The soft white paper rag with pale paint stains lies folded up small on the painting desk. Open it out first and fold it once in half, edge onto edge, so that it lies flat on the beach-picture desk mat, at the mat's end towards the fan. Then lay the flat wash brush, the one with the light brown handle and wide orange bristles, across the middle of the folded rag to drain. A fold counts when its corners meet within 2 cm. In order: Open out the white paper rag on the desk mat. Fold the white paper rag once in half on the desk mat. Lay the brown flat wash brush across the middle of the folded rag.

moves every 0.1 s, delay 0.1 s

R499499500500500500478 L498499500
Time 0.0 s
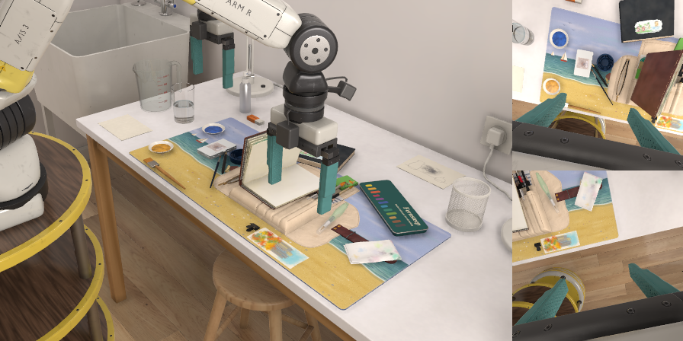C531 R521635456500600500566500425110e441530445 L475630577500600500566500425110e393533558

R506506509501503498500
R518517523502509496460
R525526530502512495460
R527530529502513494460
R526532527502513494470
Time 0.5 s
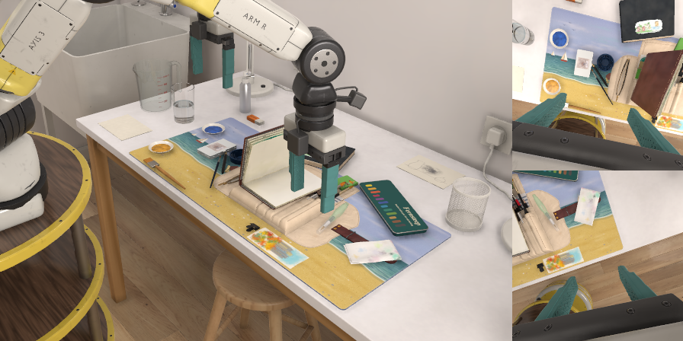C531 R529644466505600502555499416063e447534447 L475630577500600500566500425110e393533558

R526533525502513494475
R525534523502513494500
R525535522502513494500
R525536520502513494500
R525538519502513494500
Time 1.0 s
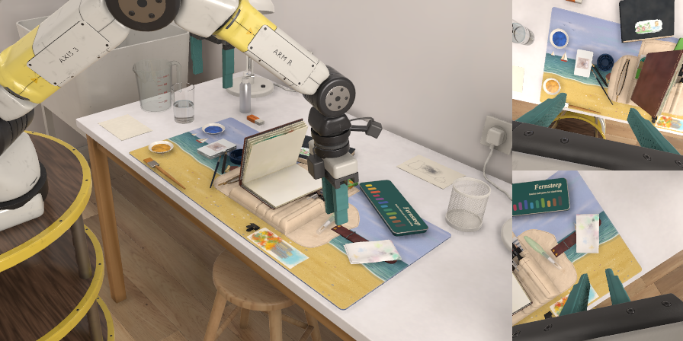C531 R544664480515599504532498405030e461546455 L475630577500600500566500425110e393533558

R524539516502513493500
R523540513502513493500
R516529508502509495500
R506512503
hold
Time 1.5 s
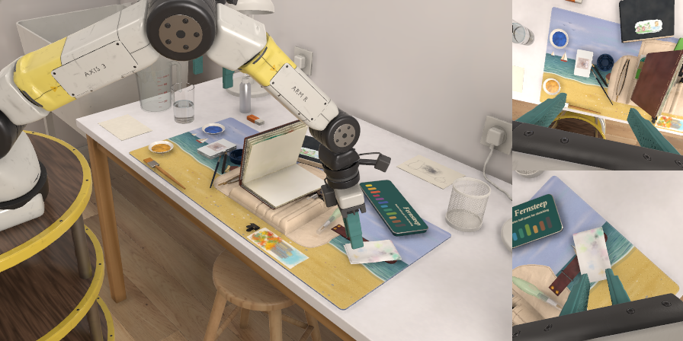C531 R555683487525597503512500401030e472560465 L475630577500600500566500425110e393533558

hold
hold
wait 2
R498498499
hold
hold
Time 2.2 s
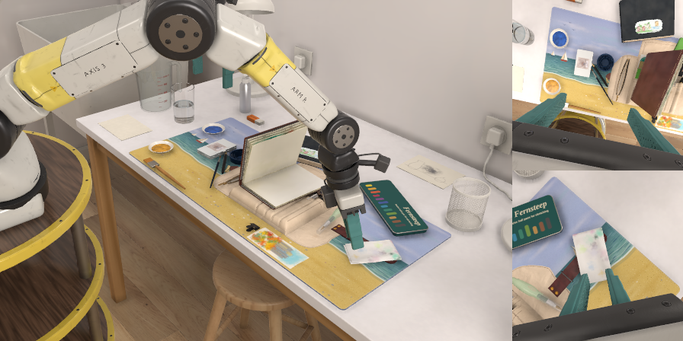C531 R555682486525597503512500401030e472560465 L475630577500600500566500425110e393533558

R499499501
R502500502500501500500e504507500
R505503503
R504511503
R502518502
R501516501
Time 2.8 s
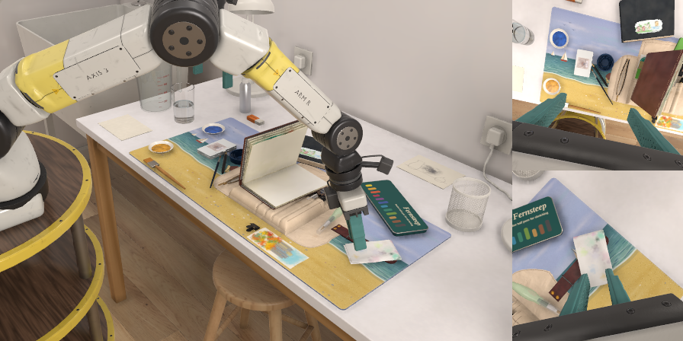C531 R557685488525597503511500401030e473563466 L475630577500600500566500425110e393533558

R499510500
R499504500
hold
hold
R499499500500500499490
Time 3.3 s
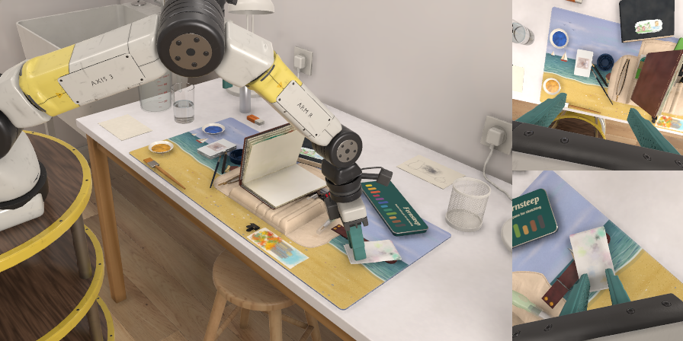C531 R557691488525597503511500401030e475567466 L475630577500600500566500425110e393533558

R499499500500500500490
R498499500500500500490
hold
hold
R499499500
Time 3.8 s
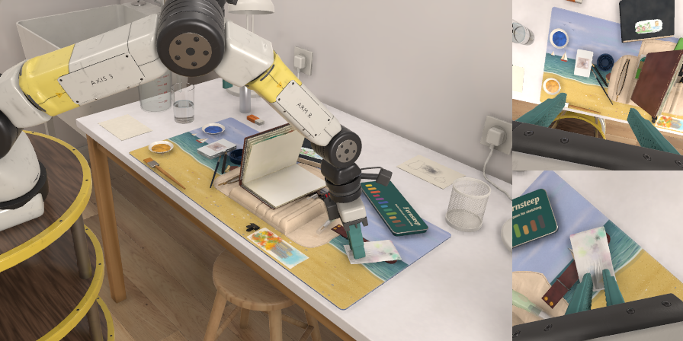C531 R557691488526597503511500401020e475567466 L475630577500600500566500425110e393533558

R499499500500500500494
hold
hold
hold
R499499500500500500494
hold
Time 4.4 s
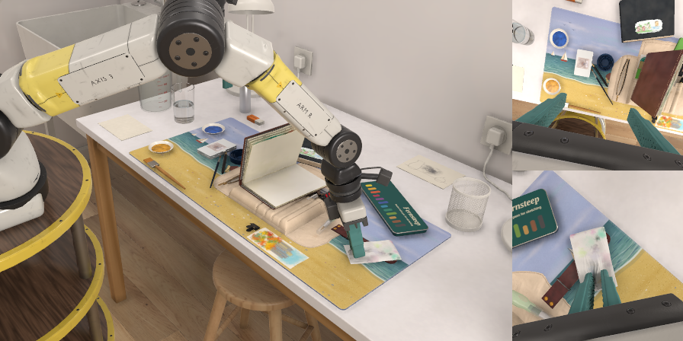C531 R557691488526597503511500401007e475567466 L475630577500600500566500425110e393533558

hold
hold
R499499500500500500495
hold
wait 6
R499478502
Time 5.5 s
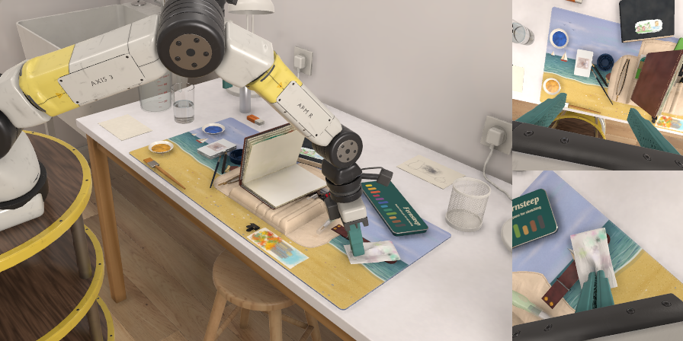C531 R557691488525597503511500401002e475567466 L475630577500600500566500425110e393533558

R500458504500501500500
R497452505501507502500
R493458506502512505500
R490461507503515507500
R487462509503516507500
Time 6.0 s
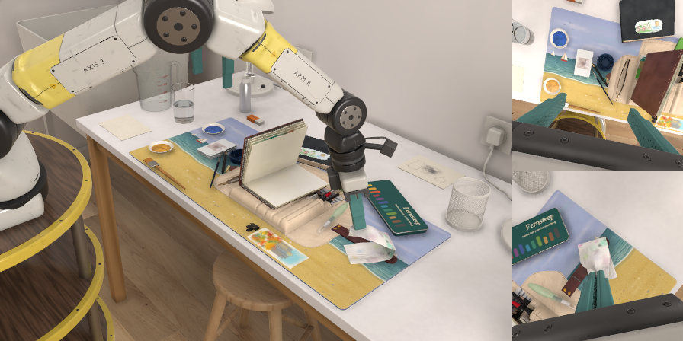C531 R556673490522597502502502400002e470557467 L475630577500600500566500425110e393533558

R484464511503516507500
R482466511503517507500
R479468511503517507500e492488504
R477469513503516507500
R475472514503516507500
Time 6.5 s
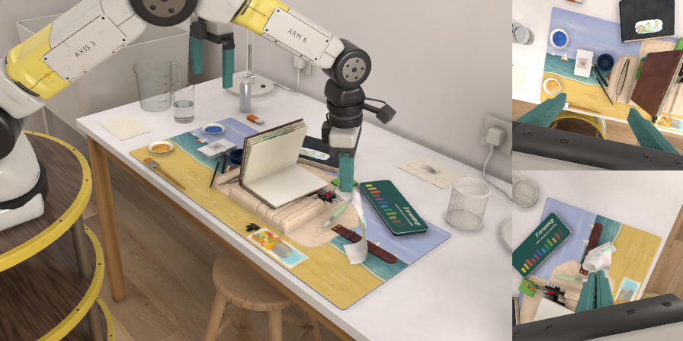C531 R548654495510599503470506405002e464548470 L475630577500600500566500425110e393533558

R473474516503516507500
R471477516503517508500
R470480517503517508500
R468483519503516507500
R467487519503516507500
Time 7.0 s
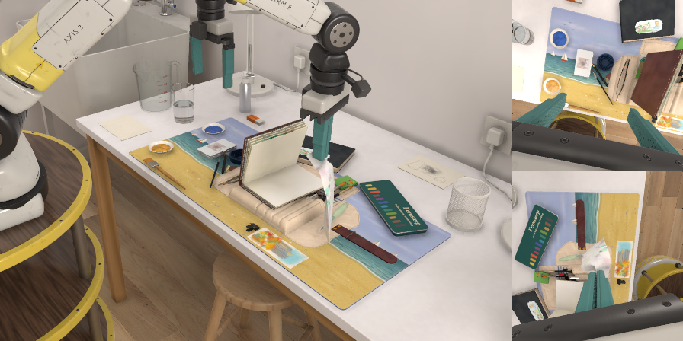C531 R533640504498600507441504419002e457539473 L475630577500600500566500425110e393533558

R466493520503516507500
R469498519503515507500
R480499512502509504500
R493499504501503501500
hold
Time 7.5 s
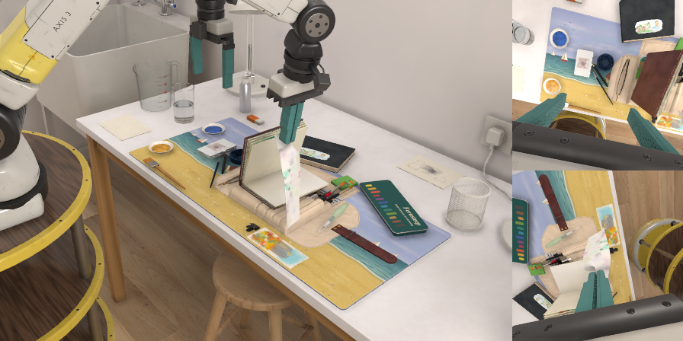C531 R517637513489599513421500438002e450533474 L475630577500600500566500425110e393533558

R499499500
R498499500500500500500
hold
hold
R499499500
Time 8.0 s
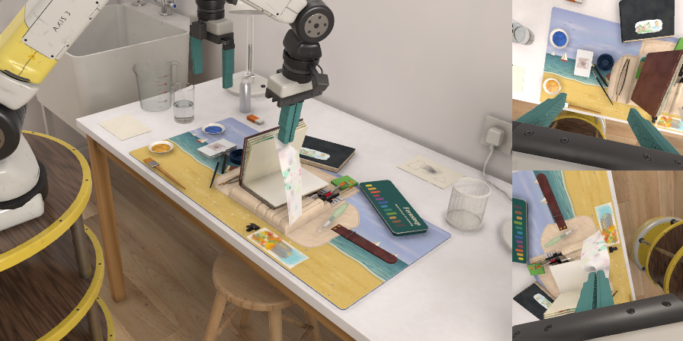C531 R517637513489598514421500438002e450533474 L475630577500600500566500425110e393533558

hold
hold
hold
hold
hold
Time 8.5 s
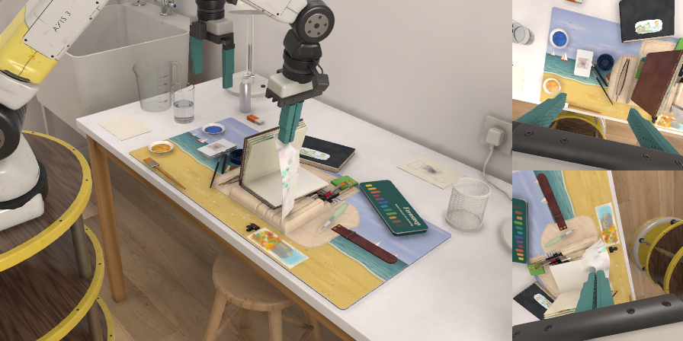C531 R518637513489598513421500438002e450533474 L475630577500600500566500425110e393533558

hold
hold
hold
hold
hold
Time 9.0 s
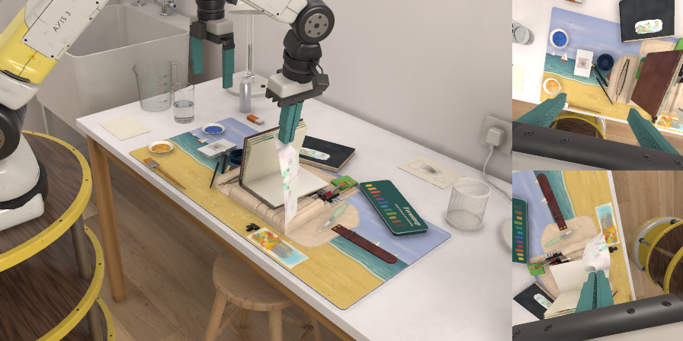C531 R518637513489598513421500438002e450533474 L475630577500600500566500425110e393533558

hold
hold
hold
hold
hold
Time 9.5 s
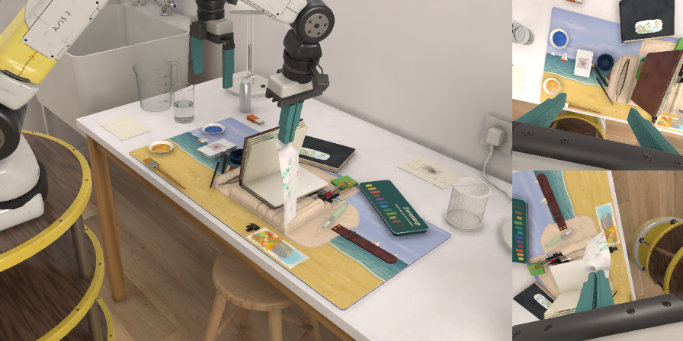C531 R518637513489598513421500438002e450533474 L475630577500600500566500425110e393533558

hold
hold
hold
hold
hold
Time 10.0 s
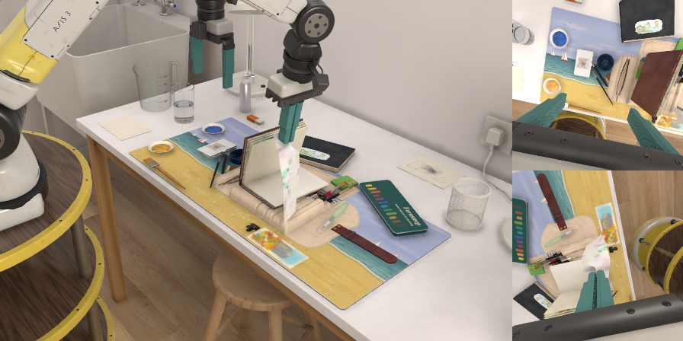C531 R518637513489598513421500438002e450533474 L475630577500600500566500425110e393533558

hold
hold
hold
hold
hold
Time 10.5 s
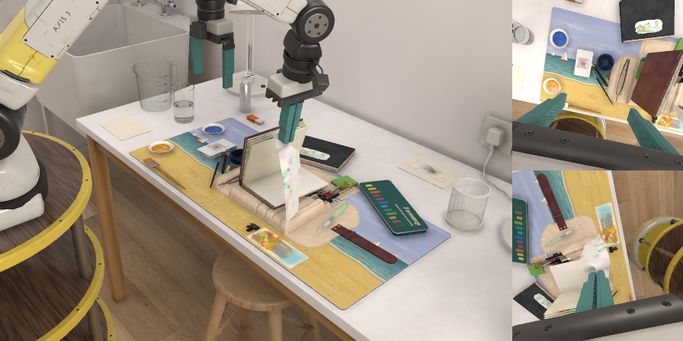C531 R518637513489598513421500438002e450533474 L475630577500600500566500425110e393533558

hold
hold
hold
hold
hold
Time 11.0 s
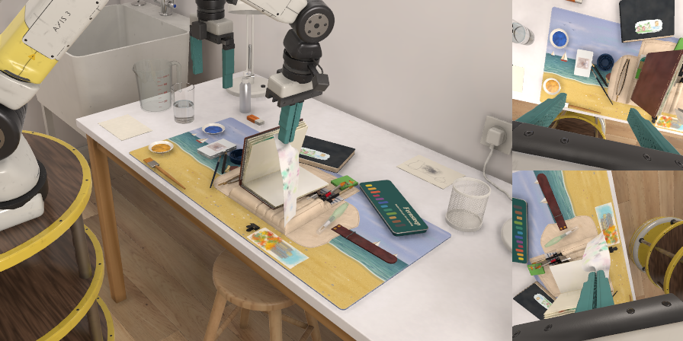C531 R518637513489598513421500438002e450533474 L475630577500600500566500425110e393533558

hold
hold
hold
hold
hold
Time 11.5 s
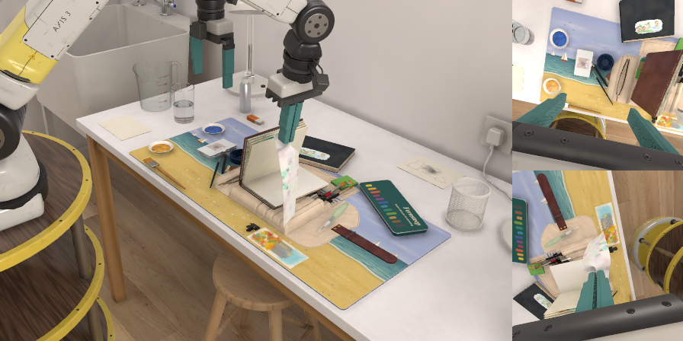C531 R518637513489598513421500438002e450533474 L475630577500600500566500425110e393533558

hold
hold
hold
hold
hold
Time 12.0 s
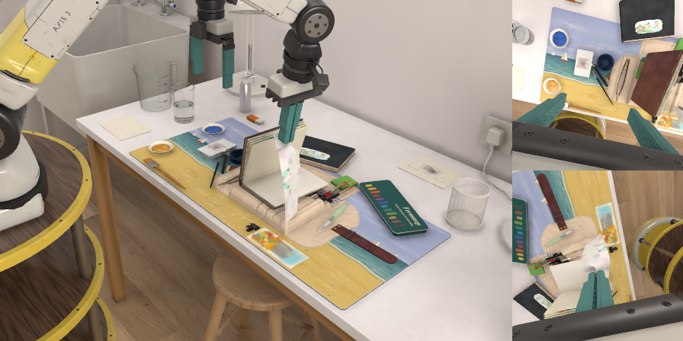C531 R518637513489598513421500438002e450533474 L475630577500600500566500425110e393533558

hold
R506512492499499499500
R513524484
R517527479499498499500
R518522478498498498500e518518494
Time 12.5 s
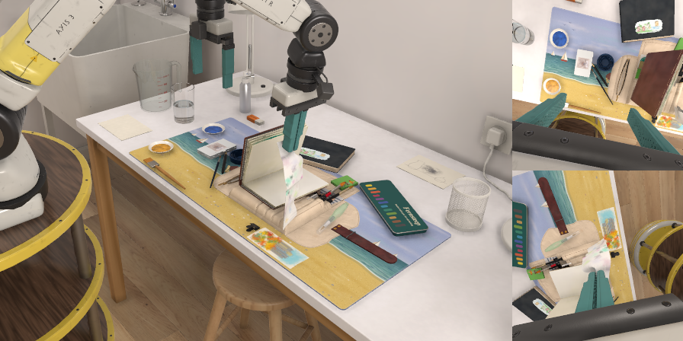C531 R521643510489599513422500437002e453536474 L475630577500600500566500425110e393533558

R520519476498498497500
R521519475498497498500
R521518475498498498500
R521516475498498498500
R521515474498498498500
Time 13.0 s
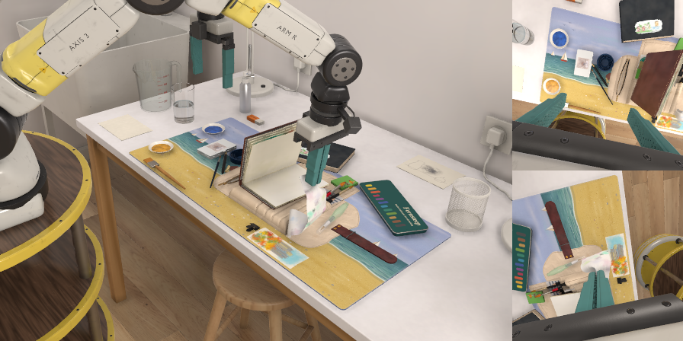C531 R533655497492599509425500434002e462545471 L475630577500600500566500425110e393533558

R521515475498498498500
R520515476498499498500
R518514479
R517515480499500498500
R517516480498500498500
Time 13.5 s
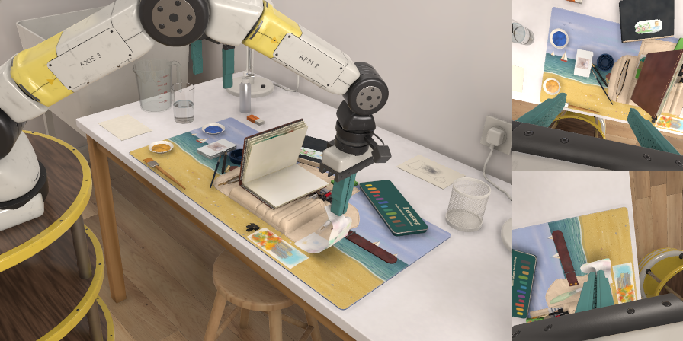C531 R546664482494600506427500432002e471559467 L475630577500600500566500425110e393533558

R516516480498500498500
R516517480498500498500
R516518481
R515519482499500498500
R514520483498500498500
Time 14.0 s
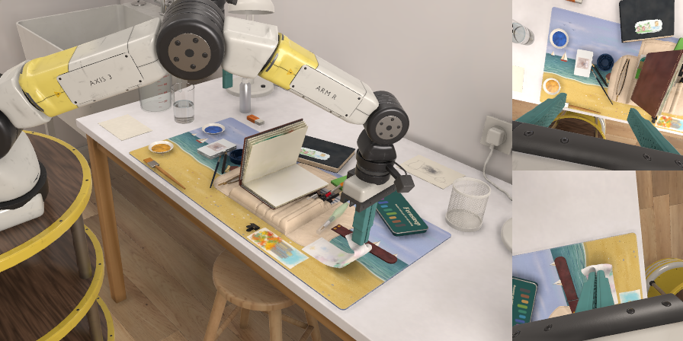C531 R555673473496600503427499432002e476570465 L475630577500600500566500425110e393533558

R514520483498500498500
R513522484498500498500
R511521485499500498514
R507514491
R503505495499500499530
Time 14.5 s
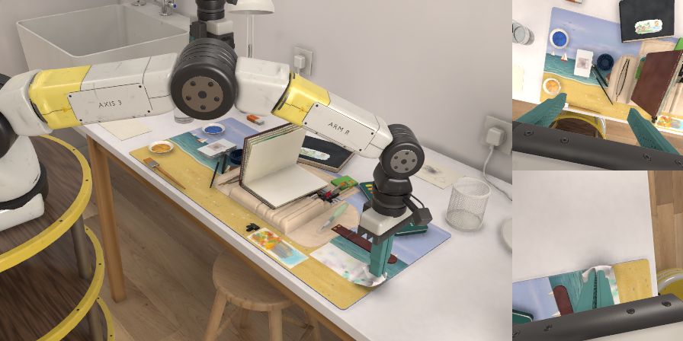C531 R563686464499600500427500431002e481586463 L475630577500600500566500425110e393533558

R501501498
R501500498
hold
R498497500
R493483503
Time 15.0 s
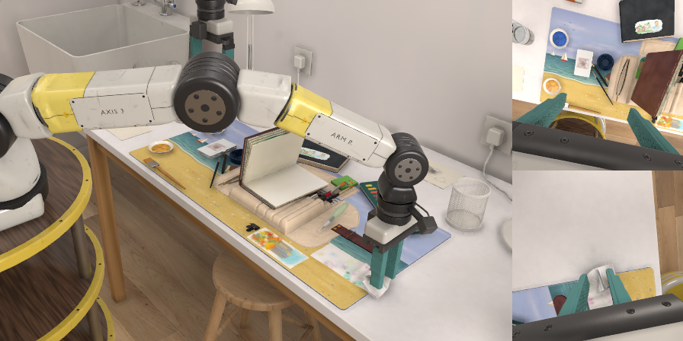C531 R565688462500600500427500431032e482590463 L475630577500600500566500425110e393533558

R487469506500500500530
R480466510
R473472514500500500540e485456500
R468477517500500500540
R468482516500500500540
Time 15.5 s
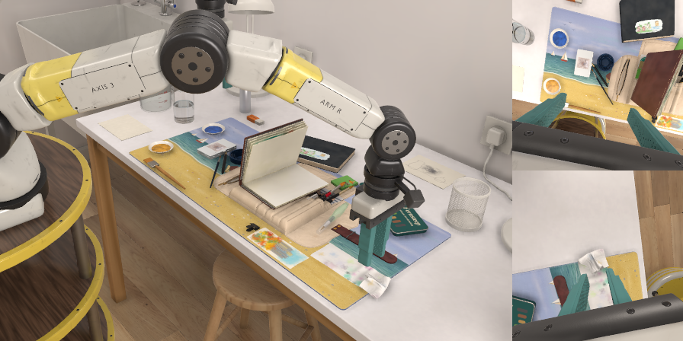C531 R557675466500600500427500431041e476570463 L475630577500600500566500425110e393533558

R480489511501500501528
R492496503
hold
R499499500500500500500
hold
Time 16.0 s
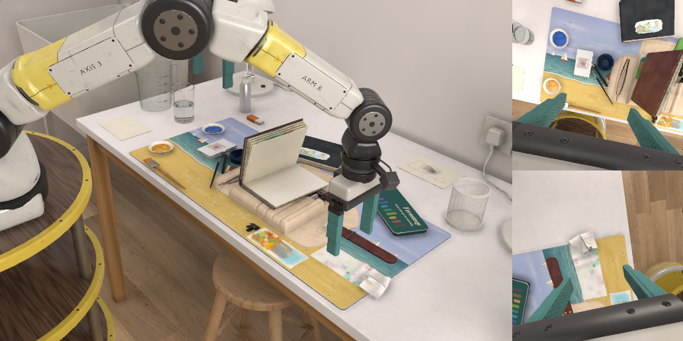C531 R549671470500600500427500431090e471560464 L475630577500600500566500425110e393533558

hold
hold
R500502501500492500500
R501505502499484500475
R501506502499482500500
R501505502500481499460
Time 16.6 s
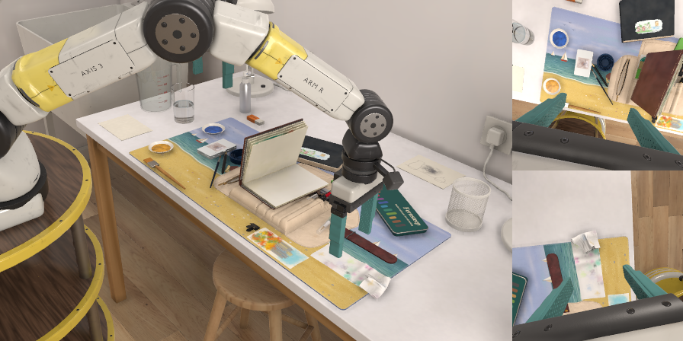C531 R549672471500600500436499423090e472561463 L475630577500600500566500425110e393533558

R501505501500481500460
R501505501500481500460
R501505503500481500462
R501505501499482499472
R500505502499482499500
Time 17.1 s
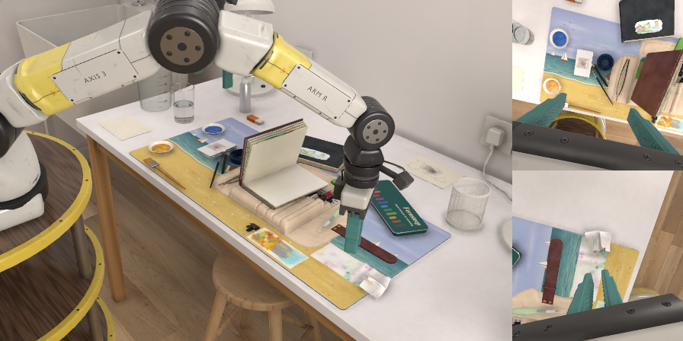C531 R550675472500600499468499405011e474564462 L475630577500600500566500425110e393533558

R500505502500481500500
R501505501500481500500
R501506501500481500500
R500505502499482500500
R500505502499482500500
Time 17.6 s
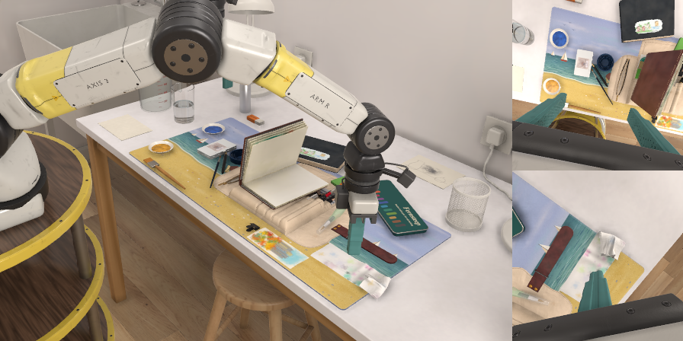C531 R552679473500600499503499400000e475568460 L475630577500600500566500425110e393533558

R501505502500481500500
R501506500500481500500
R500505501500481499500
R500505502500481499500
R500506502499482500500
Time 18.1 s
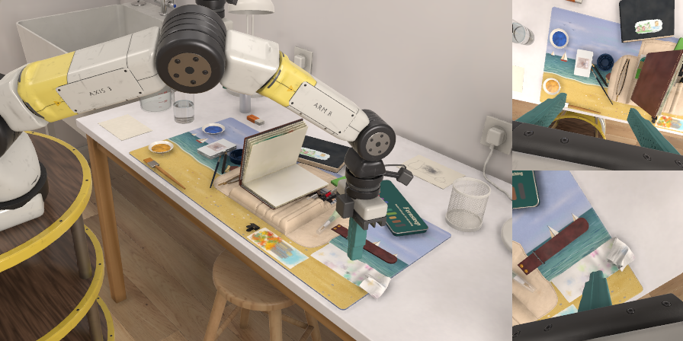C531 R552683473501600498539498408000e476571459 L475630577500600500566500425110e393533558

R500507501499482500500e504512496
R500510501500483500500
R500514500500486500500
R499515501500492500500
R499511500500498499512
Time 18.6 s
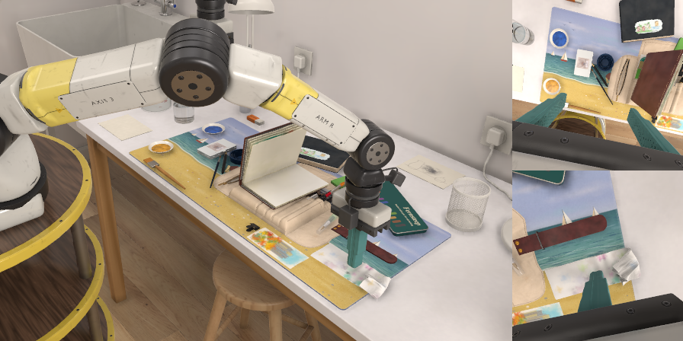C531 R553689474501600498567498426000e478577457 L475630577500600500566500425110e393533558

R499505499
R500500499500500500528
R502499496
R505499493500500500540
R505499492500500500524
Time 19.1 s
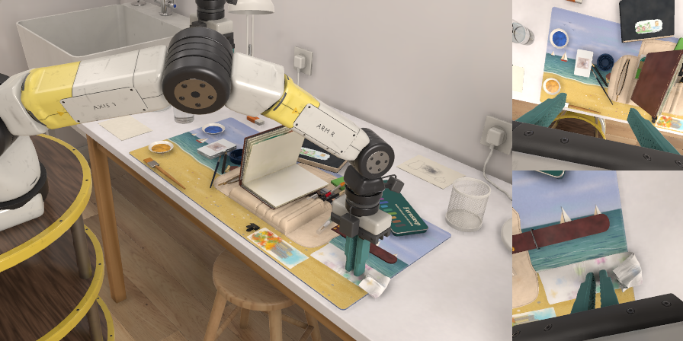C531 R554692473501600498568498427021e478579457 L475630577500600500566500425110e393533558

R505499493500500499521
R505499493
R505499493500500500516
R505499492
R505499493500500500517
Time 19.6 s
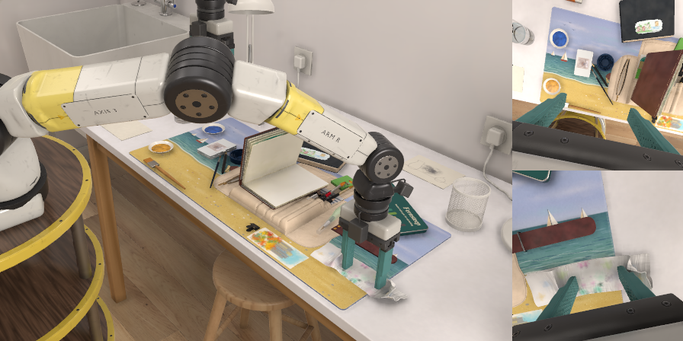C531 R558692469501600498568498427077e479582456 L475630577500600500566500425110e393533558

R505499492
R505499493499500499516
R506498492
R505499494
R502499496
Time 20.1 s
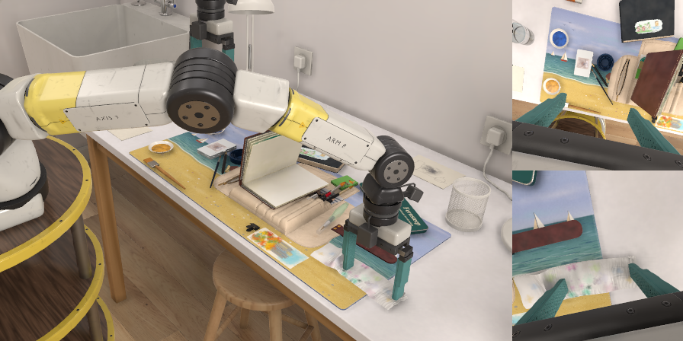C531 R561691465502600498568497427110e480587455 L475630577500600500566500425110e393533558

R500497498500501500500
R499490500500506500500
R497482502500511499500
R496483503500514499500
R496488502500516500500
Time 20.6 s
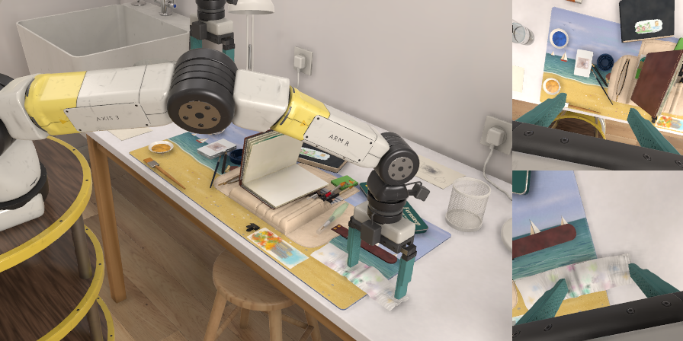C531 R562688464502600498561497421110e480585455 L475630577500600500566500425110e393533558

R497491502500517500500
R496492502500518500500
R495492502501518500500
R496491502501518500497
R496491503500518500500
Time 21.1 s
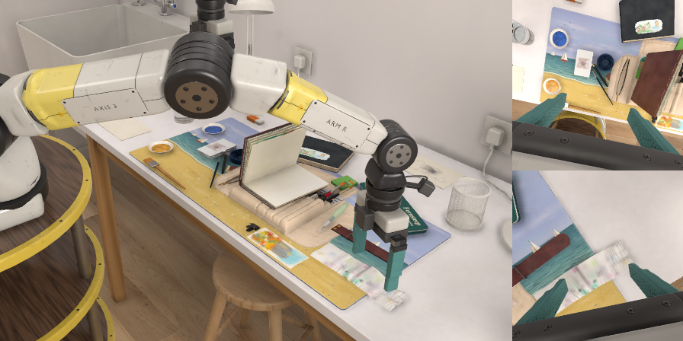C531 R561683465501600498532498405110e479580457 L475630577500600500566500425110e393533558

R496492503500517500494
R495492503500517500500
R495492502501517500492
R495492503501518500500
R495492502500518500500
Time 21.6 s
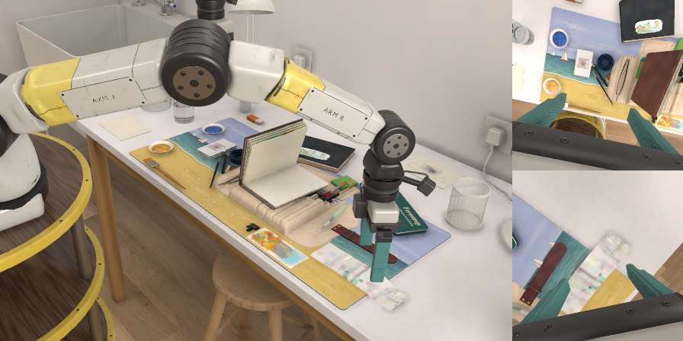C531 R559679467500600499499499400102e478576459 L475630577500600500566500425110e393533558

R495492504500517500500e499496502
R495493503500517500495
R495492502500518500500
R495492504501518500500
R495493504501517500500
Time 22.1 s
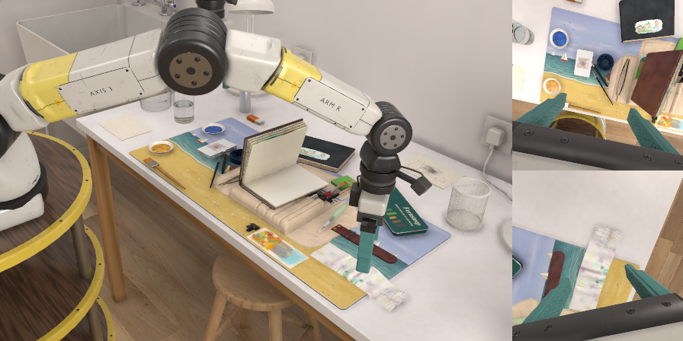C531 R557676468500600499465499406097e476571460 L475630577500600500566500425110e393533558

R495493503500517500495
R495492503500517499500
R495492504500517499500
R494493503500518500500
R494494504501517500500
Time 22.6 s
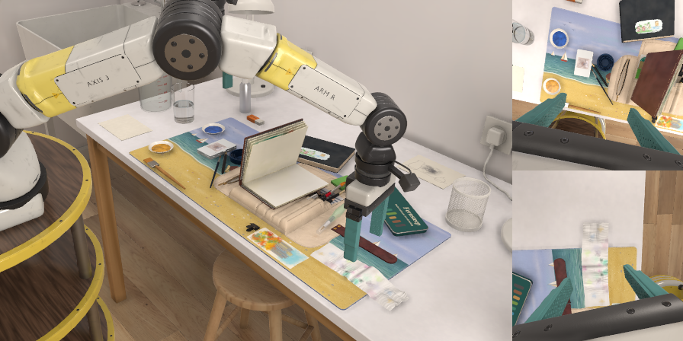C531 R555672470500600499436500423092e475567463 L475630577500600500566500425110e393533558

R496495502501510500500
R498497501500503500497
R499499500500500500497
R499499500500500500497
R498499499500500500497
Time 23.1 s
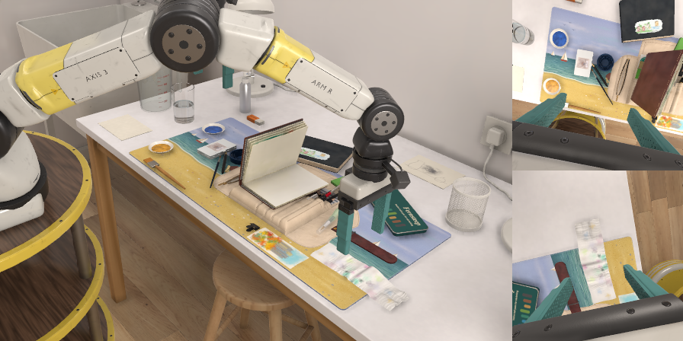C531 R554671471500600500425500434092e474565464 L475630577500600500566500425110e393533558

R498499500
hold
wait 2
R497506505500499500481
R495512509500499500460
R495515510500500500460
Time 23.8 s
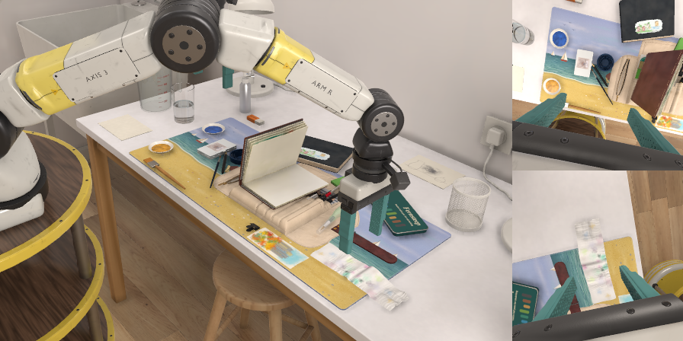C531 R554672472500600500425500434070e474565464 L475630577500600500566500425110e393533558

R495515509
R495515509500499500500
R495515509
R496516508
R496517506
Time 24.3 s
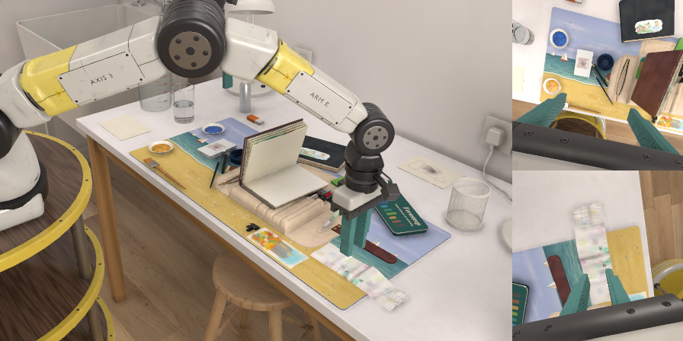C531 R551681477499600500426500433030e476568467 L475630577500600500566500425110e393533558

R497517504
R498517503500499499500
R498514502
R498509501500500500493
R497504500
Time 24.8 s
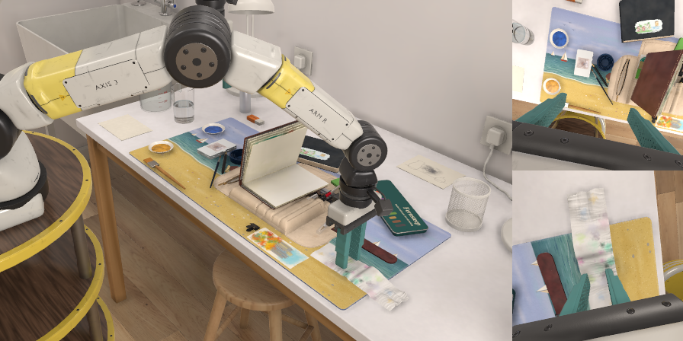C531 R551691479500600500426500433030e478573468 L475630577500600500566500425110e393533558

R497500499500500500485
R496500498
R496500498500500500492
R496500498
R496500498500500500495
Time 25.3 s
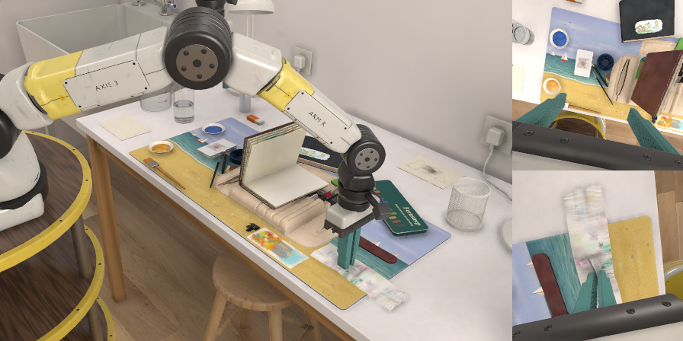C531 R550692479500600500426500433006e478573468 L475630577500600500566500425110e393533558

R496500497
R496500497
hold
hold
hold
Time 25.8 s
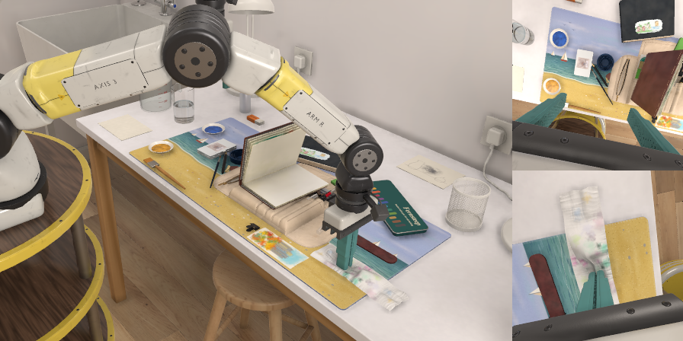C531 R549692478500600500426500433002e477572467 L475630577500600500566500425110e393533558

R496491498
R494483496e495489495
R491481493
R487486490
R485492488
R484498487
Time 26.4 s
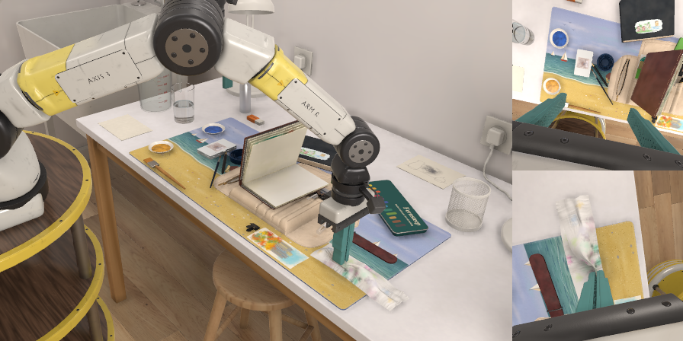C531 R545686475500600500426500433002e474565464 L475630577500600500566500425110e393533558

R485505488
R487509490500500500513
R492507494
R497501498500500499528
hold
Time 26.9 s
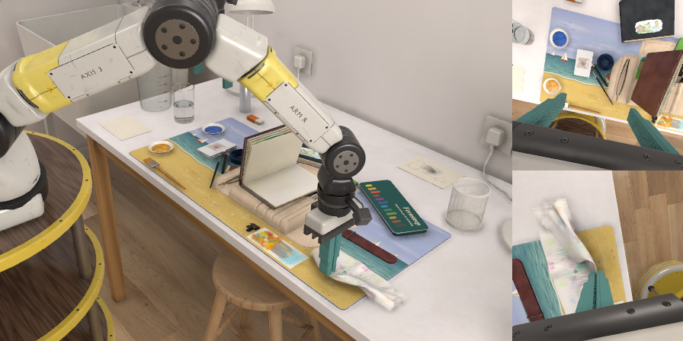C531 R539688469500600500426500433002e472562461 L475630577500600500566500425110e393533558

R499497500
hold
R499496500500499500503
R502485500500495500500
R506474500499491500529
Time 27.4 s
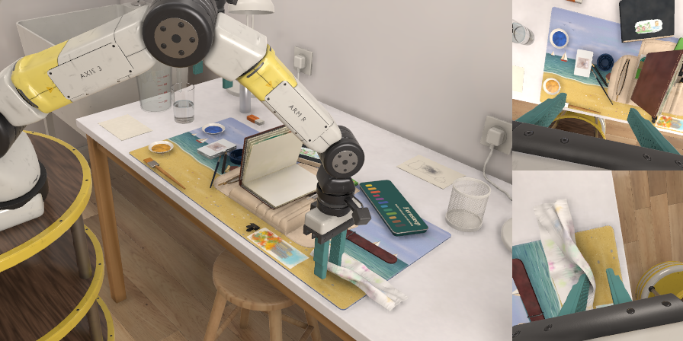C531 R539687469500600500426500432033e472561461 L475630577500600500566500425110e393533558

R510471501499487500500
R513475502500485500536
R516478501500485500500
R517482501500485500500
R510489502500491500500
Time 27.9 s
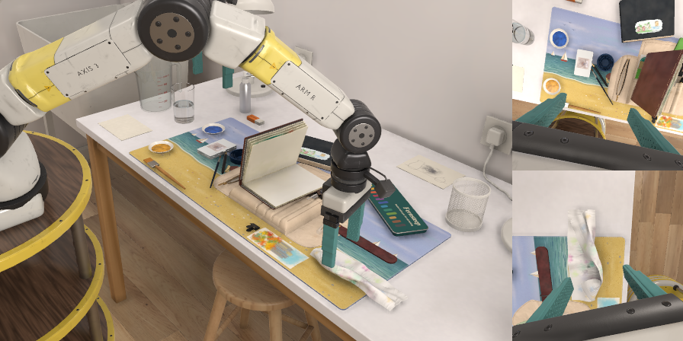C531 R545674469500600500445500417090e471559460 L475630577500600500566500425110e393533558

R502496501500497500500
hold
hold
hold
hold
R499504507500506500470
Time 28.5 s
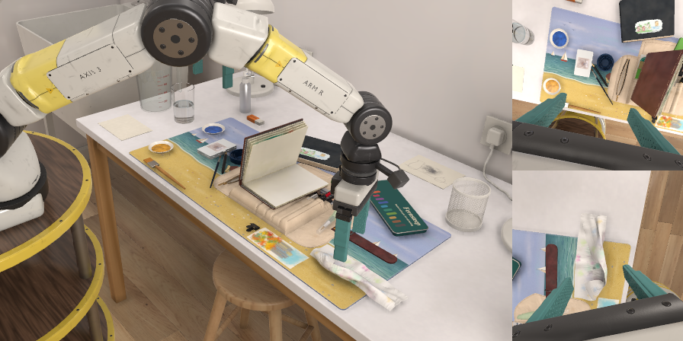C531 R548672470500600500452500412090e471561460 L475630577500600500566500425110e393533558

R499509513500513500460
R499511516499515500460
R499511514499515500460
R499512514500515501500
R499513513500514501500e507514509
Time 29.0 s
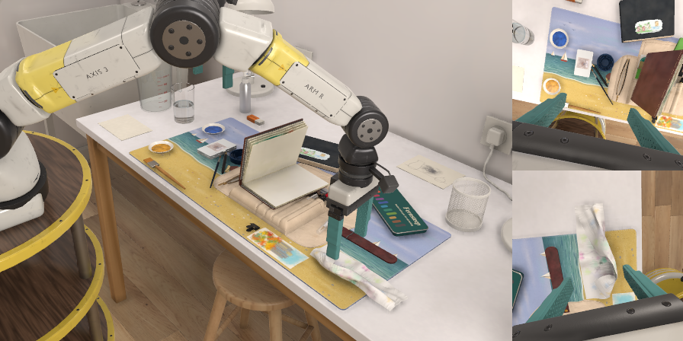C531 R548678477499600499432498426090e473563466 L475630577500600500566500425110e393533558

R499514513499514500460e507514509
R499514512499514500460e506513511
R499518511500512500460
R499522509500510500460
R499518506500506500460
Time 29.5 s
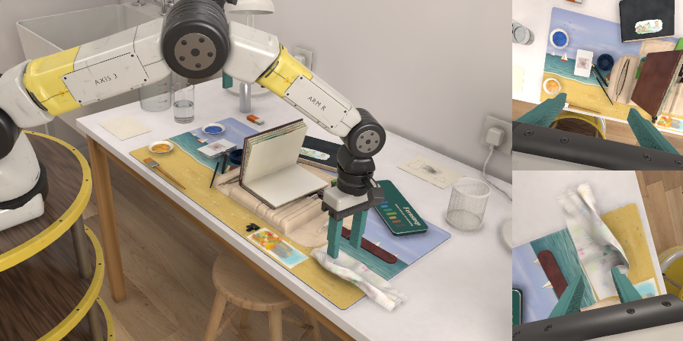C531 R549687483497600499416497446048e476570471 L475630577500600500566500425110e393533558

R499512502500502500475
R498505499
R497500498500499499521
R493500496
R490500495500500500530
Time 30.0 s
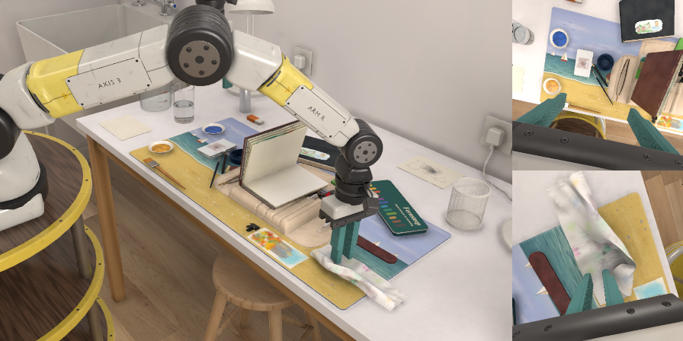C531 R548692484498600499414497448030e478573472 L475630577500600500566500425110e393533558

R488500494
R489500495500500500519
R488499494
R489500495500500500519
R488499494
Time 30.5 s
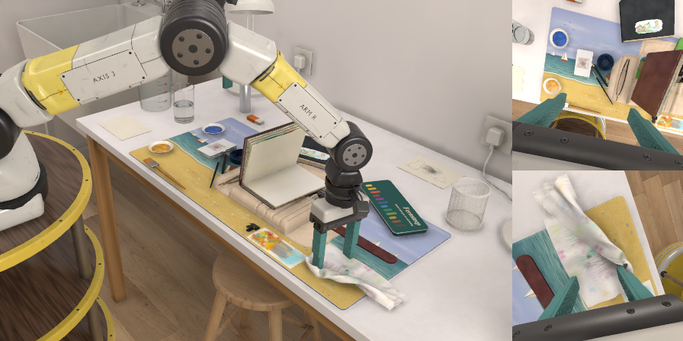C531 R543692480498600499414497448078e476569470 L475630577500600500566500425110e393533558

R489499495500500500519
R488499494
R489499495
R492499496
R497497498500499501500
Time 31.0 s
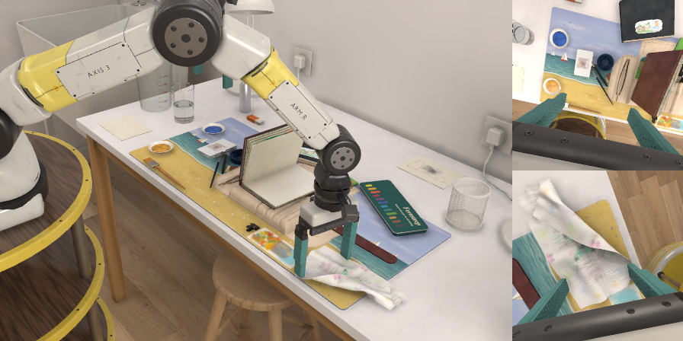C531 R537692477498600499414498448107e474564468 L475630577500600500566500425110e393533558

R501488498500495501500
R504479498500490500500
R505478498500487499500
R504484497500484500497
R505487496500483500500
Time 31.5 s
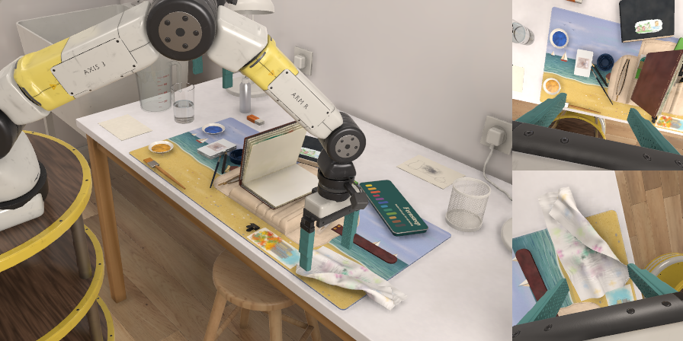C531 R539684476498600499424498435106e472561466 L475630577500600500566500425110e393533558

R506487495500483499500
R507487496501483499496
R507488496501483500493
R507489495500484500500
R507489495500483500497
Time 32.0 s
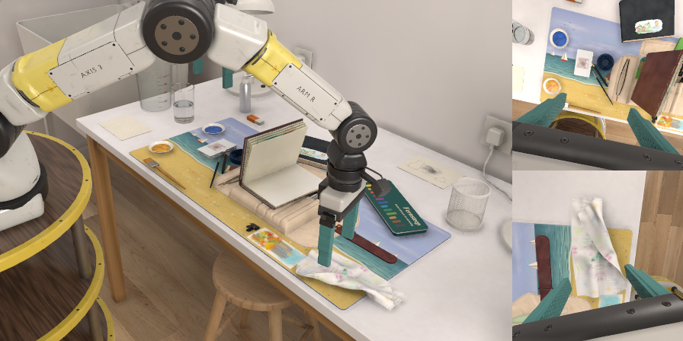C531 R544678474499600499449499414096e472560462 L475630577500600500566500425110e393533558

R508489495501483499500
R508489495501484499497
R508489495500483499500
R507491494500484500500
R504494497500491500500e503508494
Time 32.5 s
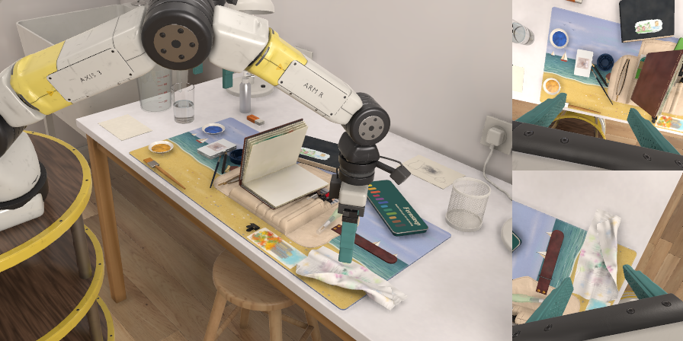C531 R548673471500600500479500402090e472561459 L475630577500600500566500425110e393533558

R500497499500497500500e502505497
hold
hold
hold
hold
R504505500500500500470
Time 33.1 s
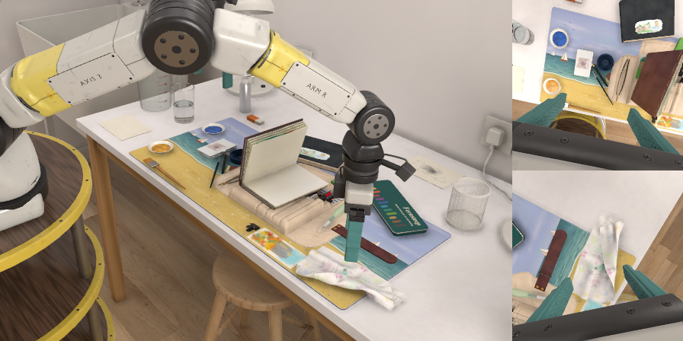C531 R549672470500600500485500401090e472563457 L475630577500600500566500425110e393533558

R510511499499500500460
R512514498499500500460
R511513497499500500460
R510513498499500499460
R509514499499500499460
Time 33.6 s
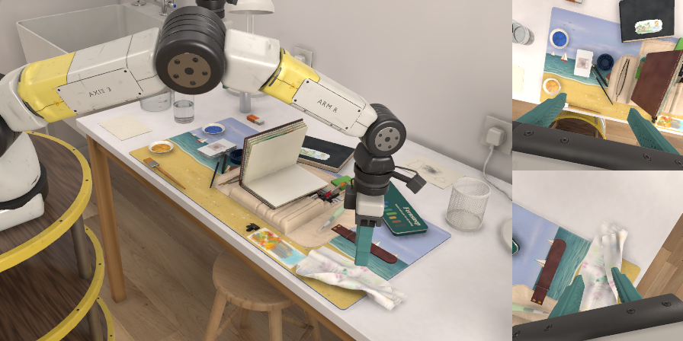C531 R555678469499600498485498401050e476571459 L475630577500600500566500425110e393533558

R508515499499500500460
R507516498499500500460
R505516499
R503516499
R501514499
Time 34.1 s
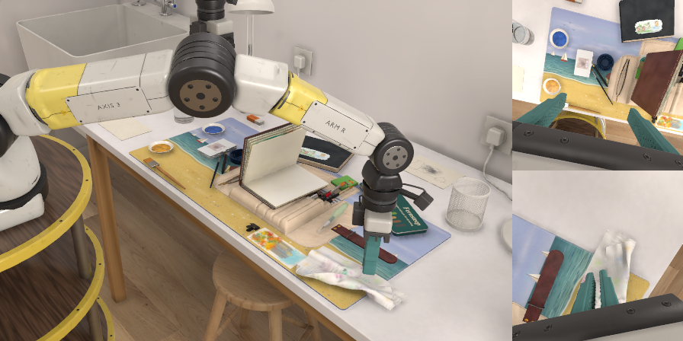C531 R560688469499600497485497401010e480582461 L475630577500600500566500425110e393533558

R499511499
R499505499500500499512
R499501498500500500528
R498499495
R497499492500500500540
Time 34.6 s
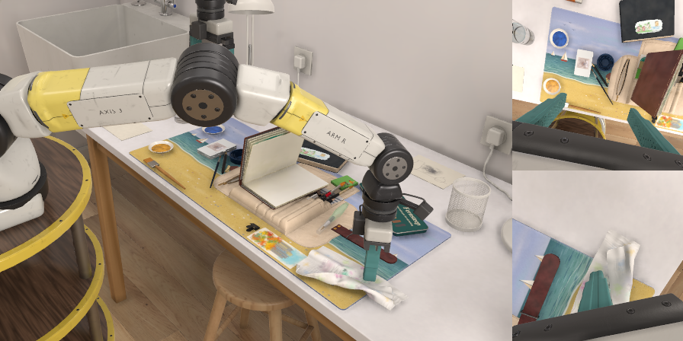C531 R560692468499600497485497401001e481586461 L475630577500600500566500425110e393533558

R496500491500500500532
R496500491500500500527
R496500490
R496500491500500500516
R496499489
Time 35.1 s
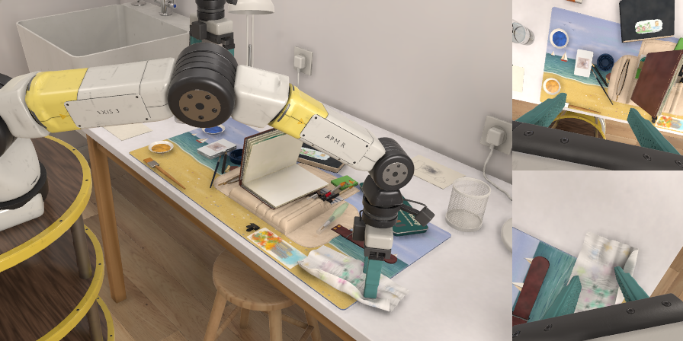C531 R559692463499600497485497401071e480585458 L475630577500600500566500425110e393533558

R496500491500500500517
R496499489
R497500491500500500516
R497499489499500500500
R497499492
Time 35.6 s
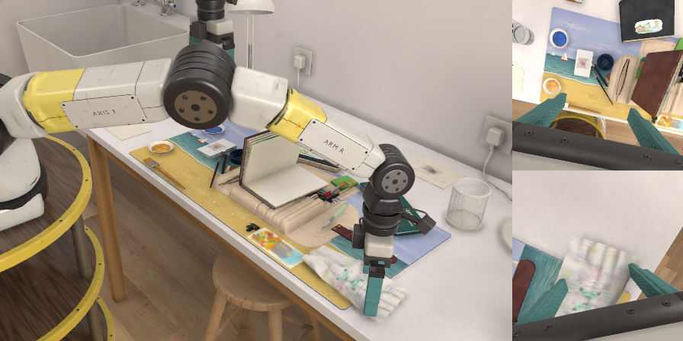C531 R558692457500600498485498401110e479584455 L475630577500600500566500425110e393533558

R497499494
R497497498
R494484505500495500500
R491469512500490500497
R488466517500486500500
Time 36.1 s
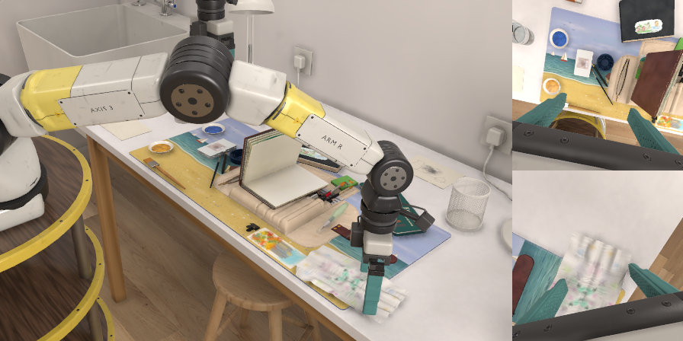C531 R557687457500600498490498401110e478581453 L475630577500600500566500425110e393533558

R486472520501482500494e491476499
R485476521501481500500
R484478521501481500496
R484479523501481501500
R485481521501483501500
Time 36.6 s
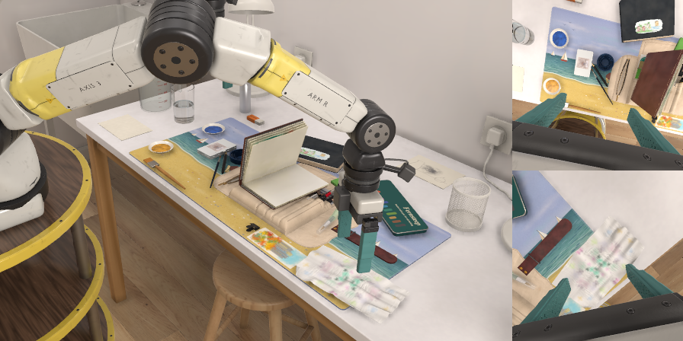C531 R549673468501600499524499403100e472565453 L475630577500600500566500425110e393533558

R490488514501490500500
hold
hold
hold
R496501500500492500500
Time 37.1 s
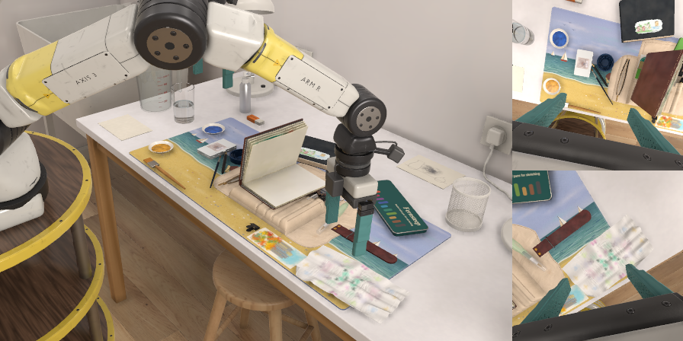C531 R546670473500600500536500407100e470559454 L475630577500600500566500425110e393533558

R493504501500484500467
R492506501500482500500
R492506500500482500460
R493506500500482501460
R493506500500482501460
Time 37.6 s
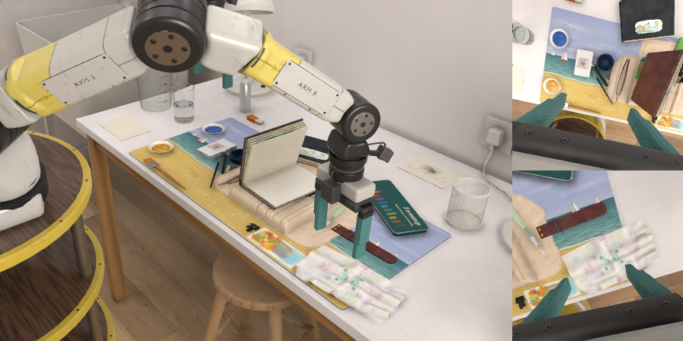C531 R543673473499600500564500423077e470560451 L475630577500600500566500425110e393533558

R493506500500483500460
R492506501501483500460
R492506501501482500462
R493507500500482500500e502507492
R493507501500482500500
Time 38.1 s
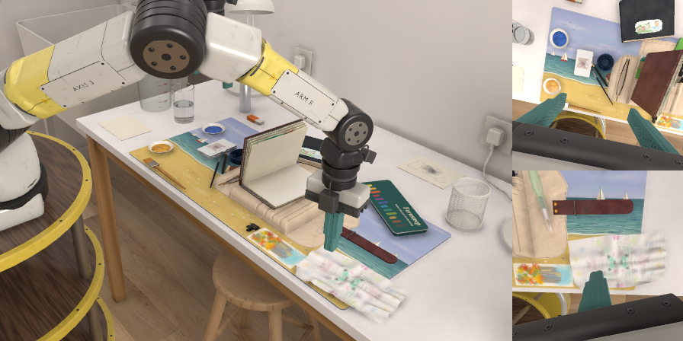C531 R540677473499600500584501446000e469561449 L475630577500600500566500425110e393533558

R493507500500482500500
R494506500500482500500
R494506501500482500500
R494507501500483500500
R494507500500483501500
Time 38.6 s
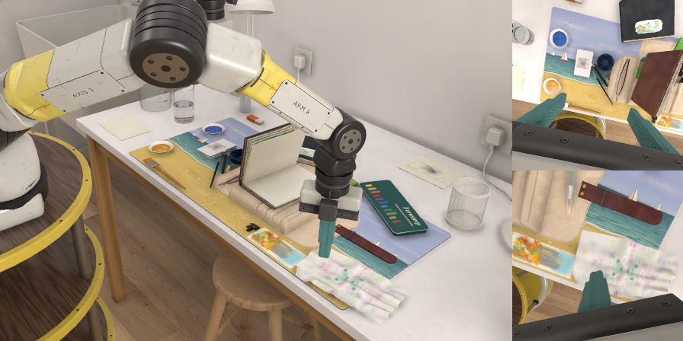C531 R537681473498600500598501479000e470563445 L475630577500600500566500425110e393533558

R494507500500482501500
R494508500500482500500
R493513501501485500500
R493518500501488500500
R496516500500493500500
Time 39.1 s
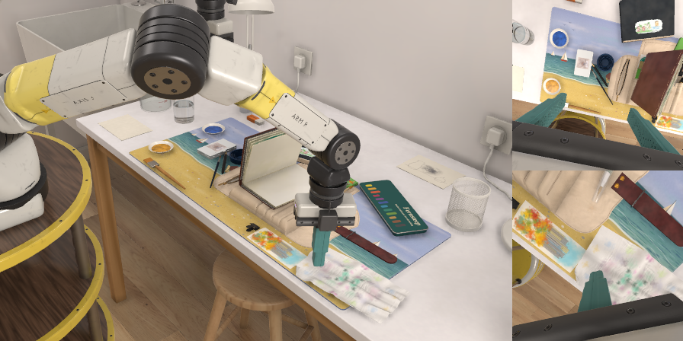C531 R534688473497600500599503510000e471567443 L475630577500600500566500425110e393533558

R498511500499498500512
R498505500500500499500
R497501499500500499523
R495500499
R493500500500500500517
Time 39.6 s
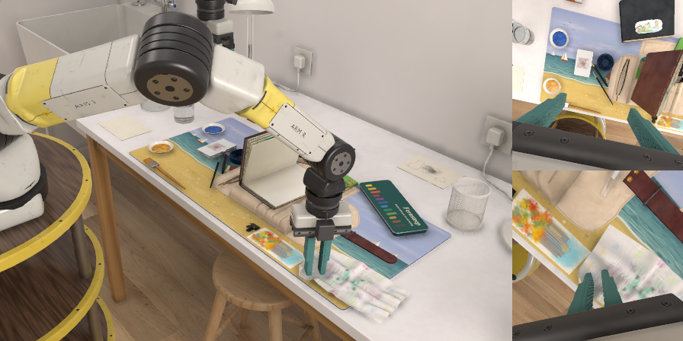C531 R533692473498600500599502514023e472569443 L475630577500600500566500425110e393533558

R491499499
R491500499500500500510
R491499499
R492499499
hold
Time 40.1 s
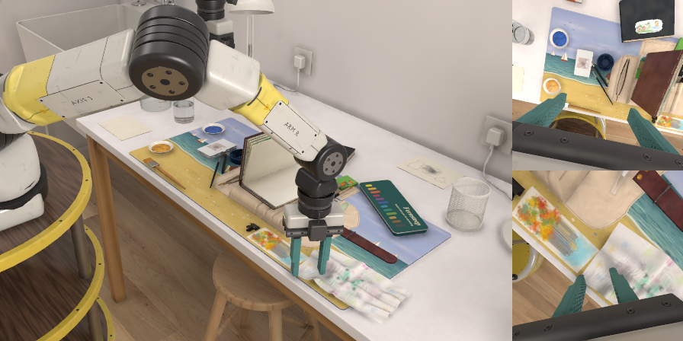C531 R529692472498600500599502514044e470567442 L475630577500600500566500425110e393533558

R497498500500501500500
R501489502500505500500e499499499
R503479502500510500500
R504479502500514500500
R504483502500516499509
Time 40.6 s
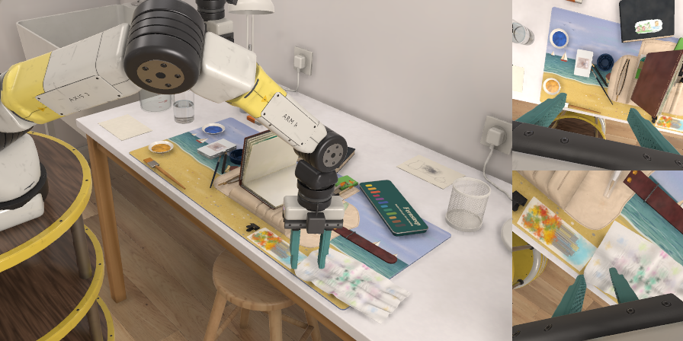C531 R530685473498600500600502500044e468563442 L475630577500600500566500425110e393533558

R504487502500517499500
R505487502500518500518
R506487503500517500500
R506488503500517499517
R507488503500517499500
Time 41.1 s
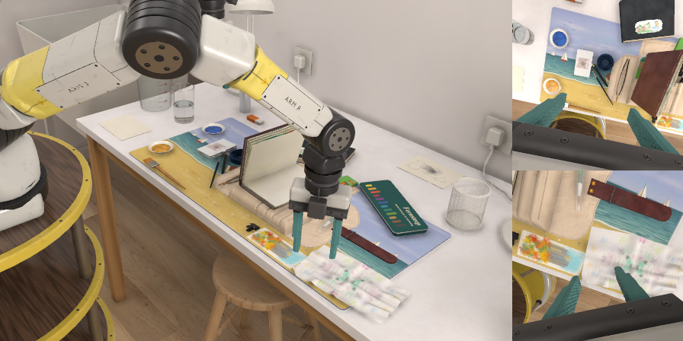C531 R533680474499600500596501471071e468560445 L475630577500600500566500425110e393533558

R507488503500517500510
R507489503499517500500
R507489503499517499509
R508489504500517499500
R507490503500516499500
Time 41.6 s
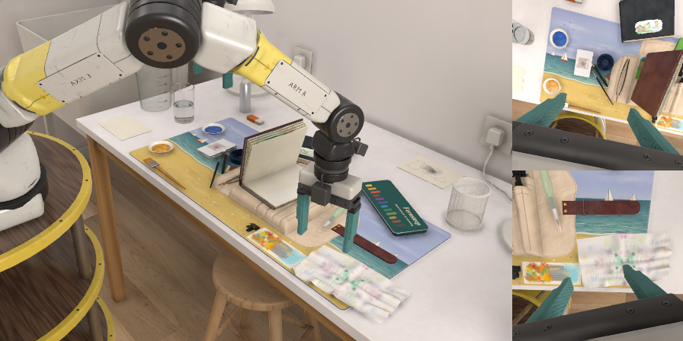C531 R537674476500600500581500441090e468557450 L475630577500600500566500425110e393533558

R504494502500510500500
hold
hold
hold
R497505501500500499481
R495512503500500499460
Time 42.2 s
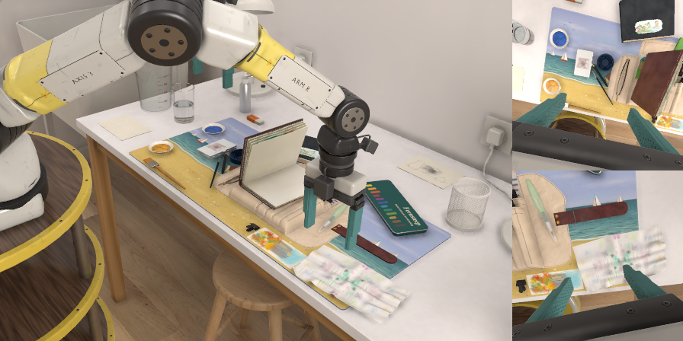C531 R539672477500600500573500432090e468557452 L475630577500600500566500425110e393533558

R494515504500499500460
R495515503500499500460
R495515502500500500460
R495515503500500500467e506511500
R496515503e506512500
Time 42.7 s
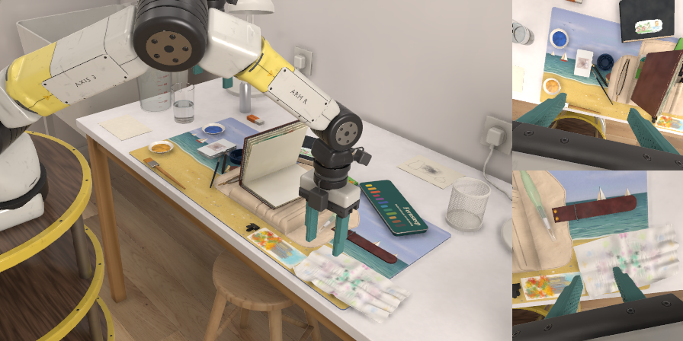C531 R537680478500600500573500432049e470560453 L475630577500600500566500425110e393533558

R496515502
R497515501
R498515501
R499513500
R499509500
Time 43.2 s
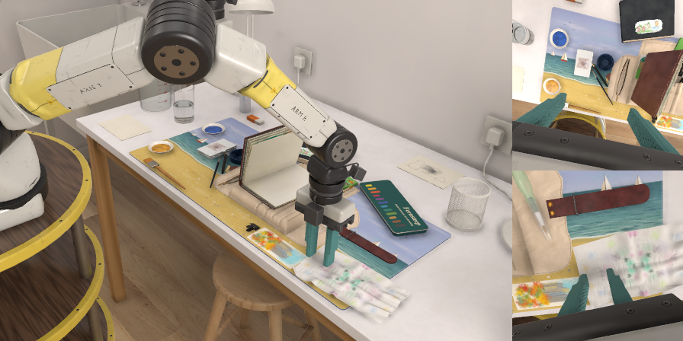C531 R536689479500600500574500432034e473565453 L475630577500600500566500425110e393533558

R498504500
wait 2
R499500500500500500490
R499500500500500500490
R499500500500500500490
hold
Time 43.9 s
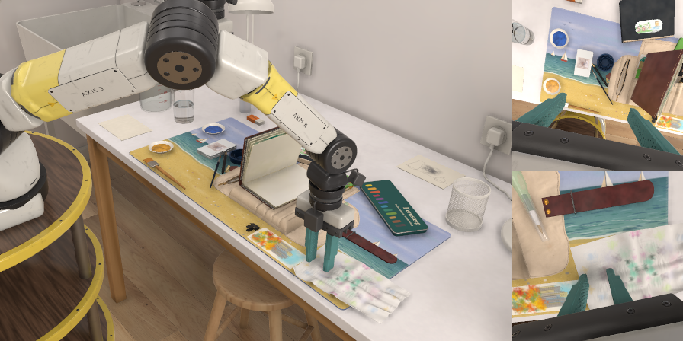C531 R536692479500600500574500432034e473567453 L475630577500600500566500425110e393533558

hold
hold
R499500500500500499492
hold
hold
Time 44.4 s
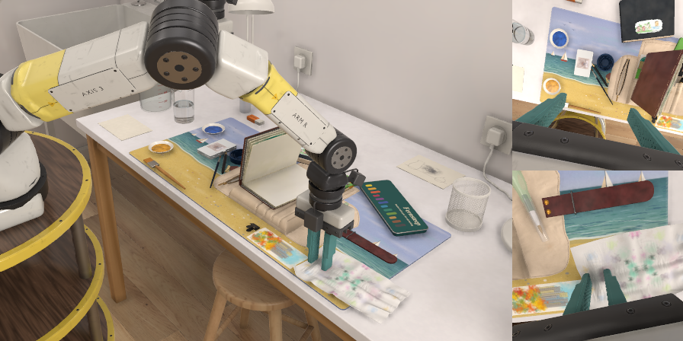C531 R536692479500600500574500432023e473567453 L475630577500600500566500425110e393533558

hold
R499500499500500500492
hold
hold
R500500499
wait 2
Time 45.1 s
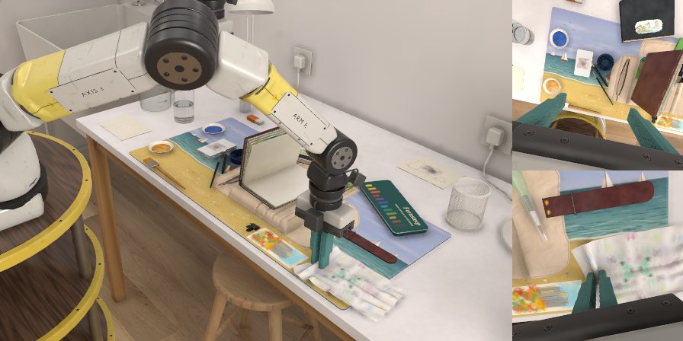C531 R536692479500600500574501432008e473567453 L475630577500600500566500425110e393533558

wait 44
R499501499
hold
hold
hold
hold
hold
hold
R498492504499503500500
R496484511499505500500
R494482518500506499500
R492486520500506499500
R492489522500506500500
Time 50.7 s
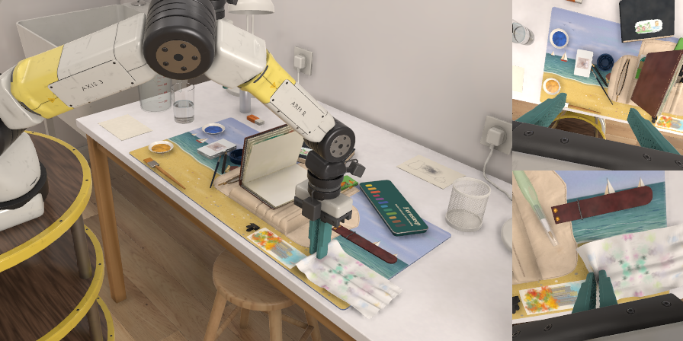C531 R535686484500600500568500427008e471561457 L475630577500600500566500425110e393533558

R491491523500506500500
R490493523500505500500
R490493521500505500500
R496486509
R502479497
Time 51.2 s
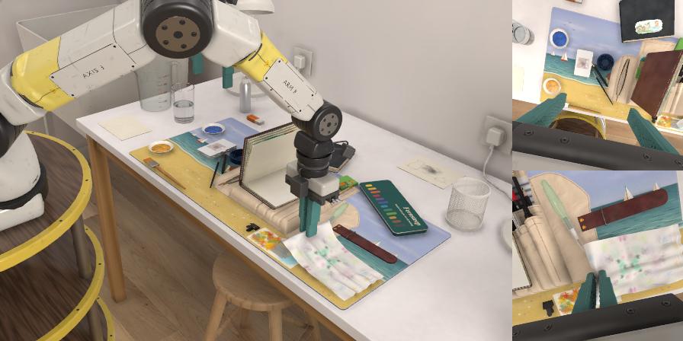C531 R530682496500600500561500420008e470557464 L475630577500600500566500425110e393533558

R508481487e498499489
R512486481
R514492479
R513496480
R508498488
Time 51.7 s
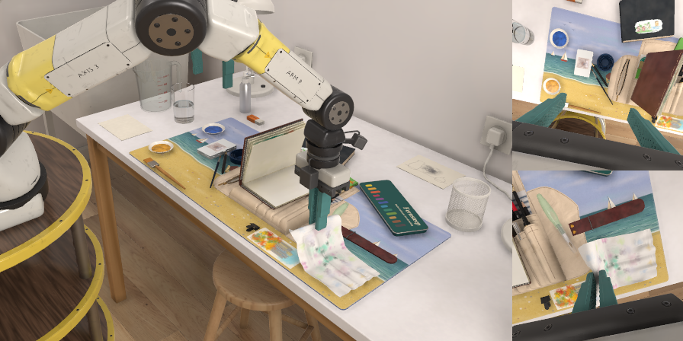C531 R536675489500600500560500420008e469556459 L475630577500600500566500425110e393533558

hold
hold
hold
hold
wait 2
R505501491
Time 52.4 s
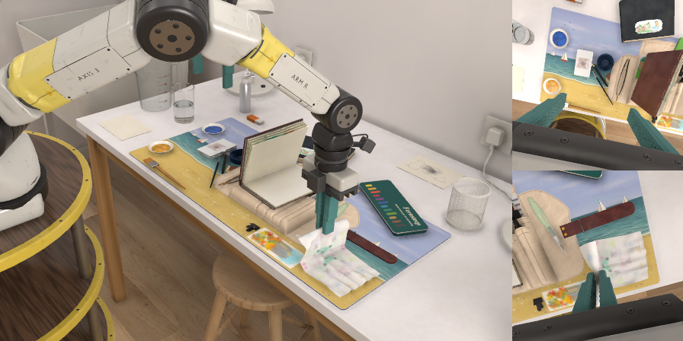C531 R538675486500600500560500420008e469558458 L475630577500600500566500425110e393533558

R512503482
R514506479
R512509480
R511513482500499500500
R510516485
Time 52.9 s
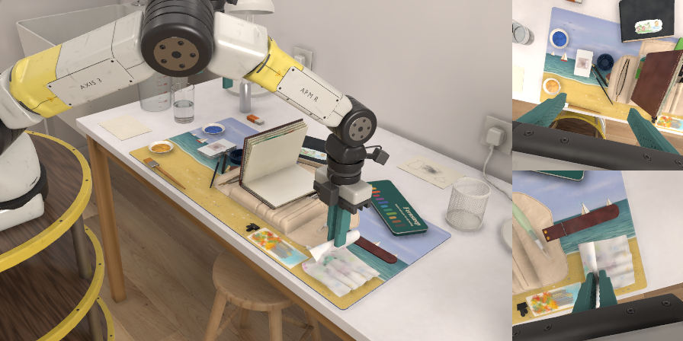C531 R544678477500600500561500420008e472563454 L475630577500600500566500425110e393533558

R507519488
R504520491500499499507
R501512496
R500502499500500500522
hold
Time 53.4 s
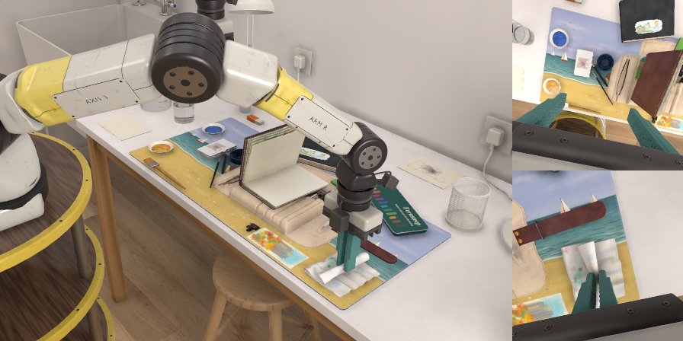C531 R548688472500600500562500421008e476572453 L475630577500600500566500425110e393533558

hold
hold
R498497501499500499470
R493490507
R489486513499500499500
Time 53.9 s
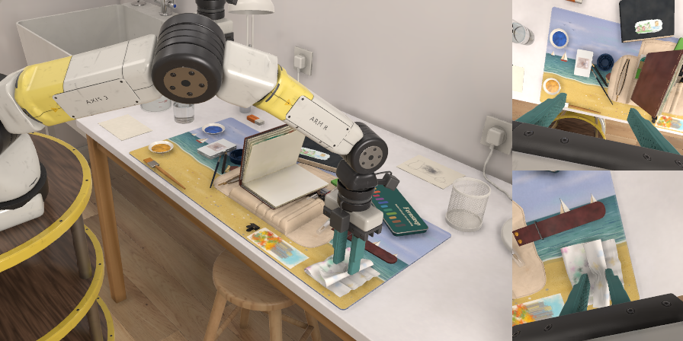C531 R548687472500600500562500421030e475572453 L475630577500600500566500425110e393533558

R488500514499500499500
R489517513499500499500
R493520508
R497513502500500500512
R499506500
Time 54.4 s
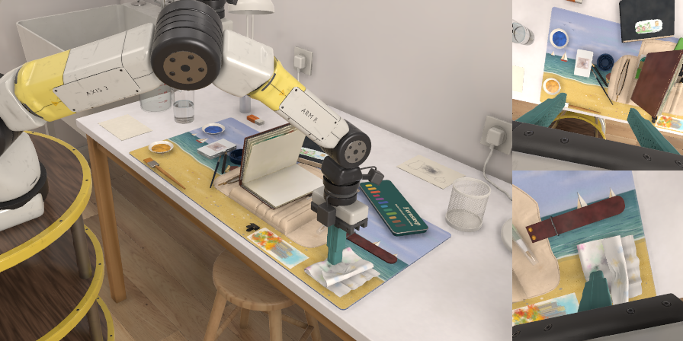C531 R543690478502600498562497421000e475569457 L475630577500600500566500425110e393533558

R500501499500500500527
R502499496e502506497
R503499493500500500526e502507495
R504499492e502507496
R504499493500500499515
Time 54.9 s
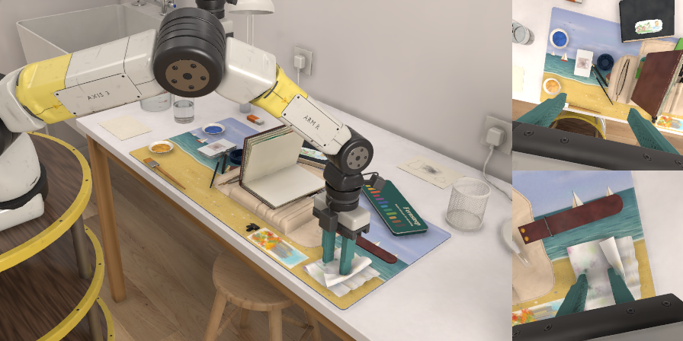C531 R545692476501600498562498421043e476571455 L475630577500600500566500425110e393533558

R505499492
R505499492500500500515
R505499492
R504499493499500500515
R504499492
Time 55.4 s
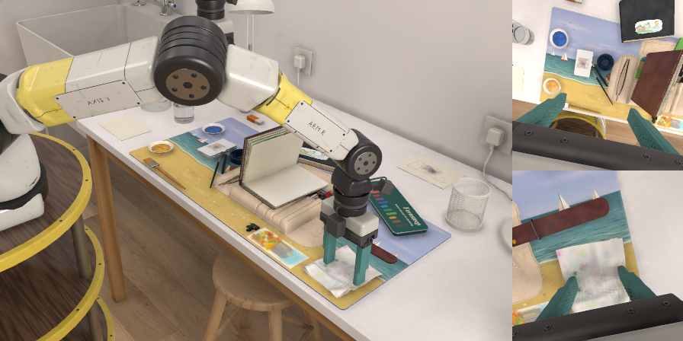C531 R548692472501600498562498421073e476574454 L475630577500600500566500425110e393533558

R504499493
R503499495500500499500
R500498499500501499500
R498490501500506499500
R498482502500511500500
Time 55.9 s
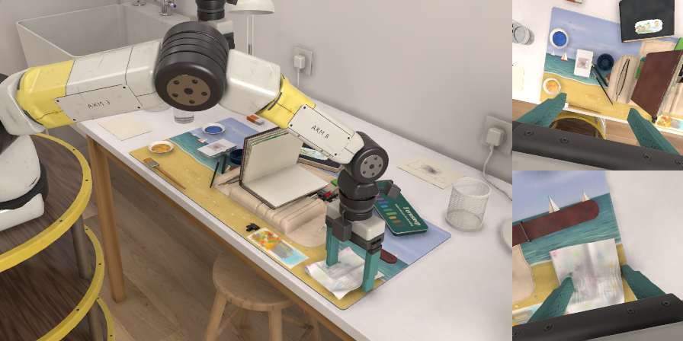C531 R550691469501600498561497421088e477575453 L475630577500600500566500425110e393533558

R497482503500515500500
R497488502500518500500
R497491502500519500500
R497491503500519500500
R497490503501519500500
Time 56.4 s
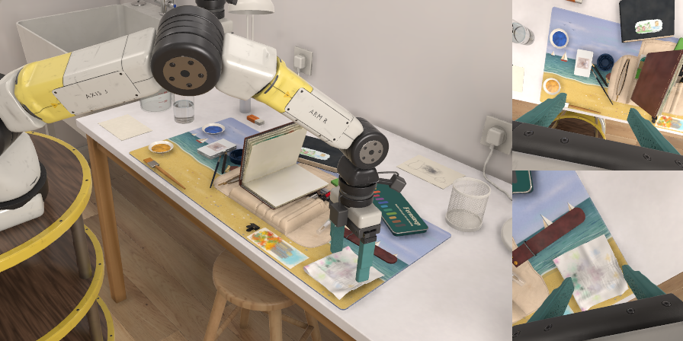C531 R549685471501600498536497407088e475570455 L475630577500600500566500425110e393533558

R497491503501519500503
R496492503500519500500
R496491504500519500504
R496491503500519499500
R496492504500519500500e499497503
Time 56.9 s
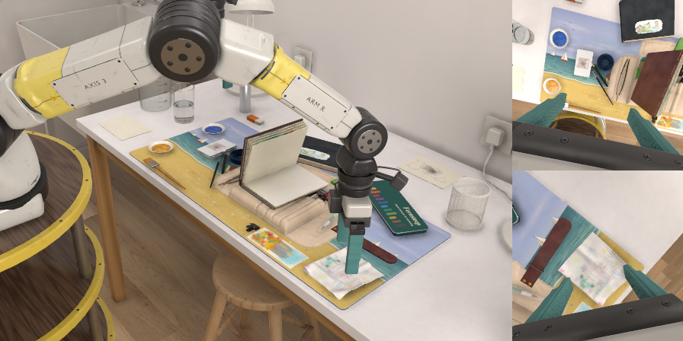C531 R548680472500600498500498400092e474565459 L475630577500600500566500425110e393533558

R496492503501519500500e499498503
R496492502501519500504e499496505
R496491504500518500500e499496507
R496492504500518500500
R496492505500519500500
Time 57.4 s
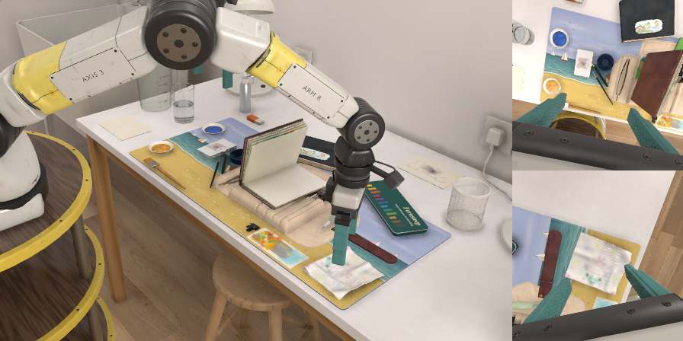C531 R547676474500600499464499407096e472562461 L475630577500600500566500425110e393533558

R496492504500519500503
R496492504501519500500
R496492504501519499500
R495492504500519499500
R495492504500517500500
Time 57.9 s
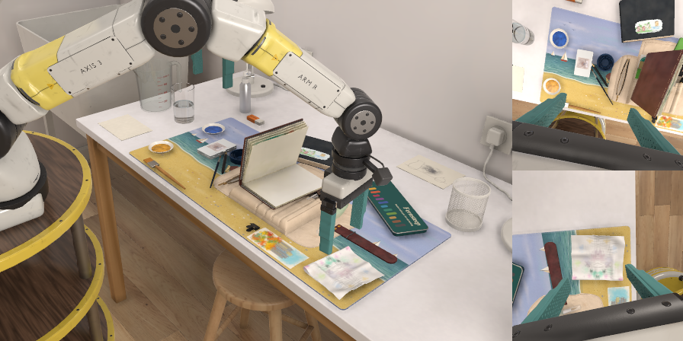C531 R545673476500600500433500426099e470558465 L475630577500600500566500425110e393533558

R497495502500510500500
hold
hold
R479494508499500500493 L481499512
R459490516498500499484 L463499525
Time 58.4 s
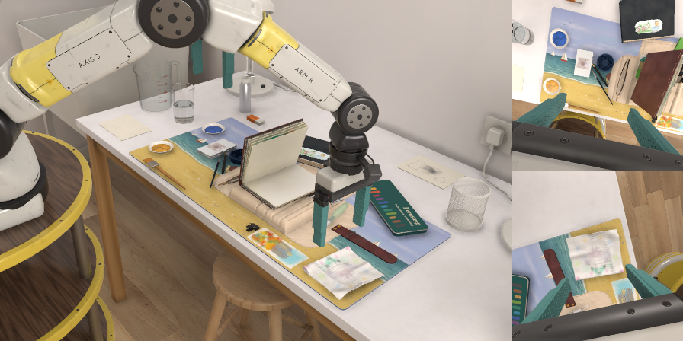C531 R543671477500600499421500438099e468553467 L474630577500600500566500424110e391532559

R452488522498499497500 L455499530
R455492525498499498476 L456499528
R458494528497499499500 L457499528
R459494530497500499486e480480518 L458499528
R459494531498500498500 L457499528
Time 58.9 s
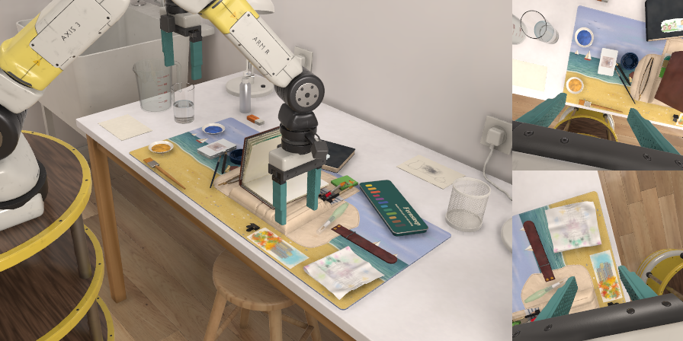C531 R521667489503600495422500438075e456538474 L453630591500600500566500425110e377525563

R461495532498499498492 L457499528
R462496534498499499500 L457500528
R462497535498500499491 L457500529
R462498534497500498500 L457499528
R462498535497499498492 L457499528
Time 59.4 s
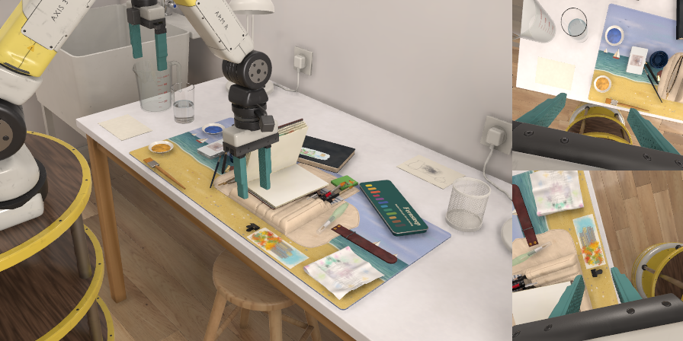C531 R500665507507599492422500437049e444529485 L430630607500600500566500425110e363520566

R464498536498499499500 L457499528
R465500536498500499493 L457499528
R464501536498500498500e486499526 L458500527
R465501536498500498500 L458500527
R466502537498500499500 L458499527
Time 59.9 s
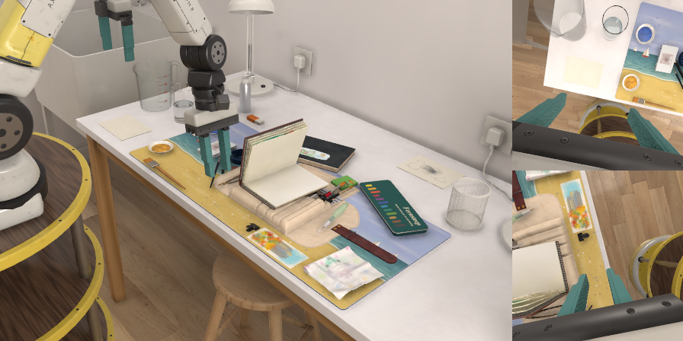C531 R479665526511599487423500436034e434526500 L406630622500600500566500425110e351518568

R466503537498499499500 L460499526
R466505537 L476499516
R467506538499500499500 L492499504
R468508538
R468511537e491512527
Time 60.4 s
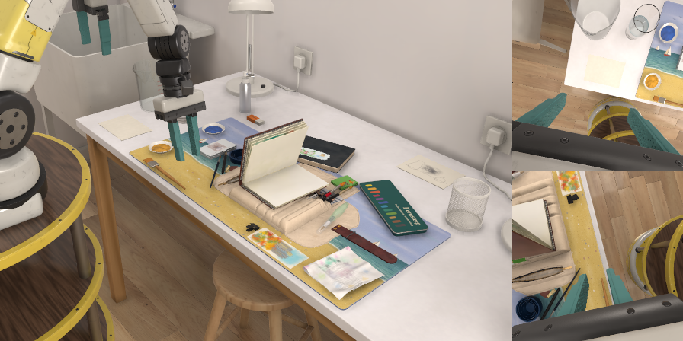C531 R460667547514598483423500436034e424528515 L390630632500600500566500425110e346517569

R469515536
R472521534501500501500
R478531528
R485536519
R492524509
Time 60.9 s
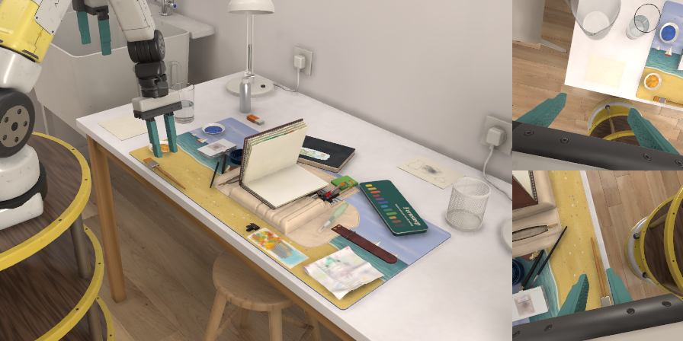C531 R444678566513598483423499436034e419537532 L390630632500600500566500425110e346517569

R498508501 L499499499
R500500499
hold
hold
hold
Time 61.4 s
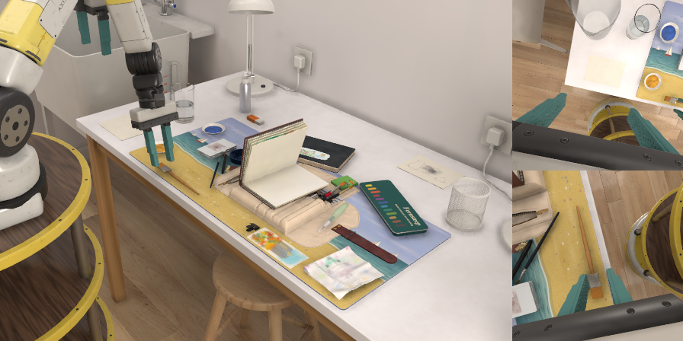C531 R442684568513598484423500436034e418542537 L390630632500600500566500425110e346517569

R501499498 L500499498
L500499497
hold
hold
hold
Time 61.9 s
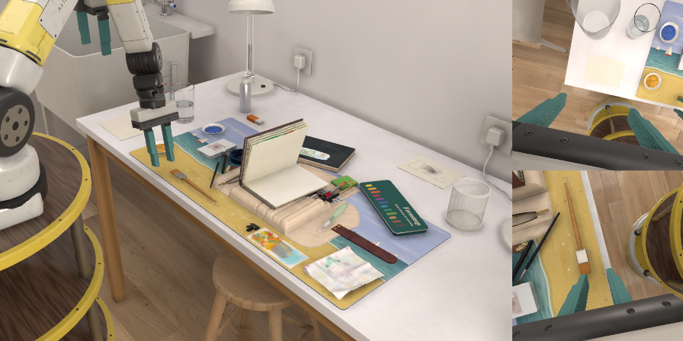C531 R443684568513598484423500436034e418541537 L390630632500600500566500425110e346517569

R509500492
R518500486
R522500483
R521500483500500500497
R520502483
R520504484e516504494
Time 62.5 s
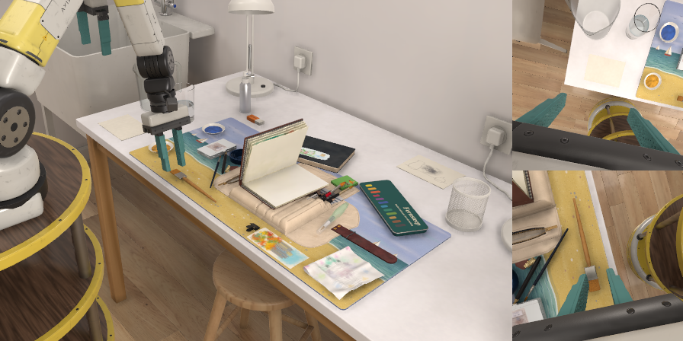C531 R452685562513598484423499436034e423541534 L390630632500600500566500425110e346517569

R518509486e516508497
R515513488500500500497e513510501
R509512493e508510504
R502509498e504508505
R499505499e502505504
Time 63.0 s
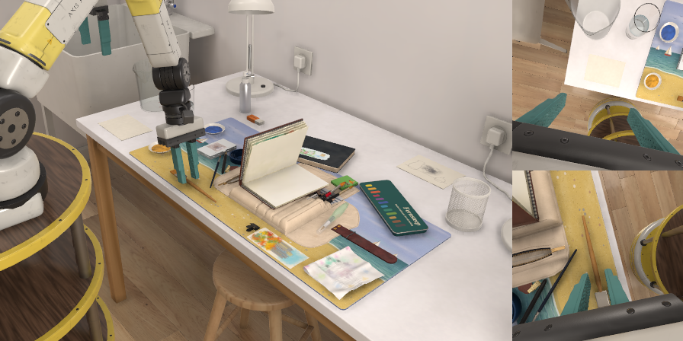C531 R460690556513598483423499436028e430545533 L390630632500600500566500425110e346517569

Re501502502
hold
R499500499500500499497
hold
R500499499
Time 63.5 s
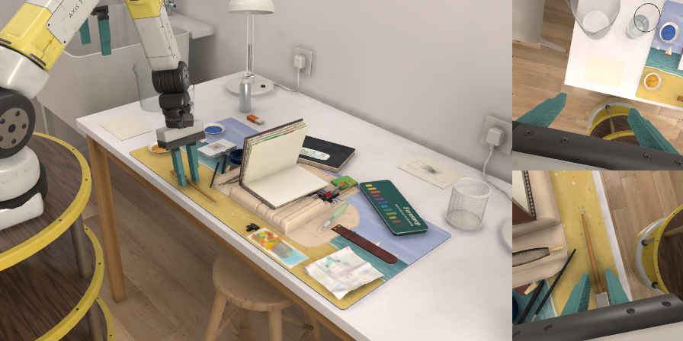C531 R460691556513598483423500436028e430546534 L390630632500600500566500425110e346517569

L500499499
hold
R500500499501500500497
hold
R500499499500500500497
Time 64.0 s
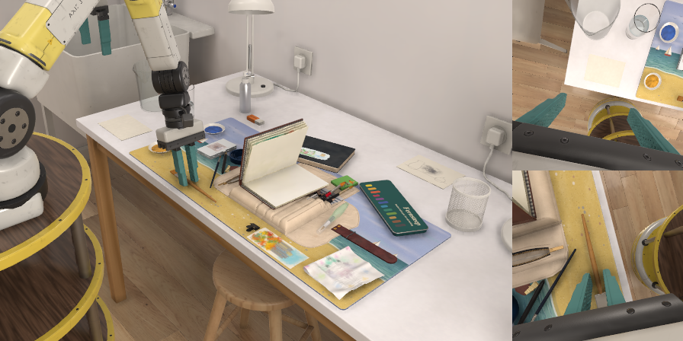C531 R460691556513598484423500436022e429545534 L390630632500600500566500425110e346517569

hold
R499499500500500500497
hold
R500500499500500500497
hold
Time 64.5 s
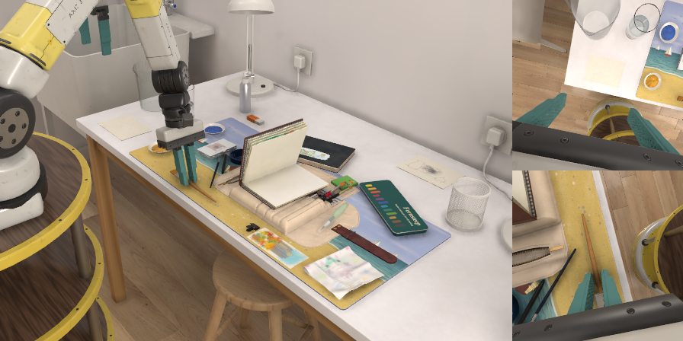C531 R460691556513598484423500436013e429545534 L390630632500600500566500425110e346517569

R500499499500500500497
R499499499
R499500499500500500497
hold
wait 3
R501477496
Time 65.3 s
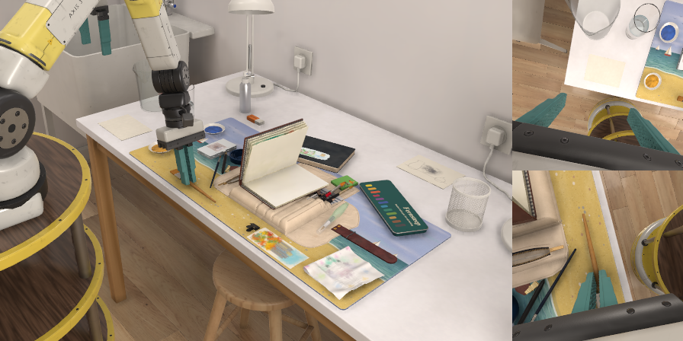C531 R460691556513598483423500436009e430546534 L390630632500600500566500425110e346517569

R502455491
R507450482e499467460
R514458472e504473459
R523469464
R527478460500501500500
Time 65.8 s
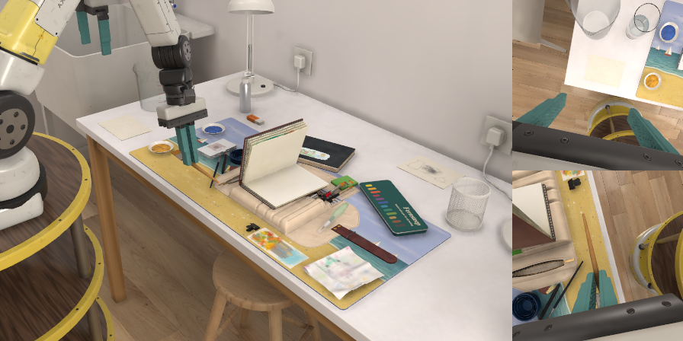C531 R464672549514598484423500436009e428532518 L390630632500600500566500425110e346517569

R531485457
R533490457500501500500
R534493458500501500500
R535495459500501500500
R536498460500502500500 L499499499
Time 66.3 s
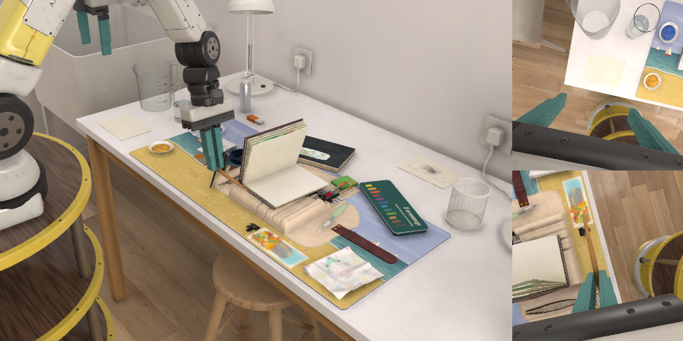C531 R482664527513598484422500437009e434527502 L390630632500600500566500425110e346517569

R537500460
R538501461e521509481
R538502462499501500500e522511482
R538504463e522514484
R539506464500501499500
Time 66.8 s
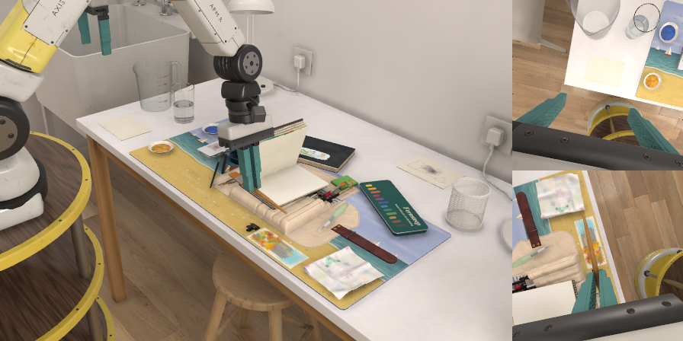C531 R503664505512598483421499439009e444530491 L390630632500600500566500425110e346517569

R540507464
R540508466500501499500
R540511467
R540515469500501500500
R540519472
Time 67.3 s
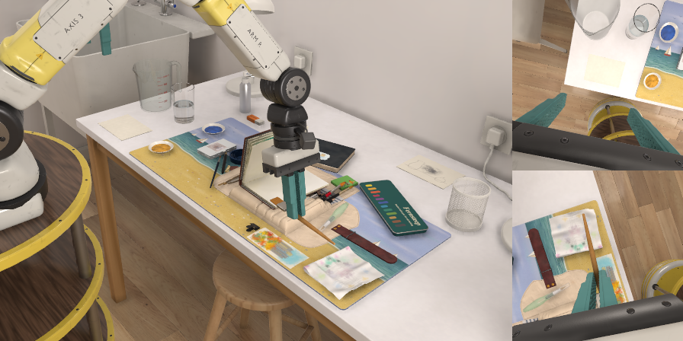C531 R526669487512598483420499441009e457540482 L390630632500600500566500425110e346517569

R538525475
R531534481e527539490
R522539488
R511528494
R503512499
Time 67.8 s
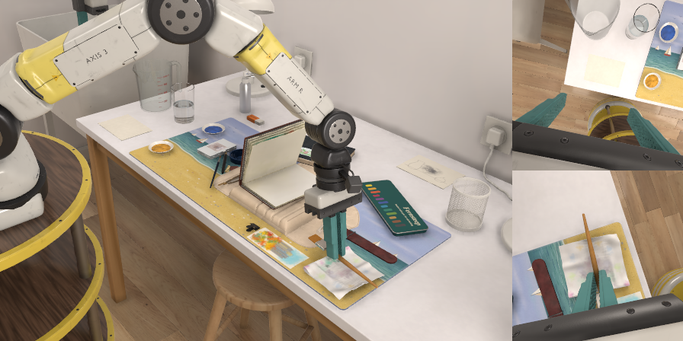C531 R545686475511598483419499441009e472560476 L391630632500600500566500425110e346517569

R500504501
R499504501500500499500
hold
R498500500
hold
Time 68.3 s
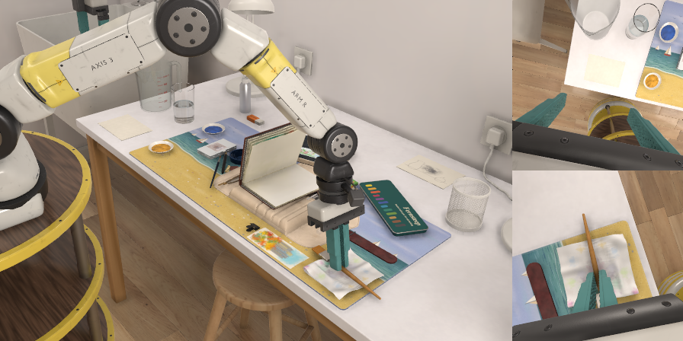C531 R546690475512598483419499441009e473563477 L390630632500600500566500425110e346517569

hold
hold
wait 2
R498499501
hold
hold
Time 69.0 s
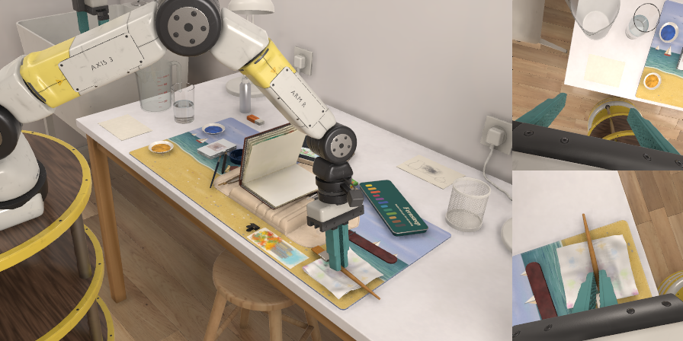C531 R546690475512598483419500441009e473563477 L391630632500600500566500425110e346517569

hold
R499499500500500500518
hold
hold
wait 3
R497489500
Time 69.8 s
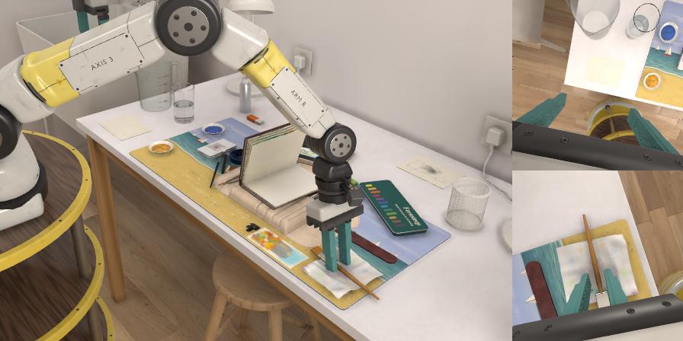C531 R545690475512598483419499441027e473563477 L390630632500600500566500425110e346517569

R495471500
R490459499500500500507
R484457499
R478460500500500500518
R474464500
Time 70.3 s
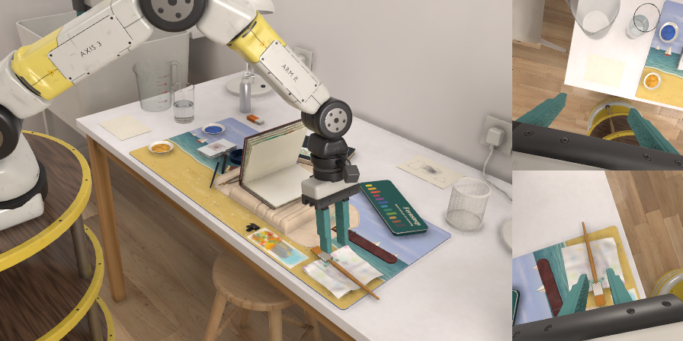C531 R540673475512598483419500441044e464547476 L390630632500600500566500425110e346517569

R470466500500500500518
R467469499e473470494
R474477500
R488489500
hold
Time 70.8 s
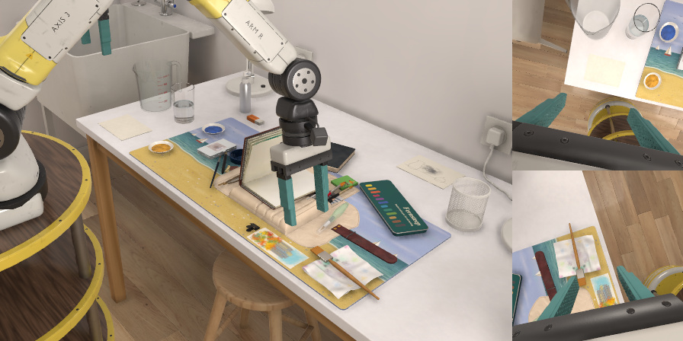C531 R526658475513598483419500441070e452534474 L390630632500600500566500425110e346517569

R499500499
hold
hold
hold
hold
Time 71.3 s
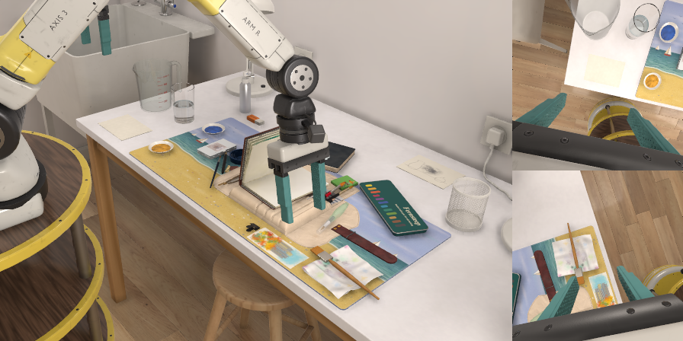C531 R526658475512598483419500441070e451534473 L390630632500600500566500425110e346517569

hold
hold
hold
hold
hold
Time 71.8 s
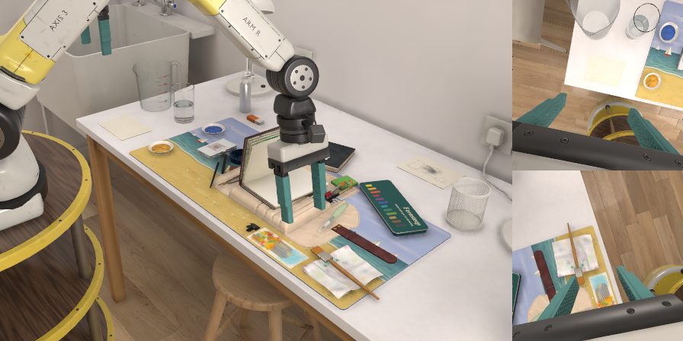C531 R526658475512598483419500441070e451534473 L390630632500600500566500425110e346517569

done
